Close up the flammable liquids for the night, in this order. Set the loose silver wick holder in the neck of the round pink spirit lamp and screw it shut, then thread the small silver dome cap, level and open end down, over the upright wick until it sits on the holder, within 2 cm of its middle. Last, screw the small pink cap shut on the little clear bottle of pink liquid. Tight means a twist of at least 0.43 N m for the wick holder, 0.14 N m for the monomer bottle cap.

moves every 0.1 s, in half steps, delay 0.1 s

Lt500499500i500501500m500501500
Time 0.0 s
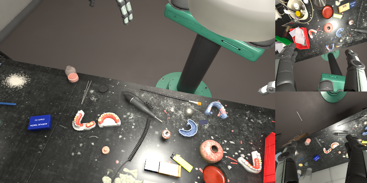C556 R482580383500600500583500444126t500425646i512574647m488574647e522497430 L593578295500600500417500556126t500575645i512426647m488426647e620495350

R505506491497508495500t500506500i500494500m500494500 L490510502499496502500t500494500i500506500m500506500
R513518477492520488500t500512500i500489500m500489500 L477528507499488502500t500488500i500512500m500512500
R524536460488534477500t500511500i500489500m500489500 L454554512497478503500t500489500i500512500m500512500
R534548445484546466500t500503501i500499501m500499501 L437580518497468503500t500490500i500511500m500511500
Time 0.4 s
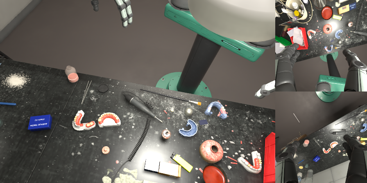C556 R484582380505600496577493436114t500434646i512565647m488565647e521498430 L589581295499600499414500552114t500566646i512435647m488435647e619496350

R539556436483554458500t500511502i500492502m500492502 L421594521496462505500t500493500i500511500m500511500
R541560433486556453500t500500499i500498499m500498499 L414600523495458506500t500495500i500511500m500511500
R544562433489554450500t500500499i500499499m500499499 L413602525495456506500t500495500i500511500m500511500
R543562434493554448500t500497499 L412600524496454505500t500494500i500511500m500511500
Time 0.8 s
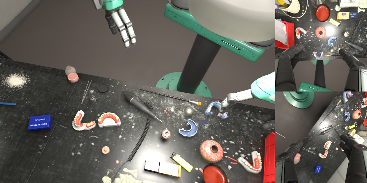C556 R493594366530593480543468415102t500440647i512559648m488559648e510507428 L573601300497600496404498527092t500557646i512448647m488448647e607503351

R543560434497552446500t500511501i500493501m500493501 L409598524499450504500t500492500i500510500m500510500
R543564434500550443500t500500499i500500499m500500499 L407596526502448504500t500491500i500505500m500505500
R544564433502546440500t500505500i500496500m500496500 L405592526503444503500t500491500i500503500m500503500
R544562433505542440500t500494499i500503499m500503499 L403588525506438499500t500499500i500501500m500501500
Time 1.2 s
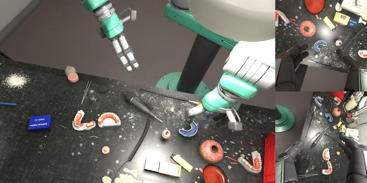C556 R502606352553577464496460409099t500442646i512558647m488558647e499522425 L555621305497600496400497491073t500548646i512458647m488458647e591516352

R543564434509540438500 L408576516507442498500t500497499i500507499m500507499
R543564434510536436500 L418564503507454498500t500501500i500501500m500501500
R541562436512532438500 L441546491504472498500t500496500
R538556440512526443500i500501500m500501500 L464530484502488501500t500496500i500501500m500501500
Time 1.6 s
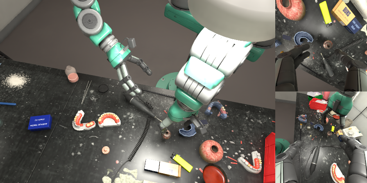C556 R511618338570552452457477413105t500438646i512560647m488560647e491544418 L537636307501600500410500456067t500546646i512461647m488461647e575532348

R531544455511518455500 L480514484t500488499i500508499m500508499
R522528469506510467500 L492506491t500500499i500499500m500499500
R509516482504506480500 L497500497500500500500t500501500
R505506491
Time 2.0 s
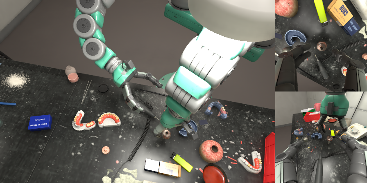C556 R517626329577534446444498417106t500438646i512561647m488561647e489563411 L533639305500600500411500454059t500540645i512463646m488463646e572538344

R503502497500502497500 L500500500
hold
hold
L498502499i500501500m500501500
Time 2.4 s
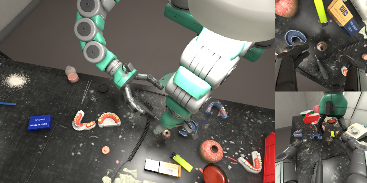C556 R518626328577532446443500418106t500438646i512561647m488561647e489565410 L533639305500600500411500453065t500542646i512460647m488460647e572538344

L497508497t500495500i500505500m500505500
L495516496
L497526497t500495500i500505500m500505500
L500534497t500495500i500505500m500505500
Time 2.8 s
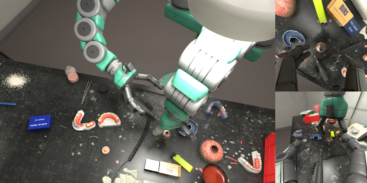C556 R518626328577532446443500418106t500438646i512561647m488561647e489565410 L533641304500600500411500454057t500538646i512464647m488464647e572540343

L500530500t500495500i500505500m500505500
L500520500t500495500i500505500m500505500
L500510500t500495500i500505500m500505500
Lt500495500i500505500m500505500
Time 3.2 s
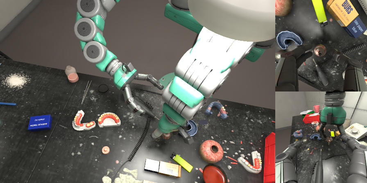C556 R518626328577532446443500418106t500438646i512561647m488561647e489565410 L532646304500600500411500454046t500532646i512469647m488469647e571543342

L502502501t500495500i500505500m500505500
Lt500495500i500505500m500505500
Lt500495500i500505500m500505500
Lt500495500i500505500m500505500
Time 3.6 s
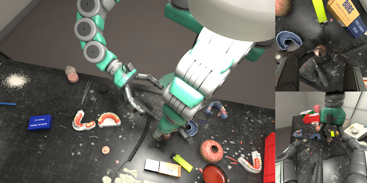C556 R518626328577532446443500418106t500438646i512561647m488561647e489565410 L532646304500600500411500454034t500526646i512475647m488475647e571544342

Lt500495500i500505500m500505500
Lt500495500i500505500m500506500
Lt500498499i500501499m500502499
L500496500t500492497i500505498m500506498
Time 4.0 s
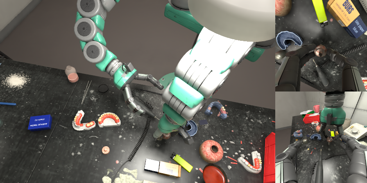C556 R518626328577532446443500418106t500438646i512561647m488561647e489565410 L532646304500600500411500454027t500523646i512479647m488479647e571543342

L505478504t500486495i500510497m500510497
R503502500 L515458507t500483494i500513496m500513496
R517508488 L547446509499494502500
R536516475 L579442510497490503500t500484494m500513495
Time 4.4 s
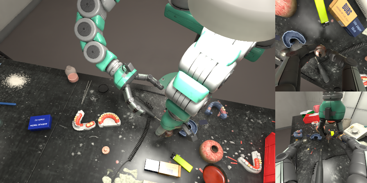C556 R518626328577532446443500418106t500438646i512561647m488561647e489565410 L535641305500600500412500453024t500521645i512480646m488479647e572540344

R564526456 L606450508497486503500i500512496
R579536443 L620460501499484502500
R591542435 L622474480500482500500
R594542434 L607482453501480498500
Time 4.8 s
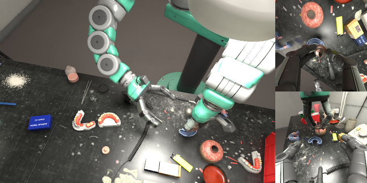C556 R531632319578532446443500418106t500438646i512561647m488561647e496569402 L557631306498600498417497444024t500521645i512480646m488480646e585525350

R594542434 L578492435503482497500
R590540436 L552498429504486495500
R582536443 L528500440503490497500
R569530453 L517504463501494498500
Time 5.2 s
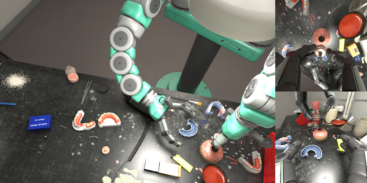C556 R550641305578532446443500418106t500438646i512561647m488561647e510576390 L571630293499600500424499435024t500521645i512480646m488480646e596523341

R548522466 L508502481
R530514478 L502498491498498499500
R516506490 L500498497
R507502495
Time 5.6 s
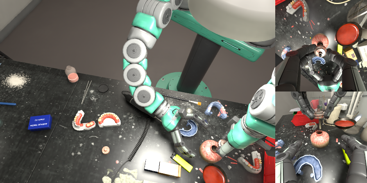C556 R560645299578532446443500418106t500438646i512561647m488561647e519581383 L573630290500600500425500433024t500521645i512480646m488480646e598525336

R501500498
hold
hold
R518512491t500506500i500495500m500495500 L499510504
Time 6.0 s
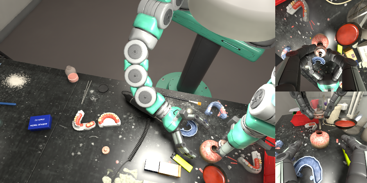C556 R560645298577532446443500418106t500438646i512561647m488561647e519581382 L573630290500600500425500433024t500521645i512480646m488480646e598525337

R533524481 L499520507
R546532475i500495500m500495500 L499528507
R544532474i500495500m500495500 L499530504
R538526479i500495500m500495500 L502532501
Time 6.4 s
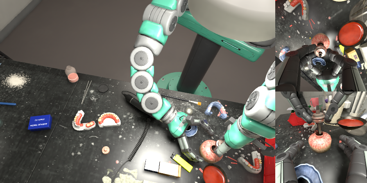C556 R567650294578532446443500418095t500443646i512556647m488556647e524585379 L573634291500600500425500433024t500521645i512480646m488480646e597527336

R526518487t500502500i500495500m500495500 L500532500
R512506492t500503500i500495500m500495500 L500528500
R504502495t500504500i500495500m500495500 L500522500
Rt500504500i500495500m500495500 L502514501
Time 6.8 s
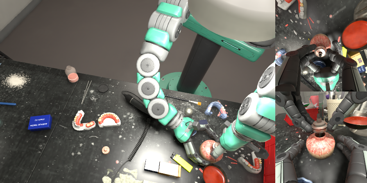C556 R571653292578532446443500418087t500445646i512550647m488550647e528589376 L573640291500600500425500433024t500521645i512480646m488480646e596531335

Rt500504500i500495500m500495500
Rt500504500i500495500m500495500 L502502501
R500500500t500504500i500495500m500495500
Rt500504500i500495500m500495500
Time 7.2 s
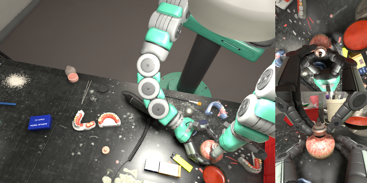C556 R571653292577532446443500418077t500450646i512544647m488544647e529589376 L573642291500600500425500433024t500521645i512480646m488480646e596532335

Rt500504500i500495500m500495500
Rt500504500i500495500m500495500
Rt500499500i500499500m500499500
Rt500506500i500496500m500496500
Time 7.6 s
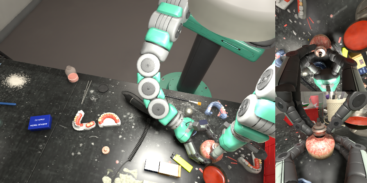C556 R571653292577532446443500418071t500453646i512540647m488541647e529589376 L573642291500600500425500433024t500521645i512480646m488480646e596532335

Rt500513499i500491499m500491499 L500502500
Rt500519498i500487498m500487498 L500504500
L500508500
Rt500518498i500486498m500485498 L500510500
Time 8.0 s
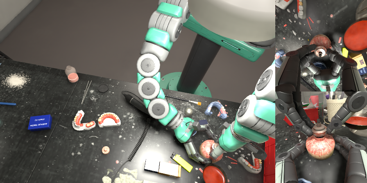C556 R571653292577532446443500418068t500455645i512539646m488540646e529589376 L573642291500600500425500433024t500521645i512480646m488480646e596532334

L500512500
L500510500
Ri500486498 L500506500
hold
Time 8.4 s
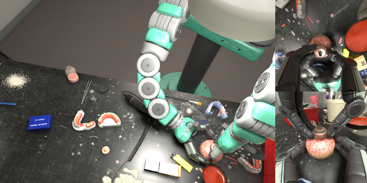C556 R571653292577532446443499418068t500455645i512539646m488540646e529589376 L573644291500600500425500433024t500521645i512480646m488480646e595533334

hold
Lt500492497i500506498m500506498
Lt500501500i500501500m500501500
Li500499500m500499500
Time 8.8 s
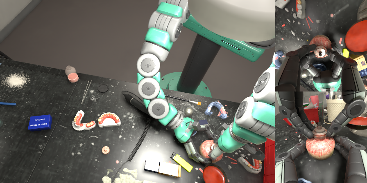C556 R571653292577532446443499418068t500455645i512539646m488540646e529589376 L573644291500600500425500433025t500521645i512480646m488479646e595533334

L500502500t500502500i500499500m500499500
Lt500502500i500498500m500498500
Lt500502500i500497500m500498500
L499500502t500506500i500493500m500493500
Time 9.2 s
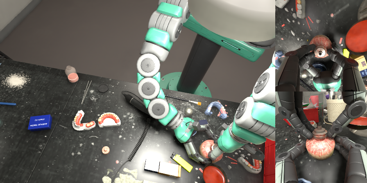C556 R571653292577532446443500418068t500455645i512539646m488540646e529589376 L573644291500600500425500433030t500524645i512478647m488477646e595533334

L499502502500502500500t500505500i500494500m500494500
Lm500496500
hold
hold
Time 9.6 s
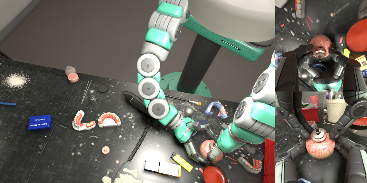C556 R571653292577532446443500418068t500455645i512539646m488540646e529589376 L573644291500600500425500434040t500529645i512472647m488472646e595534334

hold
L496496505t500495500i500505500m500504500
L492494509
L494496508t500495500i500505500
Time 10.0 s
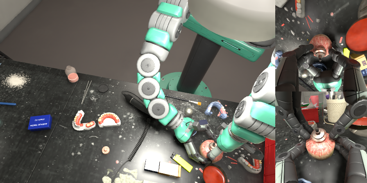C556 R571653292577532446443500418068t500455645i512539646m488540646e529589376 L572644292500600500425500434037t500527645i512473647m488473646e595533334

Lt500495500i500505500m500504501
Lt500495500i500505500m500504501
Lt500495500i500505500m500504500
Lt500499500i500501500m500501500
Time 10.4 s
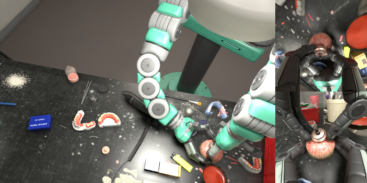C556 R571653292577532446443500418068t500455645i512539646m488540646e529589376 L572644292500600500425500434028t500522646i512478647m488477647e594533335

Lt500497499i500504499m500503499
L501500498t500493497i500506498m500506498
L504500495t500491497i500508498m500507498
L505500494i500507497
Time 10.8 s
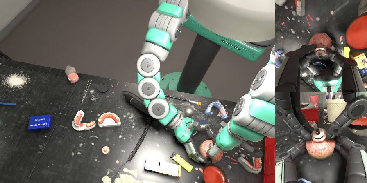C556 R571653292577532446443500418068t500455645i512539646m488540646e529589376 L572644292500600500425500434026t500521645i512478647m488478647e594533335

L505502494i500508497m500507498
hold
L501504498t500493498i500506499m500506499
Lt500492498i500506499m500504499
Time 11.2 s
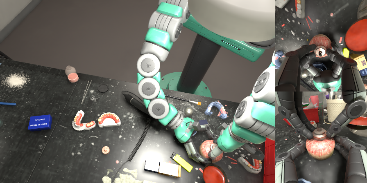C556 R571653292577532446443500418068t500455645i512539646m488540646e529589376 L573644291500600500425500434025t500521645i512479646m488479646e595533334

hold
Li500507498
hold
Lt500494498i500505499
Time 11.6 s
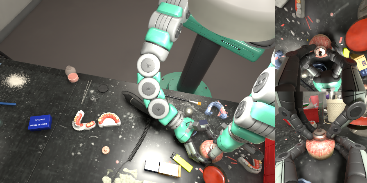C556 R571653292577532446443499418068t500455645i512539646m488540646e529589376 L573644291500600500425500434025t500521645i512479647m488479647e595533334

L500500500t500498500i500502500m500501500
L500498500t500501500i500499500m500499500
Lt500501500i500499500m500498500
Lt500502500i500498500m500498500
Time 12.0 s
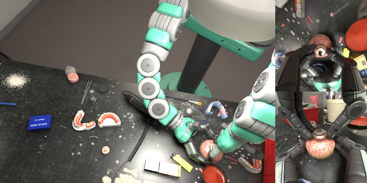C556 R571653292577532446443500418068t500455645i512539646m488540646e529589376 L573644291500600500425500434028t500522646i512478647m488478647e595533334

Lt500502500i500497500m500498500
Lt500506500i500494500m500495500
L500502500m500495500
L500504500
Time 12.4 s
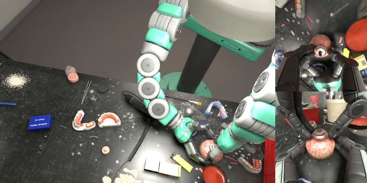C556 R571653292577532446443500418068t500455645i512539646m488540646e529589376 L573644291500600500425500434035t500526646i512474647m488474647e595533334

hold
hold
hold
Rt500526496i500480497m500479497 Lt500494500i500506500m500506500
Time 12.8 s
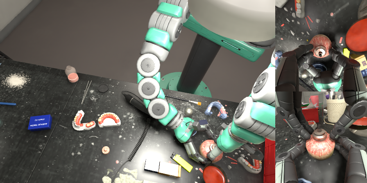C556 R571653292577532446443500418067t500455645i512539646m488540646e529589376 L573644291500600500425500434040t500529646i512472647m488472647e595534334

Rt500528495i500478496m500478496
Rt500529495i500478496m500477496 Lt500494500i500506500m500506500
Lt500494500i500506500m500506500
Lt500494500i500506500m500506500
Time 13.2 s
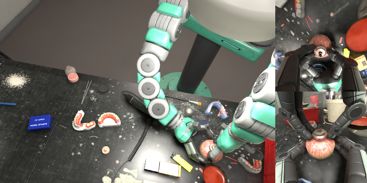C556 R571653292577532446443500418067t500455645i512539646m488540646e529589376 L573644291500600500425500434029t500523646i512477647m488477647e595534334

Lt500499499i500503499m500501499
Ri500478496 Lt500489496i500508497m500508497
Lt500480491i500515494m500515494
Lt500473487i500520492m500521492
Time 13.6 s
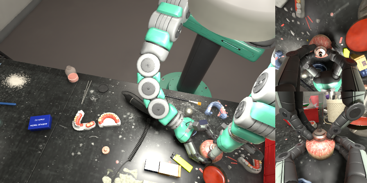C556 R571653292577532446443500418067t500455645i512539646m488540646e529589376 L573644291500600500425500434025t500521646i512480647m488479647e595534334

Lt500474488
hold
hold
hold
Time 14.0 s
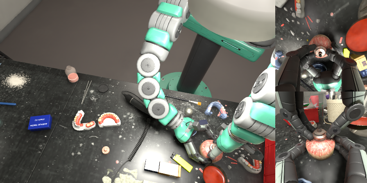C556 R571653292577532446443499418067t500455645i512539646m488540646e529589376 L573645291500600500425500434023t500520645i512480646m488480646e595534334

hold
L500500500500510500500
L499500502500526500500
L499502502500548500500
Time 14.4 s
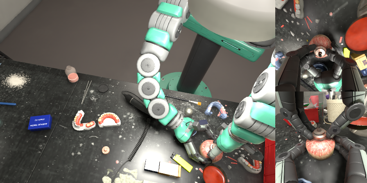C556 R571653292577532446443499418067t500455645i512539646m488540646e529589376 L573644291500600500422500438023t500520645i512480646m488480646e595534334

L499502502500570500500
L500502500500588500500
L499502502500602500500
L500502503500608500500
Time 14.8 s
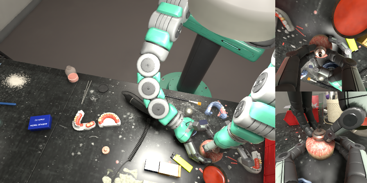C556 R571653292577532446443499418067t500455645i512539646m488540646e529589376 L573645291500600500401500485023t500520645i512480646m488480646e595533333

L500502503500612500500
L500502500500612500500
L502502501500612500500
L502502501500612500500
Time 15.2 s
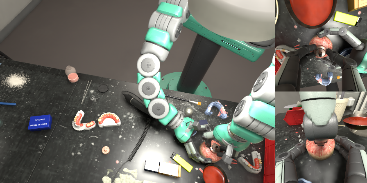C556 R571653292577532445443499418067t500455645i512539646m488540646e529588376 L573645292500600500420500560023t500520645i512480646m488480646e597533332

L502502501500612500500
L501502498500612500500
L501502498502612501500
L501502498502612501500
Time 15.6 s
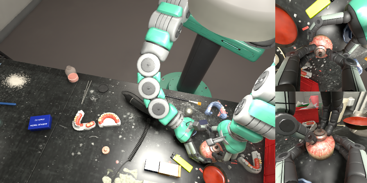C556 R571653292577532445442499418067t500455645i512539646m488540646e529588376 L573645292500600500487500599023t500520645i512480646m488480646e598533332

L501502498500612500500
L501502498500612500500
L501502498500612500500
L501502498500610500500
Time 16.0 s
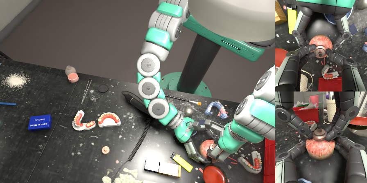C556 R571653292577532445442500418067t500455645i512539646m488540646e529588376 L573645292500600500561500579023t500520645i512480646m488480646e601533331

L501502498501612498500
L500502497501612498500
L500502497500612500500
L501502498500612500500
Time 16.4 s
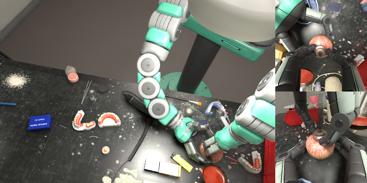C556 R571653292577532445442500418067t500455645i512539646m488540646e529588376 L573645291499600500599501512023t500520645i512480646m488480646e603534330

L501502498498612499500
L498502499500612497500
L500502497500612497500
L498502499498614499500
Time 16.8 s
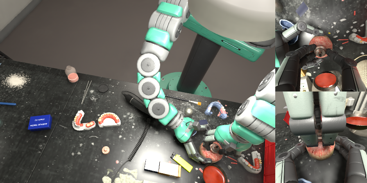C556 R571653292577532445442499418067t500455645i512539646m488540646e529588376 L573645291500600500579501438023t500520645i512480646m488480646e604535330

L498502499498612499500
L498502499498606499500
L498502499498596499500
L498502499498578499500
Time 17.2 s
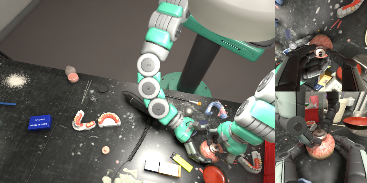C556 R571653292577532445442499418067t500455645i512539646m488540646e529588376 L573645291500600501513501401023t500520645i512480646m488480646e604536330

L498502499498558499500
L498502499497536500500
L498502499499518502500
hold
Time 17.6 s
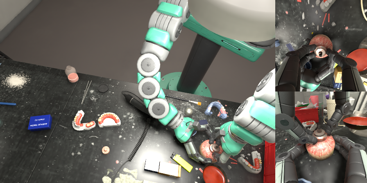C556 R571653292577532445442499418067t500455645i512539646m488540646e529588376 L573645291500600501477501403023t500520645i512480646m488480646e604536330

hold
hold
L501500498t500487495i500510497m500509497
Lt500499500i500501500m500501500
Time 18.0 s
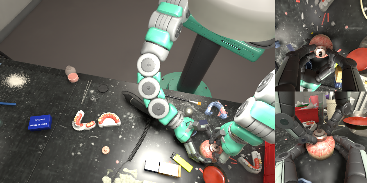C556 R571653292577532445442499418067t500455645i512539646m488540646e529588376 L573645291500600501476501403023t500520645i512480646m488480646e604537330

Lt500501500i500499500m500499500
L498500499497494500500t500501500i500498500m500498500
L500500500498474499500t500501500i500498500m500498500
L500502500500448500500t500502499i500497500m500498500
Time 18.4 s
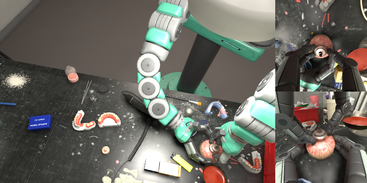C556 R571653292577532445442499418067t500455645i512539646m488540646e529588376 L573645291500600500479500402028t500523646i512479646m488478646e604536330

L500502500500420500500t500507499i500492500m500493500
L502500501500400500500t500507499i500491500m500492500
L502500501500390500500t500505500i500494500
L502500501500388500500t500501500i500499500m500498500
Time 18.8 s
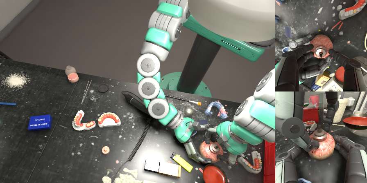C556 R571653292577532446443499418067t500455645i512539646m488540646e529589376 L573645291500600500537500407041t500530645i512471646m488471646e604536330

L502500501500394500500m500501500
L503500503500402500500
L503500503500424500500
L502500501500450500500
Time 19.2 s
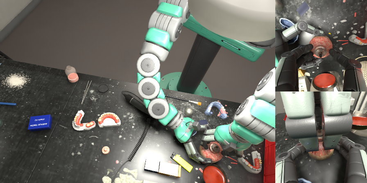C556 R571653292577532446443499418067t500455645i512539646m488540646e529589376 L573645291500600500590500456042t500530645i512471646m488471646e603535330

L499500502500474500500
hold
hold
hold
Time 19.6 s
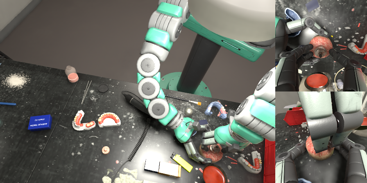C556 R571653292577532446443499418067t500455645i512539646m488540646e529589376 L573645292500600500596500471042t500530645i512471646m488471646e603534330

Lt500496500i500504500m500504500
L497500500
Lt500496500i500504500m500504500
Lt500496500i500504500m500504500
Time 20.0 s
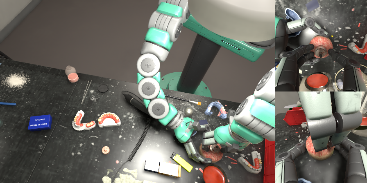C556 R571653292577532446443499418067t500455645i512539646m488540646e529589376 L573645292500600500596500471035t500527645i512474646m488475646e603534330

Lt500496500i500504500m500504500
Lt500496500i500504500m500504500
L500500500500512500500t500501500i500504500m500504500
L500500500500526500500t500502500i500504500m500504500
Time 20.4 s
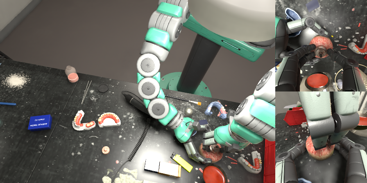C556 R571653292577532446443499418067t500455645i512539646m488540646e529589376 L573645292500600500596500471029t500524645i512478646m488478646e603534330

L500502500500538500500t500496499i500502500m500502500
L500502500500544500500t500485495i500509497m500509497
L501502498501542498500t500476491i500516494m500515494
L501502498501536498500t500475490i500518493m500518493
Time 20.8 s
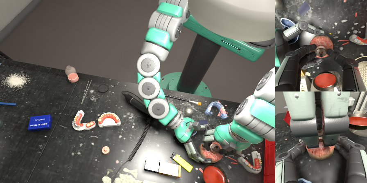C556 R571653292577532445443499418067t500455645i512539646m488540646e529588376 L573645291500600500584500446025t500522645i512480646m488481646e603535330

L500502500500530500500t500476490i500518493m500518493
L500500500500526500500
L500500500498524499500m500518493
L500500500498522499500
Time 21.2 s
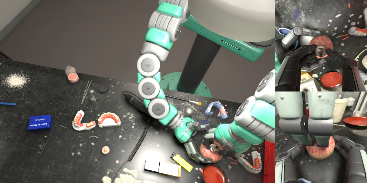C556 R571653292577532445443499418067t500455645i512539646m488540646e529588376 L573645291500600501571501430023t500521645i512481646m488481646e603535330

L500500500500522500500
L500502500500520500500
L500502500500512500500
hold
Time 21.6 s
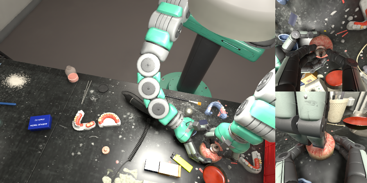C556 R571653292577532445442499418067t500455645i512539646m488540646e529588376 L573645291500600500560500420023t500521645i512481646m488481646e603535330

hold
L500500500498512499500
L501500498498524499500
L500500497500530500500
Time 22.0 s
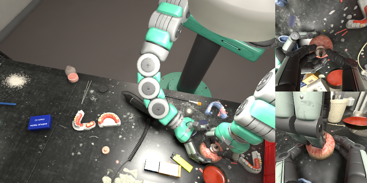C556 R571653292577532445442499418067t500455645i512539646m488540646e529588376 L573645291500600500555500417023t500521645i512481646m488481646e603535330

L500502497500530500500
L500502500500530500500
L500500500498530499500
L498500499498530499500
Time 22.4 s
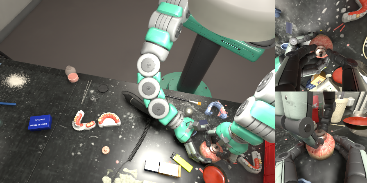C556 R571653292577532445442499418067t500455645i512539646m488540646e529588376 L573645291500600501536501407023t500521645i512481646m488481645e604536330

L500500497498528499500
L500500497500518500500
hold
hold
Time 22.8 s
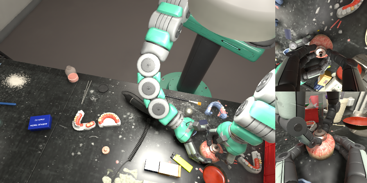C556 R571653292577532445442499418067t500455645i512539646m488540646e529588376 L573645291500600501521501402023t500521645i512481646m488481645e603536330

L500500500497512500500
L500500500497522500500
L498500499500528500500
L500500497500530500500
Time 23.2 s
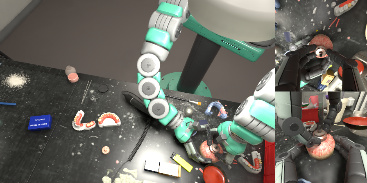C556 R571653292577532445442499418067t500455645i512539646m488540646e529588376 L573645291500600500512500401023t500521645i512481646m488481645e604536330

L500500497500530500500
L500500500500530500500
L498500499498530499500
L498500499497528500500
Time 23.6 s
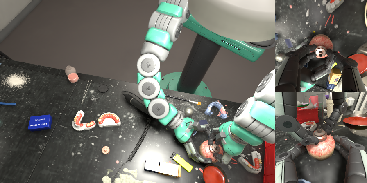C556 R571653292577532445442499418067t500455645i512539647m488540646e529588376 L573645291500600501490501400023t500521645i512481646m488481646e604536330

L498500499499518502500
hold
hold
L501500498t500482493i500514496m500514496
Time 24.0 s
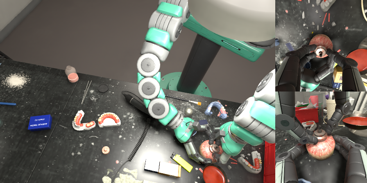C556 R571653292577532445442499418066t500456645i512539647m488540646e529588376 L573645291500600501480501402023t500521645i512481646m488481646e604536330

Lt500494498i500505499m500505499
Lt500501500i500499500m500499500
L500500500498496499500t500501500i500499500
L500500500498476499500t500502500i500499500m500499500
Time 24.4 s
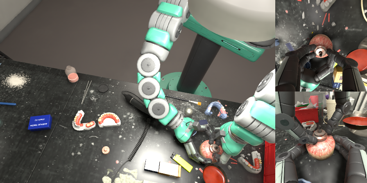C556 R571653292577532445442499418066t500456645i512539647m488540646e529588376 L573645291500600501480500402026t500522645i512479646m488479646e604536330

L500502500500452500500t500502500i500499500m500498500
L500502500500424500500t500506500i500495500m500494500
L499500502500404500500i500493500m500493500
L499500502500394500500i500493500
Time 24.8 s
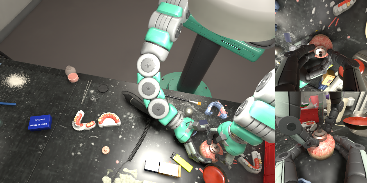C556 R571653292577532446443499418066t500456645i512539647m488540646e529589376 L573645291500600500521500402034t500527645i512476646m488475646e603536330

L499500502500392500500i500497500m500497500
L499500502500392500500
L499500502500394500500e502500501
L500500503500394500500
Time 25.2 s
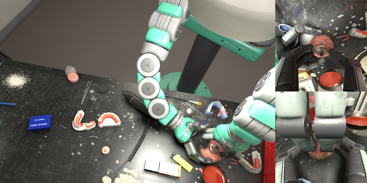C556 R571653292577532446443499418066t500456645i512539647m488540646e529589376 L572645291500600500583500444041t500529645i512471646m488471646e602535330

L500500503500392500500
L500500500500392500500
L499500502500392500500
L500500503500392500500
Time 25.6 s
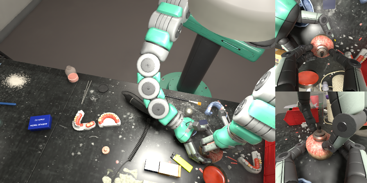C556 R571653292577532446443499418066t500456645i512539647m488540647e529589376 L572645291500600500599500516041t500529645i512471646m488471646e602535330

L500500503500392500500
L499500502502394501500
L500500500502394501500
L499500502500398500500
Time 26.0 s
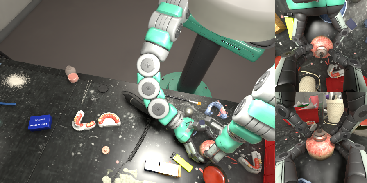C556 R571653292577532446443499418066t500456645i512539647m488540646e529589376 L572645292500600500560500580041t500529645i512471646m488471646e600534331

L500500503500406500500
L499500502500428500500
L501500498500452500500
L498500499500476500500
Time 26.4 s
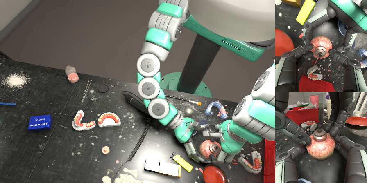C556 R571653292577532446443499418066t500456645i512539647m488540646e529589376 L572645292500600500505500600041t500529645i512471646m488471646e599533331

L500500500500490500500
L500500500
hold
hold
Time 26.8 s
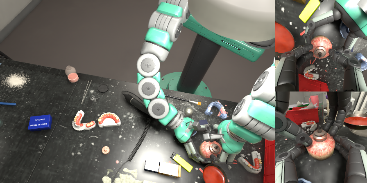C556 R571653292577532446443499418066t500456645i512539647m488540646e529589376 L572645292500600500498500600041t500529645i512471646m488471646e599533331

L503498500t500496500i500504500m500504500
L506496499
Lt500496500i500504500m500504500
Lt500496500i500504500m500504500
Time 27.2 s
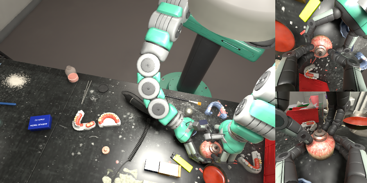C556 R571653292577532446443499418066t500456645i512539647m488540646e529589376 L573644292500600500498500600035t500526645i512474646m488474646e599533331

Lt500496500i500504500m500504500
Lt500496500i500504500m500504500
Lt500501500i500504500m500504500
Lt500501500i500500501m500499500
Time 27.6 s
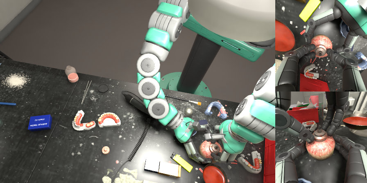C556 R571653292577532446443499418066t500456645i512539647m488540646e529589376 L573644292500600500498500600028t500523645i512477646m488478646e599533331

L502500501t500496499i500502499m500502499
L503500503t500492498i500505498m500504498
L506500502m500505499
L506500502t500496499m500504499
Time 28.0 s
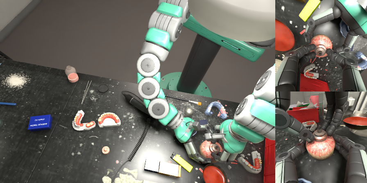C556 R572653292577532446443499418066t500455645i512539647m488540647e529589376 L573644292500600500498500600026t500521645i512477646m488478646e600532331

L504502501t500496499
L502504501t500495499i500507499m500505499
Lt500494498i500507498m500506499
Li500508498
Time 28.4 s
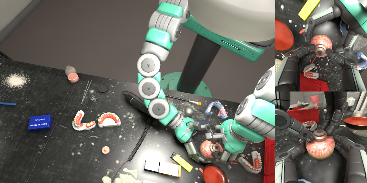C556 R572653292577532446443499418066t500455645i512539647m488540647e529588376 L574644292500600500498500600026t500521645i512477647m488479646e600532331

hold
hold
Lt500497499i500504499m500503499
L503500500t500500501i500501500m500501500
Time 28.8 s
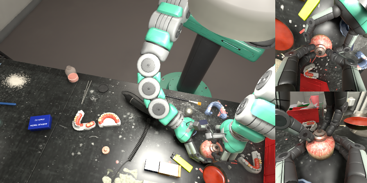C556 R572653292577532446443499418066t500455645i512539647m488540647e529589376 L574644292500600500498500600026t500521645i512477646m488479646e600532331

Lt500501500i500499500m500499500
Lt500502500i500498500m500498500
Lt500502500i500498500m500497500
L497500500t500503500i500498500m500497500
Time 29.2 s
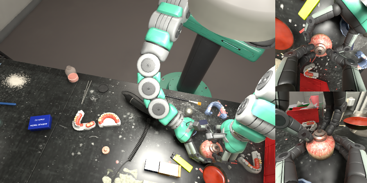C556 R572653292577532446443499418066t500455645i512539647m488540647e529589376 L574644292500600500498500600030t500522645i512474647m488477646e600532331

L496500499t500506500i500496500m500495500
hold
Lt500504500i500499500
hold
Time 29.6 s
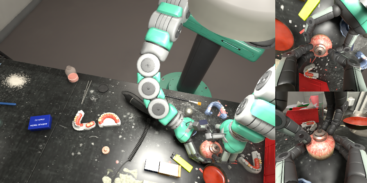C556 R571653292577532446443499418066t500455645i512539647m488540647e529589376 L573644292500600500498500600039t500528645i512471647m488473646e600533331

hold
L497500497t500498500i500503499m500503500
L495498496t500496500i500506499m500505500
Li500505500
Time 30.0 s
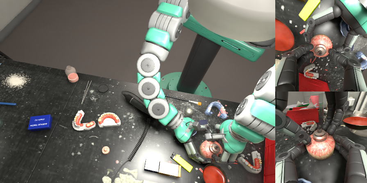C556 R571653292577532446443499418066t500455645i512539647m488540647e529589376 L573644292500600500498500600038t500528645i512473646m488473646e600533331

Lt500496500i500504500m500505500
L500500500t500496500i500504500m500505500
Lt500496500i500505500m500505500
Lt500501500m500505500
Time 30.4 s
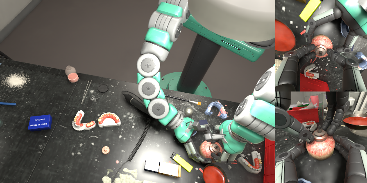C556 R571653292577532446443499418066t500455645i512539647m488540647e529589376 L573644292500600500498500600028t500524645i512478646m488479647e599533331

Lt500499500i500501500m500501500
L502502501t500496499i500502499m500503499
L503502503t500491497i500504498m500505498
L505500504t500491497i500506498m500506498
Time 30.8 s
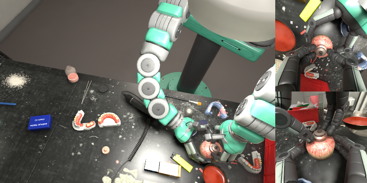C556 R571653292577532446443499418066t500455645i512539647m488540647e529589376 L573644292500600500498500600027t500523645i512479647m488479647e599533331

L505500504
L506502502i500507498m500507498
L504504501i500508498m500508498
L502504501
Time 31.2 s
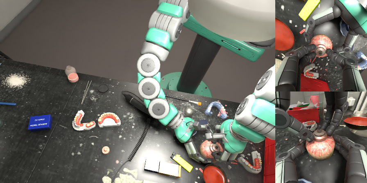C556 R572653292577532446443499418066t500455645i512538647m488539647e529588376 L574644292500600500498500600026t500521644i512478646m488479647e600532331

hold
hold
L502502501t500497499i500504499m500504499
L502500501t500501500i500501500m500501500
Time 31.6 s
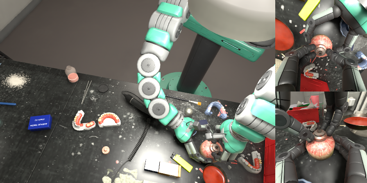C556 R572653292577532446443499418066t500455645i512538647m488539647e529588376 L574644292500600500498500600025t500521644i512478646m488480647e600532331

Li500499500m500499500
Lt500502500i500499500m500499500
Lt500502500i500498500m500498500
L498500499t500503500i500498500m500497500
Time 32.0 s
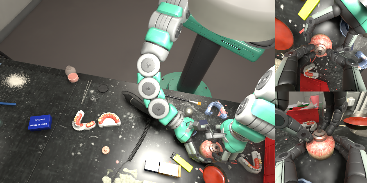C556 R572653292577532446443499418066t500455645i512538647m488540647e529589376 L574644292500600500498500600030t500523645i512475647m488478647e600532331

Lt500505501i500496500m500494500
L497500497t500505501
Li500498500
hold
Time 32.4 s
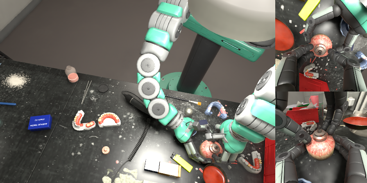C556 R571653292577532446443499418066t500455645i512539647m488540647e529589376 L573644292500600500498500600039t500528645i512471647m488472647e600532331

Lt500501500
Lt500501500
hold
hold
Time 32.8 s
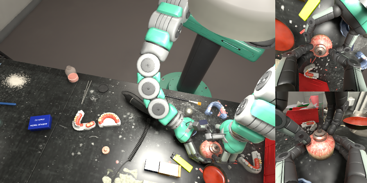C556 R571653292577532446443499418066t500455645i512539647m488540647e529589376 L573644292500600500498500600041t500529645i512471647m488471647e600533331

L498500499t500495500i500506500m500506500
L496498499
L496498499t500495500i500506500m500506500
Lt500495500i500506500m500506500
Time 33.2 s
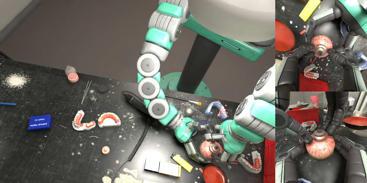C556 R571653292577532446443499418066t500455645i512539647m488540647e529589376 L573644292500600500498500600032t500525645i512476647m488476647e600533331

Lt500495500i500506500m500506500
Lt500499500i500506500m500501500
Lt500497499i500503499m500503499
Lt500494498i500505498m500506498
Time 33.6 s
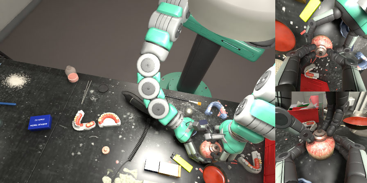C556 R571653292577532446443499418066t500455645i512539647m488540647e529589376 L573644292500600500498500600028t500524646i512479648m488479648e599533331

L502502501t500492497m500507497
L504502501i500506498
L506500502t500492498i500507498m500507498
L507500503t500491498i500508498m500508498
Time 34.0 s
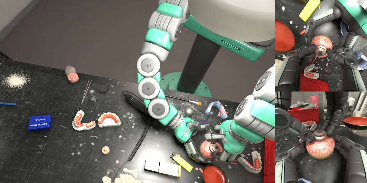C556 R572653292577532446443499418066t500455645i512538647m488539647e529589376 L573644292500600500498500600026t500522645i512479647m488479647e600533331

L506502502i500508497
L504504501i500509497
hold
hold
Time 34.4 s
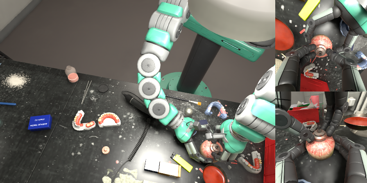C556 R572653292578532446443499418066t500455645i512538647m488539647e529589376 L574644292500600500498500600025t500521645i512479647m488479647e600532331

L502502501t500494498i500507498m500507498
Lt500498499i500502499m500502499
Lt500501500i500499500m500499500
Lt500501500i500499500m500499500
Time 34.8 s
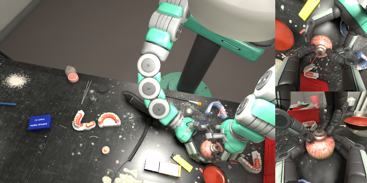C556 R572653292578532446443499418066t500455645i512538647m488539647e529589376 L574644292500600500498500600027t500522645i512478647m488478647e600532331

L500500500t500502500i500499500m500498500
Lt500503500i500499500m500498500
Lt500506500i500496500m500495500
L498500499t500506500i500495499m500495500
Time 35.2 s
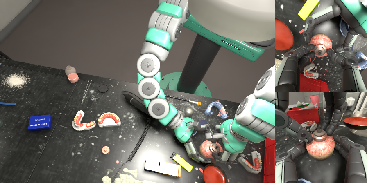C556 R571653292577532446443499418066t500455645i512538647m488539647e529589376 L574644292500600500498500600032t500524645i512475647m488476647e600532331

hold
Li500499500
hold
Li500501500
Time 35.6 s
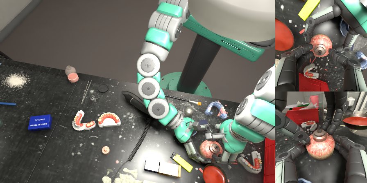C556 R571653292577532446443499418066t500455645i512538647m488539647e529589376 L573644292500600500498500600041t500529645i512471647m488472647e600532331

hold
hold
L497502497t500495500i500505500m500506500
L494502498
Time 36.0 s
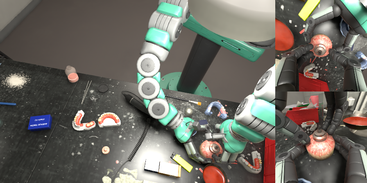C556 R571653292577532446443499418066t500455645i512538647m488539647e529589376 L573644292500600500498500600041t500529645i512472647m488472647e600532331

Lt500495500i500505500m500506500
Lt500495500i500505500m500506500
Lt500495500i500505500m500506500
L500502500500502500500t500495500i500505500m500501499
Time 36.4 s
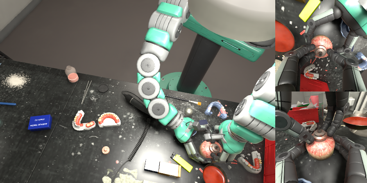C556 R571653292577532446443499418066t500455645i512538647m488539647e529589376 L573644292500600500498500600029t500523646i512478647m488478647e599533331

L500502500500512500500t500496498i500503499m500505498
L500502500500522500500t500486495i500510497m500512496
L500502500500530500500t500477490i500517493m500519493
L500502500500536500500t500475489i500519493m500521492
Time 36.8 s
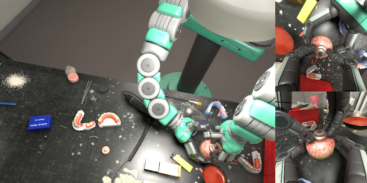C556 R571653292577532446443499418066t500455645i512538647m488539647e529589376 L573645292500600500508500600025t500521645i512480646m488479646e599533331

L500502500500540500500m500521492
L500502500500542500500m500520493
L500502500500542500500
L499502502500540500500
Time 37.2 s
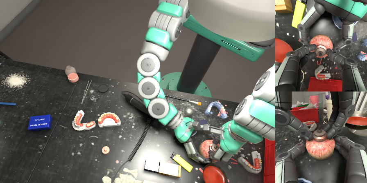C556 R571653292577532445442499418066t500455645i512538647m488540646e529588376 L573645292500600500535500594023t500521645i512480646m488481646e600533331

L499502502502536501500
L499502502502532501500
L500502500500520500500i500520493m500518494
L499502502
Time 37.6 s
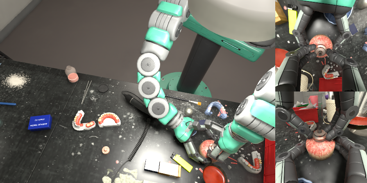C556 R571653292577532445442499419066t500455645i512538647m488540646e529588376 L573645292500600500555500583023t500521645i512479646m488482646e601533331

hold
hold
L499504502501512498500
L499504502501522498500
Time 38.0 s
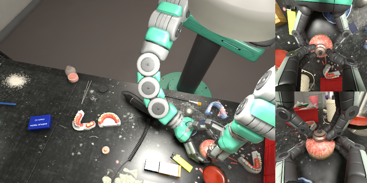C556 R571653292577532445442500419066t500455645i512538647m488540646e529588376 L573645292500600499557501582023t500521645i512479647m488482646e601533331

L497504503502518501500i500521492m500516494
L497504503
Lt500476489i500522491m500513495
hold
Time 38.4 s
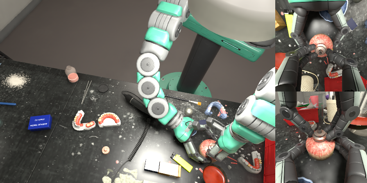C556 R571653292577532445442500418066t500455645i512538647m488540646e528588376 L573644291499600500565501576022t500520645i512479647m488484646e602533331

L497504503501502498500
L497504503501510498500
L497504503501518498500
L499504504500522500500
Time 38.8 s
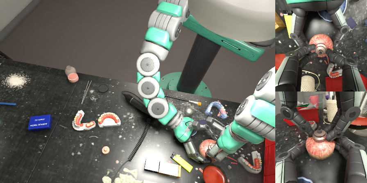C556 R571653292577532445442500418066t500455645i512538647m488540646e528588376 L573644291500600500568500573022t500520645i512478646m488485645e601533331

L499504504502522501500
L499504504503524500500
L496504505501522498500i500525490m500511496
L496504505501516498500
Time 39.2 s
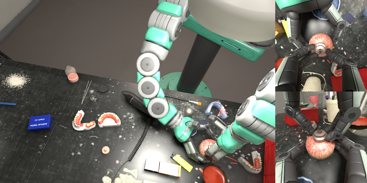C556 R571653292577532445442499419066t500455645i512538646m488540646e528588377 L573644291500600500578501562021t500519644i512477647m488486645e602533330

L498504506
hold
hold
Lt500488496i500513496m500505499
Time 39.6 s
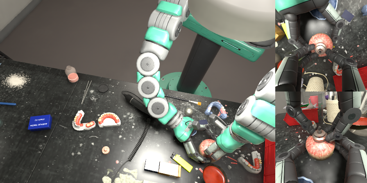C556 R571653292577532445442499419066t500455645i512538646m488540646e528588377 L573644291500600500581500559021t500519644i512477647m488486645e602534330

L498502506t500501500i500501500m500501500
Li500499500m500499500
L498502506500498500500t500501500i500499500m500498500
L498504506500482500500t500501500i500498500m500497500
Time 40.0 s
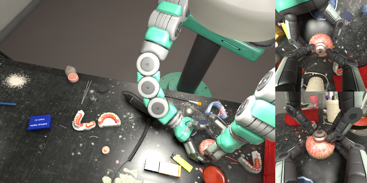C556 R571653292577532445442499419066t500455645i512538646m488539646e528588377 L573644291500600500581500559024t500522645i512475647m488486645e602533330

L497504507502464501500t500502500i500498500m500497500
L495504506503460500500t500508500i500494500m500488501
L495502506501466498500t500508500i500497499m500485501
L497502503500480500500t500505500m500485501
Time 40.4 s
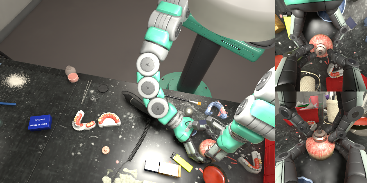C556 R571653292577532445442500418066t500455645i512538647m488539646e528588376 L573645292500600500566500575035t500526645i512471647m488478646e601533331

L500500500500490500500t500502501i500501500m500494501
Lm500500501
hold
hold
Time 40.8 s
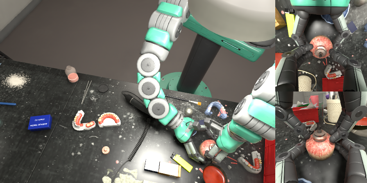C556 R571653292577533446443499418066t500455645i512538647m488540646e529588376 L573645292500600500561500580042t500530646i512471647m488470647e600533331

hold
Lt500497500i500503500m500503500
Lt500494500i500505500m500505500
Li500505500m500505500
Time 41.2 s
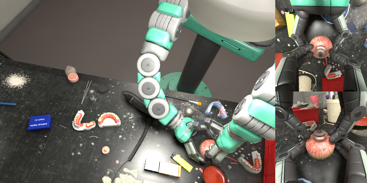C556 R571653292577533446443499418066t500455645i512538647m488540646e529588376 L573645292500600500561500580039t500528646i512473647m488472647e600533331

Lt500494500i500505500m500505500
Lt500494500i500505500m500505500
Lt500499500i500505500m500506500
L500502500i500505500m500506500
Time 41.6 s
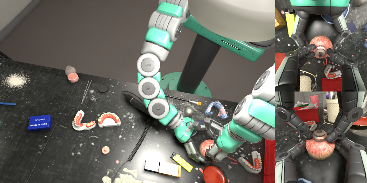C556 R571653292577533446443499418066t500455645i512538647m488540646e529588376 L573645292500600500561500580029t500523646i512478647m488477647e600533331

Li500506499m500506499
Lt500492498i500504499m500504499
Lt500481493i500510496m500511496
Lt500473488i500517493m500518493
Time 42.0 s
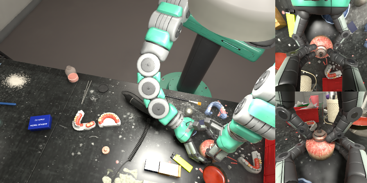C556 R571653292577533445443499418066t500455645i512538647m488539646e529588376 L572645292500600500561500580027t500523646i512480647m488479647e600533331

Lt500473487i500519492m500520492
Lt500474488
hold
hold
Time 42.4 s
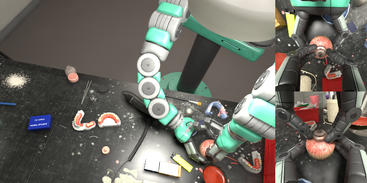C556 R571653292577533445442500418066t500455645i512538647m488539646e529588376 L572645292500600500560500580024t500521645i512481646m488479646e600533331

hold
hold
hold
L500502500500502500500
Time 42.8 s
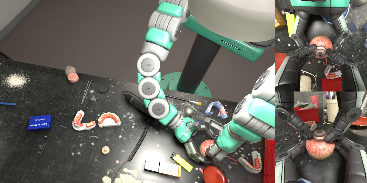C556 R571653292577533445442500418066t500455645i512538647m488539646e529588376 L572645292500600500560500580024t500521645i512481646m488479646e600533331

L500502500500510500500
L501502498503518500500
L501502498503524500500
L501502498500526500500
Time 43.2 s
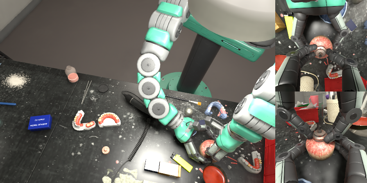C556 R571653292577533445442500418066t500455645i512538647m488540646e529588376 L573645292500600500567500575023t500521645i512482646m488479646e601533331

L500502500500526500500
L500502500501524498500
L500502500501518498500
hold
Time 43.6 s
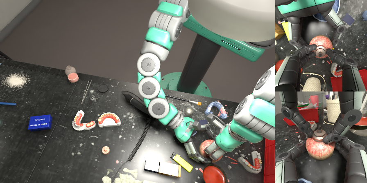C556 R571653292577533445442500418066t500455645i512538647m488540646e529588376 L573645292500600500578500563023t500521645i512481646m488480646e601533331

hold
L500502500500510500500
L500502500500520500500
L499502502501524498500
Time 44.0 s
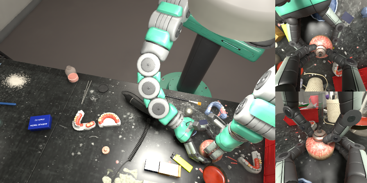C556 R571653292577533445442499418066t500455645i512538647m488540646e529588376 L573645292500600499581501558023t500521645i512481646m488481646e602533331

L499502502501524498500
L500502503500524500500t500475489i500520493
L500502503500524500500
hold
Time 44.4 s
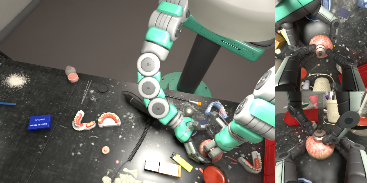C556 R571653292577533445442499419066t500455645i512538647m488539646e529588376 L573645292500600499589501545023t500520645i512479646m488481646e602534331

L500502503501508498500i500522491m500517494
hold
hold
L500504503500514500500
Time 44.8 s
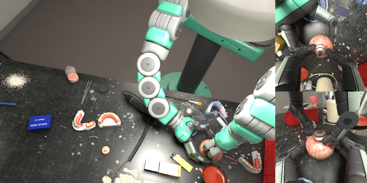C556 R571653292577532445442499419066t500455645i512538647m488539646e529588377 L573645292500600499591500541023t500520645i512479646m488481646e602534331

L500504503500522500500
L500502503503520500500
hold
hold
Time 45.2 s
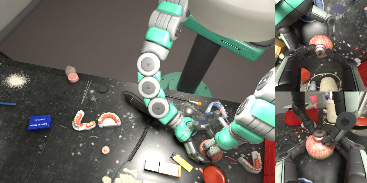C556 R571653292577532445442499419066t500455645i512538647m488539646e529588377 L573645291499600500595501532023t500520645i512478646m488482646e602534330

Li500524491m500515495
hold
L499504504500510500500
L501504506500518500500
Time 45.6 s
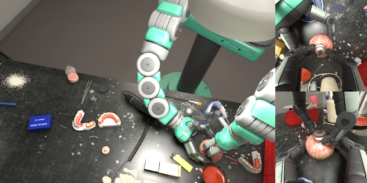C556 R571653292577532445442499418066t500455645i512538647m488539646e529588376 L573645291499600500595500531023t500520645i512478647m488483646e602534330

L499502507501522498500
L499502507501520498500
L499504507501514498500i500525490m500512495
hold
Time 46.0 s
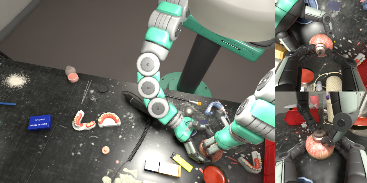C556 R571653292577532445442499418066t500455645i512538646m488539646e528588377 L573644291500600500598501519021t500519645i512478647m488485645e602534330

hold
L501502506t500482493i500520493m500508497
Lt500494498i500507498m500503499
Lt500501500i500499500m500499500
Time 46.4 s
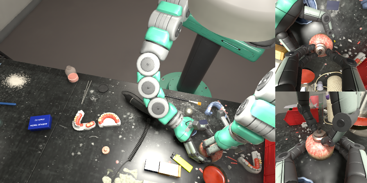C556 R571653292577532445442499418066t500455645i512538646m488539646e528588377 L573644291500600500598500518021t500520645i512478647m488485645e602534330

L499502507500498500500t500501500i500499500m500499500
L499502507500482500500t500502500i500499500m500498500
L499504507501464498500t500502500i500498500m500498500
L499504504503460500500t500505500i500495500m500492500
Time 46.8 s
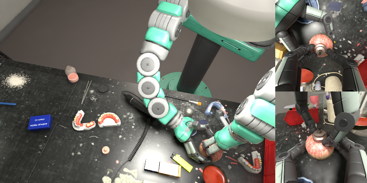C556 R571653292577532445442499418066t500455645i512538647m488539646e528588376 L573645291500600499597500526027t500522645i512475647m488482646e602534330

L499502504502466501500t500508500i500494500m500489501
L499500504500480500500t500508500i500496500m500488501
Lt500503500i500500499m500494500
L500500500500498500500m500499500
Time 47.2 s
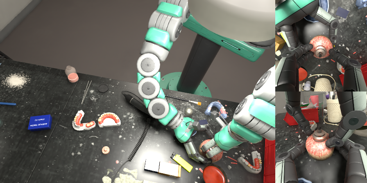C556 R571653292577533445442499418066t500455645i512538647m488539646e529588376 L573645292500600500590500544043t500531645i512470647m488471647e602534331

Li500501500
hold
hold
Lt500496500i500505500m500505500
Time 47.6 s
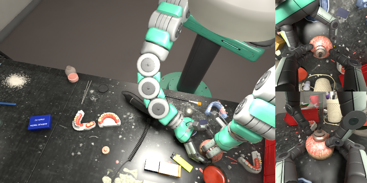C556 R571653292577533445442499418066t500455645i512538647m488539646e529588376 L573645292500600500589500545042t500530645i512471647m488471646e602534331

hold
Lt500496500i500505500m500505500
Lt500496500i500505500m500505500
Lt500496500i500505500m500504500
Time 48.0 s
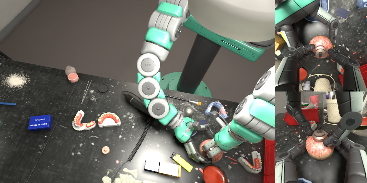C556 R571653292577533445443499418066t500455645i512538647m488539646e529588376 L573645292500600500589500545033t500526645i512476647m488476646e602534331

Lt500496500i500505500m500505500
Lt500496500i500506500m500499500
Lt500501500m500499500
Li500506500
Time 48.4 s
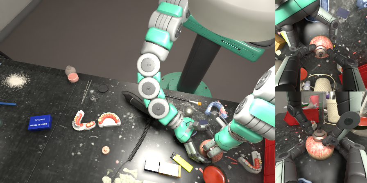C556 R571653292577533445443499418066t500455645i512538647m488539646e529588376 L573645292500600500589500545028t500523646i512479647m488477647e602534331

Li500507499
Li500508499
Li500503499m500501500
Lt500490497i500509497m500508498
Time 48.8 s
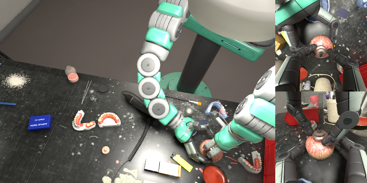C556 R572653292577533445443499418066t500455645i512538647m488539646e529588376 L573644292499600500589501545029t500525646i512481648m488477647e602533331

Lt500480493i500516494m500515495
Lt500474489i500522491m500519493
Lt500476490i500522491
Li500523491m500519493
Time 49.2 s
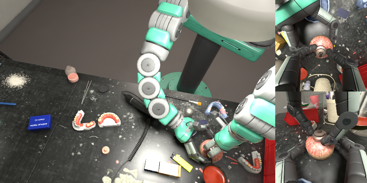C556 R571653292577533445442499418066t500455645i512538647m488539646e529588376 L573645292499600500589501545024t500521645i512482647m488479646e602533331

hold
Li500522491
hold
hold
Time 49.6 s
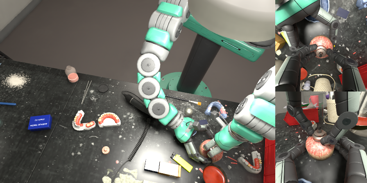C556 R571653292577533445442499418066t500455645i512538647m488539646e529588376 L573645292499600500589501545023t500521645i512482647m488480646e602533331

hold
L500502500501504498500
L500502500501514498500
L502502501500522500500
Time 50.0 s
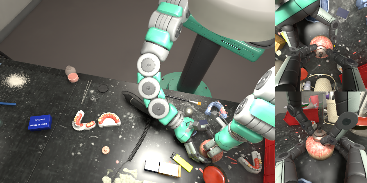C556 R571653292577533445442499418066t500455645i512538647m488539646e529588376 L573645292500600500590500543023t500522645i512482647m488480646e602534331

L502502501500526500500
L502502501500526497500
L501502498500526497500
L501502498500522500500
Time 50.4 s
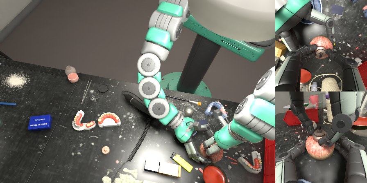C556 R572653292577533445442499419066t500455645i512538647m488539646e529588376 L573645292500600500596500528023t500521645i512484646m488480646e602534331

L501502498500512500500i500519493m500519493
hold
hold
L503502497500508500500
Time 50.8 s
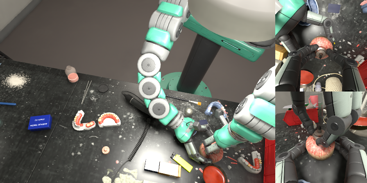C556 R572653292577533445442499419066t500455645i512538647m488540646e529588376 L573645292500600500598500521022t500521645i512486646m488480646e602534331

L503502497500516500500
L503502497498520499500
L503502497498518499500
L503502497500512500500t500476489i500516493
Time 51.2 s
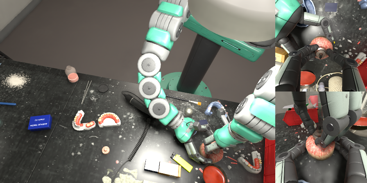C556 R572653291577533445442499419066t500455645i512538647m488540646e529588376 L573645292500600500599500512022t500521645i512486646m488479646e603534331

hold
hold
L501502496500514497500i500515494m500521492
L501502496498522499500
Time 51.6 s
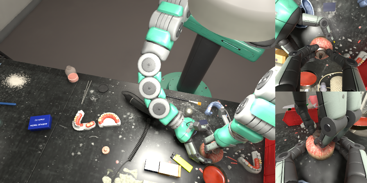C556 R572653291577533444441500419066t500455645i512538647m488540646e529588376 L573645292499600500600501510021t500521644i512486646m488479646e603534330

L503502497498520499500
L503502497
hold
hold
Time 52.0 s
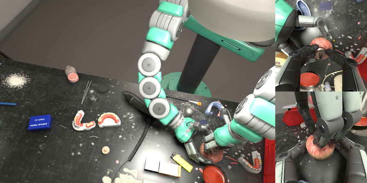C556 R572653291576533444441500419066t500456645i512539647m488540646e529588376 L573645292500600500600500501021t500521644i512486646m488479646e603534331

Rt500515498i500488498m500488499 Lt500488496i500508498m500511497
R496500505t500499500i500499500m500500501 L501502496500506500500t500501500i500501500m500501500
Ri500501500m500501500 Li500499500m500499500
Rt500499500i500501500m500501500 L501502498500502500500t500501500i500498500m500499500
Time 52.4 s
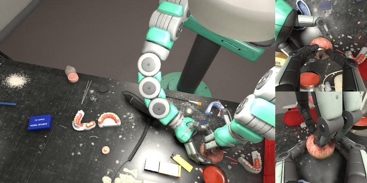C556 R571653292576533444441500419070t500454645i512541647m488542647e529588376 L573645292499600500600501499024t500523645i512486646m488478647e603534331

Rt500498500i500501500m500501500 L500500500t500501500i500497500m500498500
Rt500497500i500501500m500502500 L500496500t500502500i500496500m500497500
Rt500492500i500510500m500509500 L500476503t500509500i500486500m500491500
Rt500487500i500517499m500516499 L501456506500496500500t500517500i500481501m500487500
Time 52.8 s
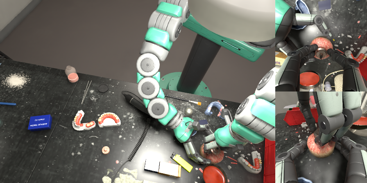C556 R571653292577532445442500418074t500452645i512543647m488544647e528588376 L573644292499600500600501499029t500525645i512483646m488475647e603534330

R497498503t500490500i500515499m500513500 L497444516500478500500i500481501m500487500
R492496507t500495500i500507500m500506500 L493448528501456498500t500508500
R482484513i500501500 L489468540501430498500
R467472522 L485490547500412500500i500497500
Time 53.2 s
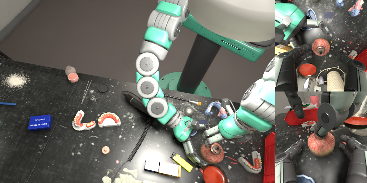C556 R570652293577532446443500418099t500442646i512558647m488557647e528588377 L573634296500600500598500520061t500540645i512463647m488462647e604526335

R448458530502502501500 L483502550500406500500
R431452534505506504500 L481504552500404500500
R409454524507518513500 L483504553502404501500
R390462509511532522500 L481502552502402501500
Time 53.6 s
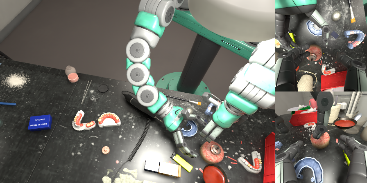C556 R558644299575535443440500420098t500442646i512557647m488557647e520579383 L569634307500600500564500577062t500540645i512461647m488461647e600522342

R379474500511542524500 L483502550502402501500
R376480495510546526500 L483504553500404500500
R371486494507544526500 L483504553500404500500e475494544
R371490494505542522500 L481504552502404501500e474496546
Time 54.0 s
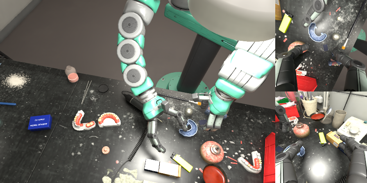C556 R533639298549550428420492441098t500442646i512557647m488557647e514564393 L566635318500600499500501600062t500540645i512461647m488461647e594520352

R370496496503540518500 L481504552502404501500e471498549
R369496497502538517500 L484508549500406500500
R372498500502536514500 L486528543500422500500
R376502498500532513500 L488546531502442501500
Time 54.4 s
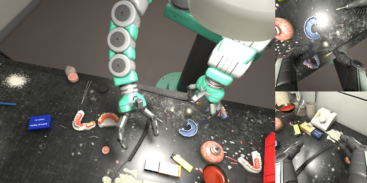C556 R505638298522555420409483463098t500442646i512557647m488557647e510559398 L562636328500600499438501579062t500540645i512461647m488461647e588520362

R392502497497528510500 L493548518502468501500
R409502498497524510500 L498536506
R437502498497518507500 L500520500
R460502499497512503500 L500510500
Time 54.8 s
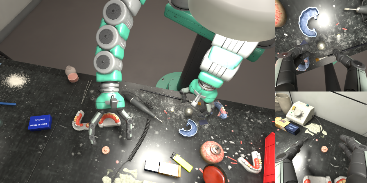C556 R484638297504555417405477480098t500442646i512557647m488557647e506561400 L561645331500600500424500565062t500540645i512461647m488461647e583525364

R480502499499506502500
R491502498
hold
hold
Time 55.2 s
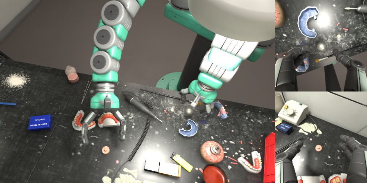C556 R480638297500554416404475484098t500442646i512557647m488557647e505563400 L561646331500600500424500565062t500540645i512461647m488461647e583526363

R500500500
hold
hold
hold
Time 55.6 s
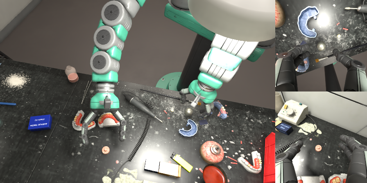C556 R480638297500554416404475484098t500442646i512557647m488557647e505563400 L561646331500600500424500565062t500540645i512461647m488461647e583526363

R502512501t500506500i500494500m500495500 L500512503t500495501i500505500m500505500
R502526501t500512500i500489500m500489500 L499524504
R502538501i500488500m500488500 L499534504t500495500i500505500m500505500
R500542500t500508500i500488500m500488500 L500538503t500495500i500505500m500505500
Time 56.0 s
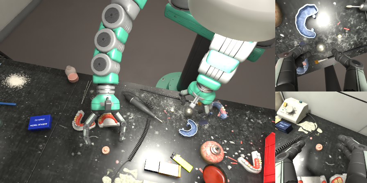C556 R480641297500554416404475484083t500450646i512550647m488550647e506565400 L561649332500600500424500565054t500536646i512465647m488465647e582527363

R500534500i500489500m500489500 L502532501t500495500i500506500m500505500
R500522500t500504500i500495500m500495500 L500522500t500495500i500506500m500505500
R499510502t500505500i500495500m500495500 Lt500494500i500506500m500505500
R500504500t500502500i500499500m500499500 Lt500494500i500506500m500505500
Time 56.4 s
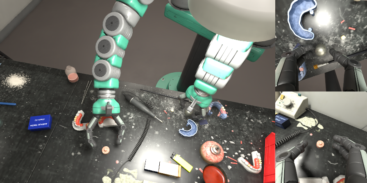C556 R480648298500554416404475484067t500456646i512540647m488540647e506571398 L561655332500600500424500565043t500531646i512471647m488470647e580532361

R501502498i500495500m500494500 Lt500494500i500506500m500505500
Rt500502500i500499500m500498500 L500500500t500494500i500506500m500505500
Ri500499500 Lt500494500i500506500m500505500
Rt500507499i500496499m500497499 Lt500494500i500506500m500505500
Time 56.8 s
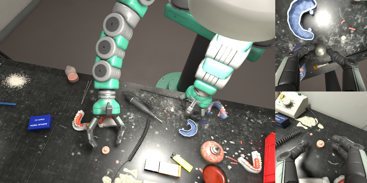C556 R480648297500554416404475484061t500458646i512537647m488536647e507571398 L561655332500600500424500565029t500523646i512478647m488476647e580532361

Rt500503500i500501500m500501500 Lt500497500i500506500m500505500
Ri500501500 Lt500500499i500501499m500506499
Lt500497499i500503499m500501500
L500496500t500492498i500506498m500503499
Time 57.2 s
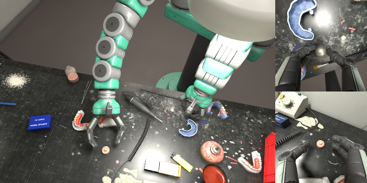C556 R480648297500554416404475484057t500462646i512536646m488536647e507571398 L561655332500600500424500565025t500522646i512480647m488481647e580532361

L500480500t500488496i500508497m500505498
L500460500t500490497i500508498
L501436496
L503424487
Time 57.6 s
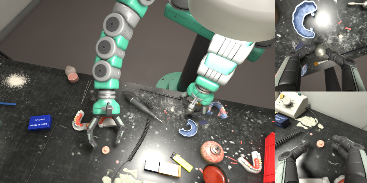C556 R480648297500554416404475484058t500462646i512537646m488537647e507571398 L561649332499600500424500565023t500520646i512480647m488480647e581529362

L513430462i500509497m500506498
L520446431t500490497i500510497m500507498
L527464406t500488496m500508498
L528476395t500491497i500508497m500505498
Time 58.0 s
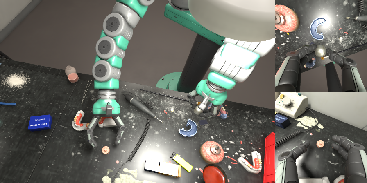C556 R480648297500554416404475484058t500462646i512537646m488537647e507571398 L564636322500600500424500565023t500520646i512480647m488480647e587521361

L531482391m500506498
L530484396
L527488409t500490496i500509497m500507498
L522494428t500489496i500510497m500508498
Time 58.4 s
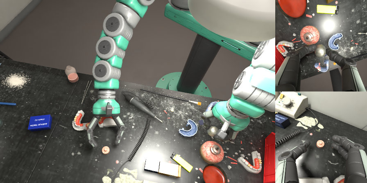C556 R480648297500554416404475484058t500462646i512537646m488537647e507571398 L570632300500600501424499565023t500520646i512480647m488480646e594523345

L513504452t500490497m500507498
L508514478t500492498i500508498m500506499
L502512494
Lt500491497
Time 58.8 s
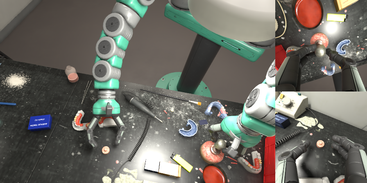C556 R480648297500554416404475484058t500462646i512537646m488537647e507571398 L572633292500600500424500565023t500520646i512480647m488480647e597526337

L500502500
hold
hold
hold
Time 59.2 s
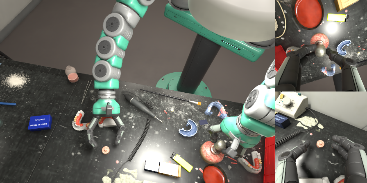C556 R480648297500554416404475484058t500462646i512537646m488537647e507571398 L572634292500600500424500565023t500520646i512480647m488480647e597526337

R501508496t500506500i500495500m500494500 L501506496497500495500
R500518490t500511500i500489500m500489500 L502514494493500492500
R500528484t500512500i500488500m500488500 L501520496495500493500
R500530484t500513500i500488500m500488500 L501520498
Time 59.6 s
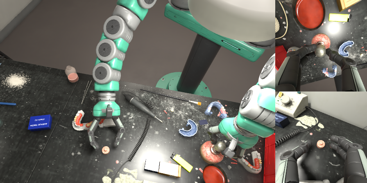C556 R480651296500555416404476484044t500469646i512530647m488530647e507573397 L573635291503600497424504565023t500520646i512480647m488480647e595528337

R500524487t500502500i500499500m500498500 L501520498498500499500
R499516492t500506498i500496499m500496499 L501520498
Rt500504500i500496500m500496500 L500520500
R500504500m500495500 L500520500
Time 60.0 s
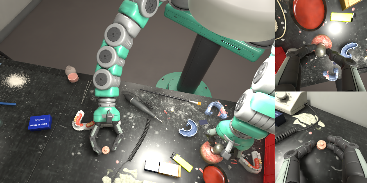C556 R480655293500554416404476484029t500477645i512524646m488523646e508578394 L573639290504600496424506565023t500520646i512480647m488480647e594530337

Ri500496500
Rt500503499 L500508503i500510497m500507497
Rt500506498i500496499m500495499 Lt500490497i500511497m500508497
Rt500509496i500495498m500493497 Lt500489496i500512496m500509497
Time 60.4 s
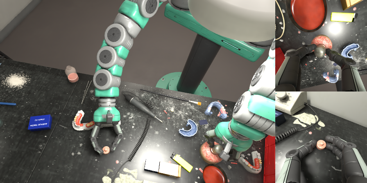C556 R480655294500554416404476484022t500480645i512519646m488520647e509579394 L573641290504600496424506565022t500519645i512480647m488480647e593531336

Rt500504498i500498499m500495498
Rt500501500i500501500m500496499
Rm500495499
Ri500501501
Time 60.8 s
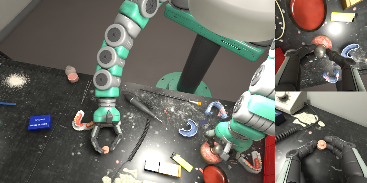C556 R480655294500554416404475484019t500482645i512517645m488520647e509579394 L573641290504600496424506565022t500519645i512480647m488480646e593532336

Rt500502500
hold
Rm500496499
hold
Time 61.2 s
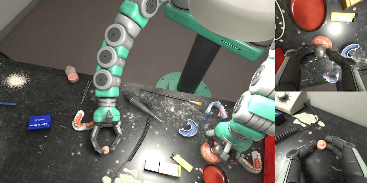C556 R480655294500554416404475484020t500482645i512517646m488520647e509579394 L573641290504600496424506565022t500519645i512480647m488480646e593532336

Lt500492498i500509497m500507498
Lt500497499i500503499m500502499
Rt500501500i500501500m500497499 Lt500501500i500499500m500499500
Lt500501500i500499500m500499500
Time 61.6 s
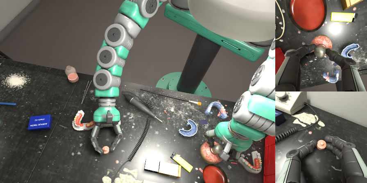C556 R480655294500554416404475484020t500482645i512517646m488520647e509579394 L573641290504600496424506565023t500520645i512479647m488479646e593532336

Rt500500499 Lt500502500i500499500m500498500
Rt500500499i500501500 Lt500502500i500498500m500498500
Lt500506500i500494500m500494500
Rt500502500i500499500m500496499 Lt500511500i500490499m500489500
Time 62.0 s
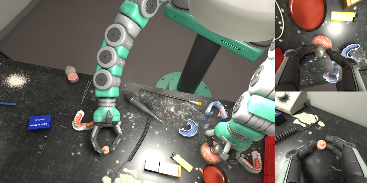C556 R480655294500554416404475484021t500481645i512518646m488520647e509579394 L573641291504600496424506565028t500522646i512477648m488477646e593532336

Rt500503500m500495499 L500496500t500515500i500486499m500485500
Rt500504500i500498500 L500480500t500512500m500489500
L500462500
Rt500502500m500496499 L500458500
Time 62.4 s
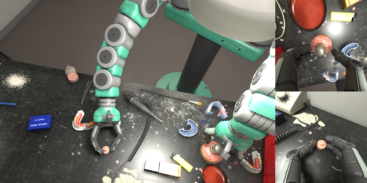C556 R480655294500554416404475484019t500482645i512517646m488520647e509579394 L573639291504600496424505565056t500537646i512464647m488463647e593531337

L500464500
Ri500501500 L498478499t500501500
L498490499
Rt500501499m500496499
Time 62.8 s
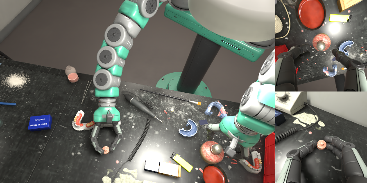C556 R480655294500554416404475484020t500482646i512517646m488520647e509579394 L573633291504600496424506565060t500539646i512462647m488462647e595527339

Ri500501500m500497499 L500498500
Rt500500499i500501500
hold
Rt500501500m500496499
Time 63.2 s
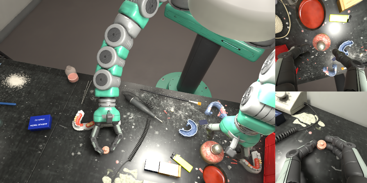C556 R480655294500554416404475484020t500481645i512518646m488520647e509579394 L573633291504600496424506565060t500539646i512462647m488462647e595526339

Rt500502500i500499500m500495499
R500498500 L499498502t500503500i500497500m500497500
R500480500 L491484505502502504500t500508500i500492500m500492500
R497458503m500496499 L475470516504508508500
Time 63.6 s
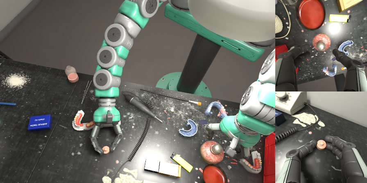C556 R480655294500554416404475484020t500481645i512518646m488519647e509579394 L573632291504600496424505565063t500540646i512461647m488461647e595526339

R488438521 L441476535509520518500
R474430546500498500500 L406494556514532527500
R458442574500494500500m500497499 L388508569516540534500
R443462596500492500500t500502500i500501500 L383510572515542538500
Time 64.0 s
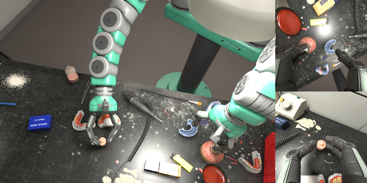C556 R476643300500554416405475484020t500481645i512517646m488519647e505568399 L558629299490599504436490577075t500547646i512455647m488455647e595523340

R439474608501490498500t500501500m500498499 L380510573513542541500
R437480611501490498500e424464591 L378512571510540544500
R434478611500490500500i500501500 L378512571508538545500
R435480612501490498500m500498500 L380512573505538545500
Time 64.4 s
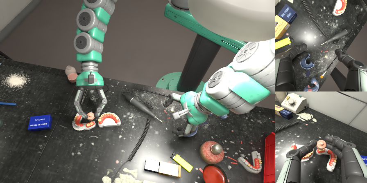C556 R464637321505554416406475478021t500481646i512518646m488520647e491560418 L533631314466592519467469589075t500547646i512455647m488455647e592528338

R437478611501490498500 L380514575502536548500
R434478611500492500500 L380516575501534550500
R435478612500490500500 L379516574498532550500
R434478611500490500500 L377514573494530552500
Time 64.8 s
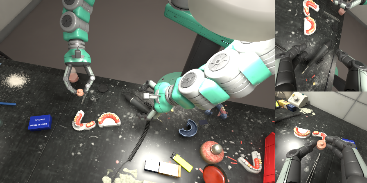C556 R452633344509554417407475473021t500481646i512519646m488520647e479555437 L507633330444577532502463593075t500547646i512455647m488455647e587538337

R436478608500490500500 L378514571493528553500
R439480605500492500500m500498499 L377516573492526555500
R447486591501492498500i500501500 L377516573492522555500
R458494571 L377516573489518555500
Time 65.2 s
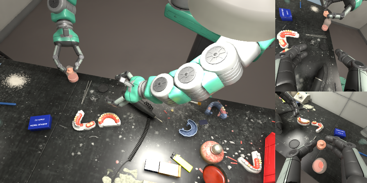C556 R440629366514555417409474468021t500481646i512519646m488520647e471553453 L482634346428555542533474591075t500547646i512455647m488455647e577555341

R475506544498496499500 L381520571487516554500
R485516522i500499500 L388522566487512551500e416604556
R495516506t500502499m500497499 L406532556493508538500e426590543
R499510502t500503499 L429542540495502522500
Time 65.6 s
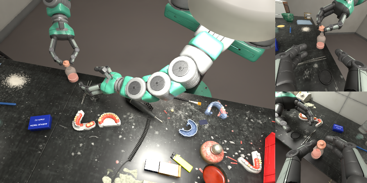C556 R435630374516554418409475466022t500481646i512519646m488520647e467555460 L458638360418531548549496587075t500547646i512455647m488455647e560577353

L452540528498500512500
L472528519
R502500501 L487518507
L493506502
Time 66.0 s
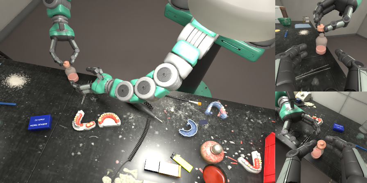C556 R435631374516554418409475466021t500481645i512518646m488520647e466556460 L449645365416526549550500586075t500547646i512455647m488455647e551589359

R499500502
Rt500502499
hold
hold
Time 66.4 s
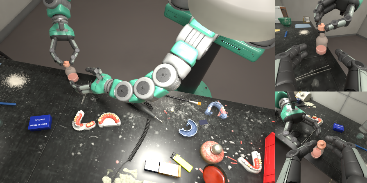C556 R435631374516554418409475466021t500481645i512518646m488520647e466556460 L449645365416525548550500587075t500547646i512455647m488455647e550590360

R502508501504498495500i500499500m500496499 L483510512t500495500i500505500m500505500
R503516500506494492500t500503499 L464522522
R500516500 L452528531t500495500i500505500m500505500
R500508500501498496500 L455530528t500495500i500505500m500505500
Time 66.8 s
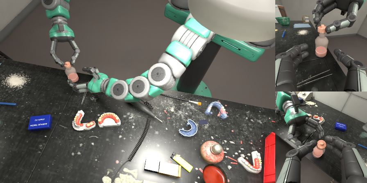C556 R435633374520556420410479463020t500481645i512518646m488520647e465557458 L444647368416525548550500587068t500543646i512458647m488458647e547593362

L463524524t500495500i500505500m500505500
L474514513t500495500i500505500m500505500
L487508507t500495500i500505500m500505500
Lt500495500i500505500m500505500
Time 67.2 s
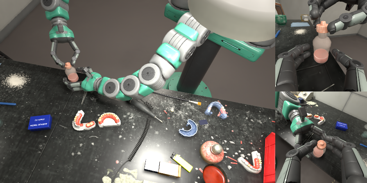C556 R435634374521556420409480463020t500481645i512518646m488520647e465558458 L437652372416525549550500586057t500537646i512464647m488464647e541600366

L500502500t500495500i500505500m500505500
Lt500495500i500505500m500505500
Lt500495500i500505500m500505500
Lt500495500i500505500m500505500
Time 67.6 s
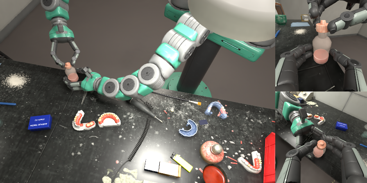C556 R435634374521555420409480463020t500481645i512518646m488520647e465558458 L436652372416525548550500587045t500531646i512469647m488469647e541600366

Lt500495500i500505500m500505500
Lt500494500i500505500m500505500
Lt500498499i500502499m500501499
Lt500494498i500504499m500504499
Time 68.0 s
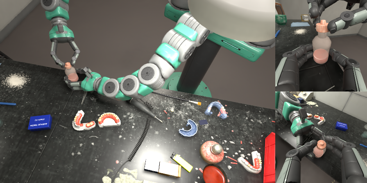C556 R435634374521555420409480463020t500481645i512518646m488520647e465558458 L436652372416525548550500587038t500528646i512473647m488473647e541600366

Lt500490497i500507498m500507498
R501502498 Lt500488497i500509498m500509498
R500504497
R498506499 Li500509498m500509498
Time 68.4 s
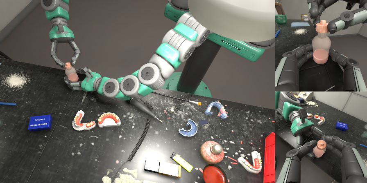C556 R435634374521555420409480463020t500481645i512518646m488520647e465558458 L436652372416525548550500587037t500527645i512473647m488473646e541600366

R500508500
R500508500
R500508500
R500506500
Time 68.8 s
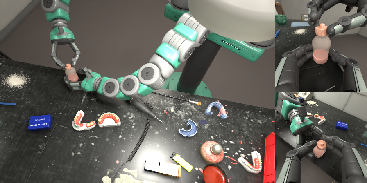C556 R435635374521555420409480463020t500481645i512518646m488520647e464559457 L436652372416525548550500587037t500527645i512473647m488473646e541600366

hold
hold
hold
Rt500501500m500498500
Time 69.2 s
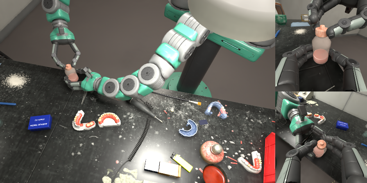C556 R435636374521555420409480463020t500481645i512518646m488520647e464560457 L436652372416525548550500587037t500527645i512473647m488473646e541600366

R499500502t500500499m500499500
Rt500499500i500501500m500501500
R500498500t500498500i500502500m500502500
Rt500498500i500503500m500503500
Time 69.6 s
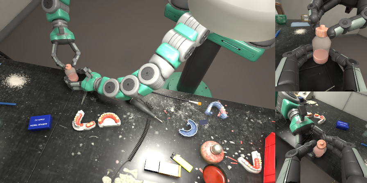C556 R435636374521555420409480463022t500480645i512518646m488520647e464560457 L436652372416525548550500587037t500527645i512473647m488473646e541600366

R500500500502498504500t500497500i500504500m500503500
R498500499504486521500t500492500i500509500m500508500
R500500497506474538500t500488500i500513500m500511499
R500498497507462552500t500489500
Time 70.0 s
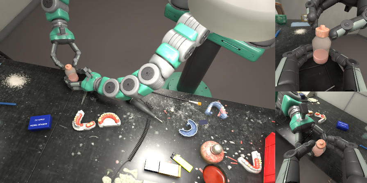C556 R435636374521559422414473457034t500474645i512524646m488526647e465559456 L436652372416525548550500587037t500527645i512473647m488473646e541600366

R500496497508456557500m500506500
R498496499509452559500
R500496497510450557500
R500496497512446556500
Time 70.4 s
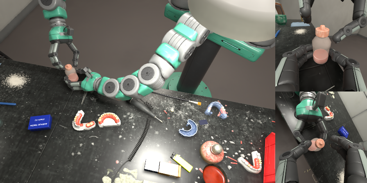C556 R435636374518571432449448432050t500466645i512533646m488534647e467553451 L436652372416525548550500587037t500527645i512473647m488473646e541600366

R500498497511444553500
R501500498511442550500
R501500498512442546500
R503500497513438544500
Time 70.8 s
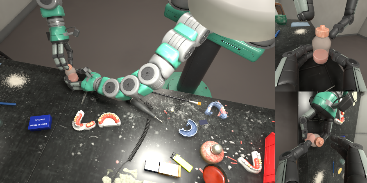C556 R435635374515582444501444417051t500465645i512533646m488534647e470547444 L436652372416525548550500587037t500527645i512473647m488473646e541600366

R500500497515438543500
R500500497514436540500
R500498497515434538500
R499500494516432534500
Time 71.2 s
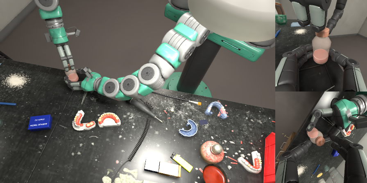C556 R435636374511591459552460425051t500465645i512533646m488534647e473544436 L436652372416525548550500587037t500527645i512473647m488473646e541600366

R500500497516432531500
R501502498516432528500
R500500497517430527500
R498502496520430523500
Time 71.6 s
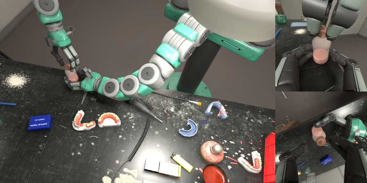C556 R435636373507596474589482457051t500465645i512533646m488534647e476543427 L436652372416525548550500587037t500527645i512473647m488473646e541600366

R501502496521428519500
R503504497522428515500
R500506497520430513500
R500504497518440509500
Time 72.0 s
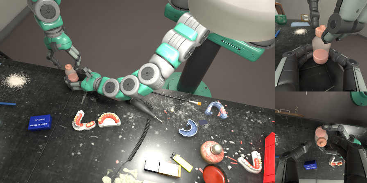C556 R435636373503600491600498506051t500465645i512533646m488534647e478545419 L436652372416525548550500587037t500527645i512473647m488473646e541600366

R500502497513456506500
R501502498507476503500
R500500500503490503500
hold
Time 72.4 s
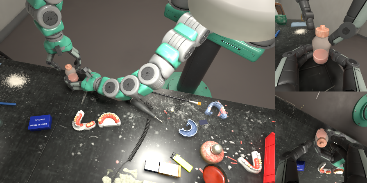C556 R435637373500600500594500533051t500465645i512533646m488534647e480548413 L436652372416525548550500587037t500527645i512473647m488473646e541600366

hold
hold
R501500498t500505501i500496501m500495500 Lt500483494i500514496m500514496
R503500497 Lt500477491i500519494m500519494
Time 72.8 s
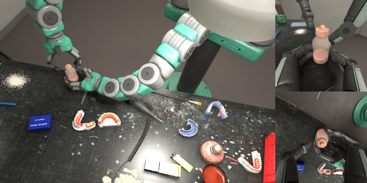C556 R435637373499600500594501533051t500465645i512533646m488534647e480548413 L436652372416525548550500587037t500527645i512473647m488473646e541600366

Rt500505500i500495500m500495500 Lt500476491
Rt500506500i500495500m500495500 Li500519494
Rt500506500i500494500m500495500
Rt500506500i500495500m500495500
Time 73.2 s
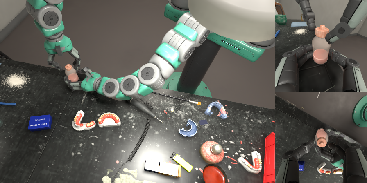C556 R435637372499600500594501533038t500472646i512527647m488527647e480548413 L436652372416525548550500587036t500526645i512474646m488473646e541600366

Rt500506500i500495500m500495500
Rt500506500i500495500m500495500
Rt500506500i500495500m500495500
Rt500506500i500495500m500495500
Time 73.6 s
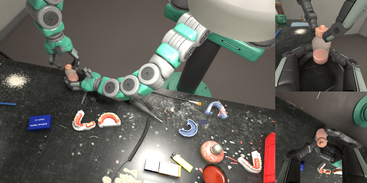C556 R435637372499600500594501533024t500480646i512521647m488522647e480548413 L436652372416525548550500587036t500526645i512474646m488473646e541600366

Rt500501500i500495500m500495500
R500500500501502498500i500499500m500494500
R500500500500518500500t500507498i500496499m500497499
R498502499500538500500t500517493i500490496m500492496
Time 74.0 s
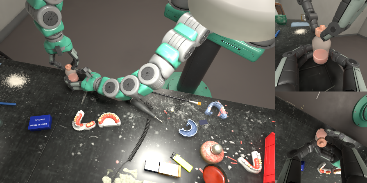C556 R435637372500600500595500532020t500480646i512518647m488517647e480548413 L436652372416525548550500587036t500526645i512474646m488473646e541600366

R498502499500562500500t500524489i500485494m500486494
R499502502500580500500t500518492i500487495m500487495
R502502501500596500500t500516493
R500500503500608500500
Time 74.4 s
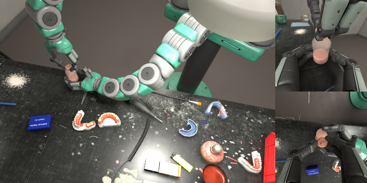C556 R435637373500600500599500485016t500484645i512518647m488518646e480549412 L437652372416525548550500587036t500526645i512474646m488473646e541600366

R499500502500612500500
R500502500500612500500
R502502501500614500500
R502500501502614501500
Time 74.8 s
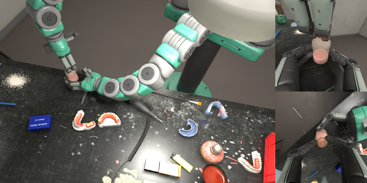C556 R435637373500600500559500419016t500484645i512518647m488517646e481549412 L436652372416525548550500587036t500526645i512473646m488473646e541600366

R502500501502614501500t500517493i500486495m500487495
R502502501500612500500
R503502500500612500500
R503500500500614500500
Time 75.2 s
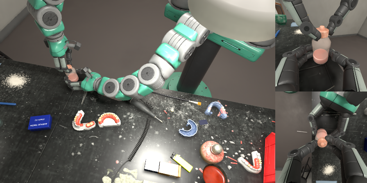C556 R435637373500600500482500402016t500484645i512518647m488517646e483549411 L436652372416525548550500587036t500526645i512473646m488473646e541600366

R503500500502614501500
R501502498500614500500
R501502498500614500500
R501500498500614500500
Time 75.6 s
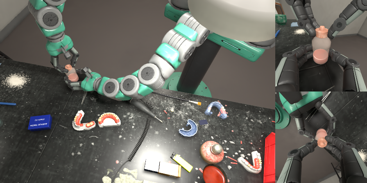C556 R436637373500600500417500445016t500484645i512518646m488517646e485551410 L436652372416525548550500587036t500526645i512473646m488473646e541600366

R501500498500612500500t500519491i500484494m500486495
R501500498501612498500t500522490i500483493m500484494e522548476
R500500497503612500500t500516493i500487495m500489496e520552475
R501502498503610500500t500517493i500486495m500488496e513530484
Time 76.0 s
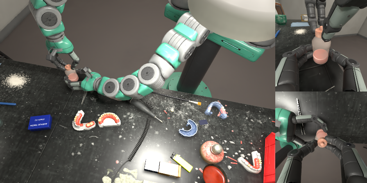C556 R436638373501600500402501522016t500484645i512518646m488517646e488557407 L436652372416526548550500587036t500526645i512474646m488473646e541600366

R500500497500608500500t500516493i500487495e501502498
R498498499500606500500e500504497
R498498499500596500500e498498499
R498500499500584500500e493480505
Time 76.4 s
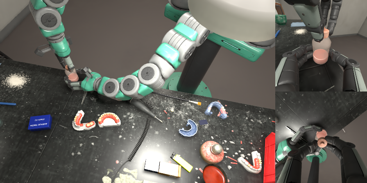C556 R436637372500600500444500583016t500484645i512518646m488517646e489561405 L437652372416525548550500587036t500526645i512474646m488473646e541600366

R500500500500566500500t500517493i500486495e493482505
R500498500500550500500t500519491i500485494m500485494e495488503
R501498498500536500500t500521490i500483494m500484494e495486503
R500498500500528500500t500522489i500482493m500483493e493488505
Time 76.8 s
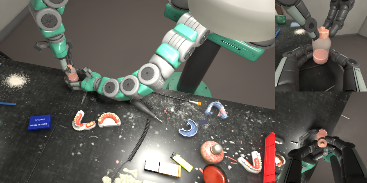C556 R436638372500600500484500599016t500484645i512517646m488517646e489559406 L437652373416525549550500586036t500526645i512474646m488473646e541601366

R499498502500518500500e497494503
Ri500484493
hold
hold
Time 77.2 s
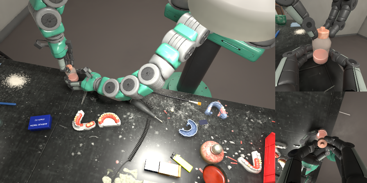C556 R435637372500600500494500600015t500484645i512516646m488518646e488557406 L437652372416525549550500586036t500526645i512474646m488473646e541601366

R502498501500512500500
R500498500500522500500
R500498500500526500500
R500498500500528500500
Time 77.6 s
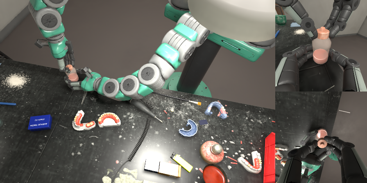C556 R436638372500600500503500600015t500484645i512515646m488518646e488558406 L437652372416525549551500586036t500526645i512474646m488473646e541601366

R500498500500528500500e498498499
R498498499500526500500e493486505
R500498500500516500500e493486505
R500498500500508500500e497492503
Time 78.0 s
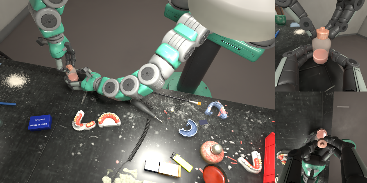C556 R435638372500600500520500598015t500484645i512515645m488518646e488558406 L437652372417525549551500586035t500526645i512474646m488473646e541601366

Ri500486495m500481493
R500498500
Rt500517492i500490496m500485494 Lt500483495i500514496m500515496
R500498500500504500500t500506498i500497499m500495499 Lt500494499i500505499m500505499
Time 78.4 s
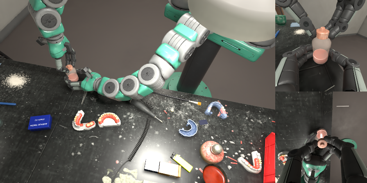C556 R435638372500600500521500598015t500484645i512515646m488518646e487557406 L437652372417525549551500586036t500526645i512474646m488473646e541601366

Rt500499500i500501500m500501500 L501500498t500501500i500499500m500499500
Rt500499500i500502500m500501500 Lt500501500i500499500m500499500
R503498500500500500500t500499500i500502500m500501500 Lt500501500i500498500m500498500
Rt500498500i500503500m500501500 Lt500502500i500498500m500498500
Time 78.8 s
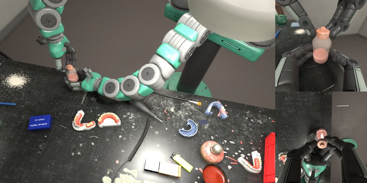C556 R435637372500600500522500597019t500482646i512516646m488521647e487558406 L437652372416525549550500586040t500528645i512472647m488471647e541600366

R500496500t500494500i500506500m500505500 Lt500506500i500495500m500494500
R502480504t500487499i500514500m500512499 L500500500t500512500i500489500m500489500
R508458506t500486500i500515501m500513500 Lt500516500i500485500m500485500
R519438515i500510501m500508500 L504500498i500487500m500489500
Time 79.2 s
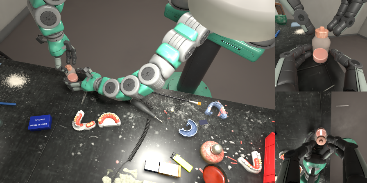C556 R436634373500600500522500598036t500473646i512525646m488528647e488556406 L437652372416525548550500587055t500537645i512465647m488463647e541600366

R527430524 L508496496
R533428529i500502500 L515488491
R532438531 L525480484i500499500
R528452523 L540468476
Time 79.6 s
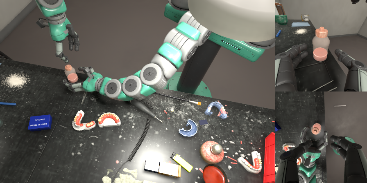C556 R441620377500600500522501598050t500466646i512532647m488533647e492542412 L439651371416525548550500587074t500546645i512455647m488455647e542599365

R517468517 L554456469
R508484509 L560452466
L560454466
R500500500 L554458469
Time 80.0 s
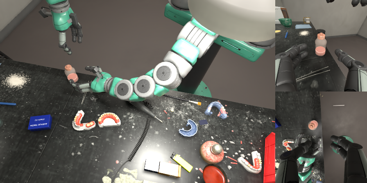C556 R445615380500600500522500598050t500466646i512533647m488533647e495533417 L450642365416525548549500587074t500546645i512455647m488455647e550588360

L547466474
L533472481
L521484486
L511492493
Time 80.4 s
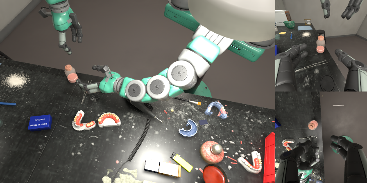C556 R445615380500600500522500598050t500466646i512533647m488533647e495534417 L459636360416525548549500587074t500546645i512455647m488455647e560580353

hold
hold
hold
hold
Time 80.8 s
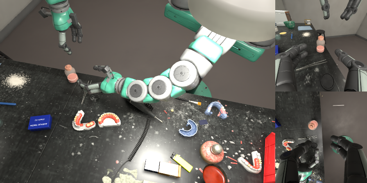C556 R445615380500600500522500598050t500466646i512533647m488533647e495534417 L460635359416526548550500587074t500546645i512455647m488455647e561579352

hold
hold
hold
hold
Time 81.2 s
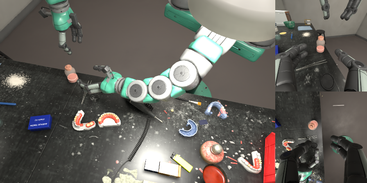C556 R445615380500600500522500598050t500466646i512533647m488533647e495534417 L460635359416525548550500587074t500546645i512455647m488455647e561579352

hold
hold
hold
hold
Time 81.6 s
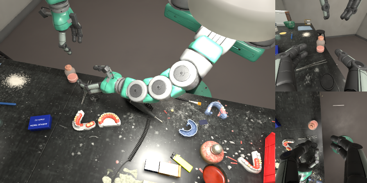C556 R445615380500600500522500598050t500466646i512533647m488533647e495534417 L460635359416525548550500587074t500546645i512455647m488455647e561579352

hold
hold
hold
hold
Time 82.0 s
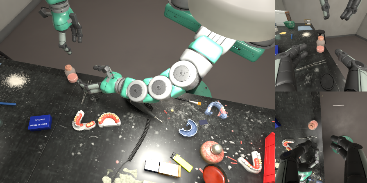C556 R445615380500600500522500598050t500466646i512533647m488533647e495534417 L460635359416525548550500587074t500546645i512455647m488455647e561579352

done
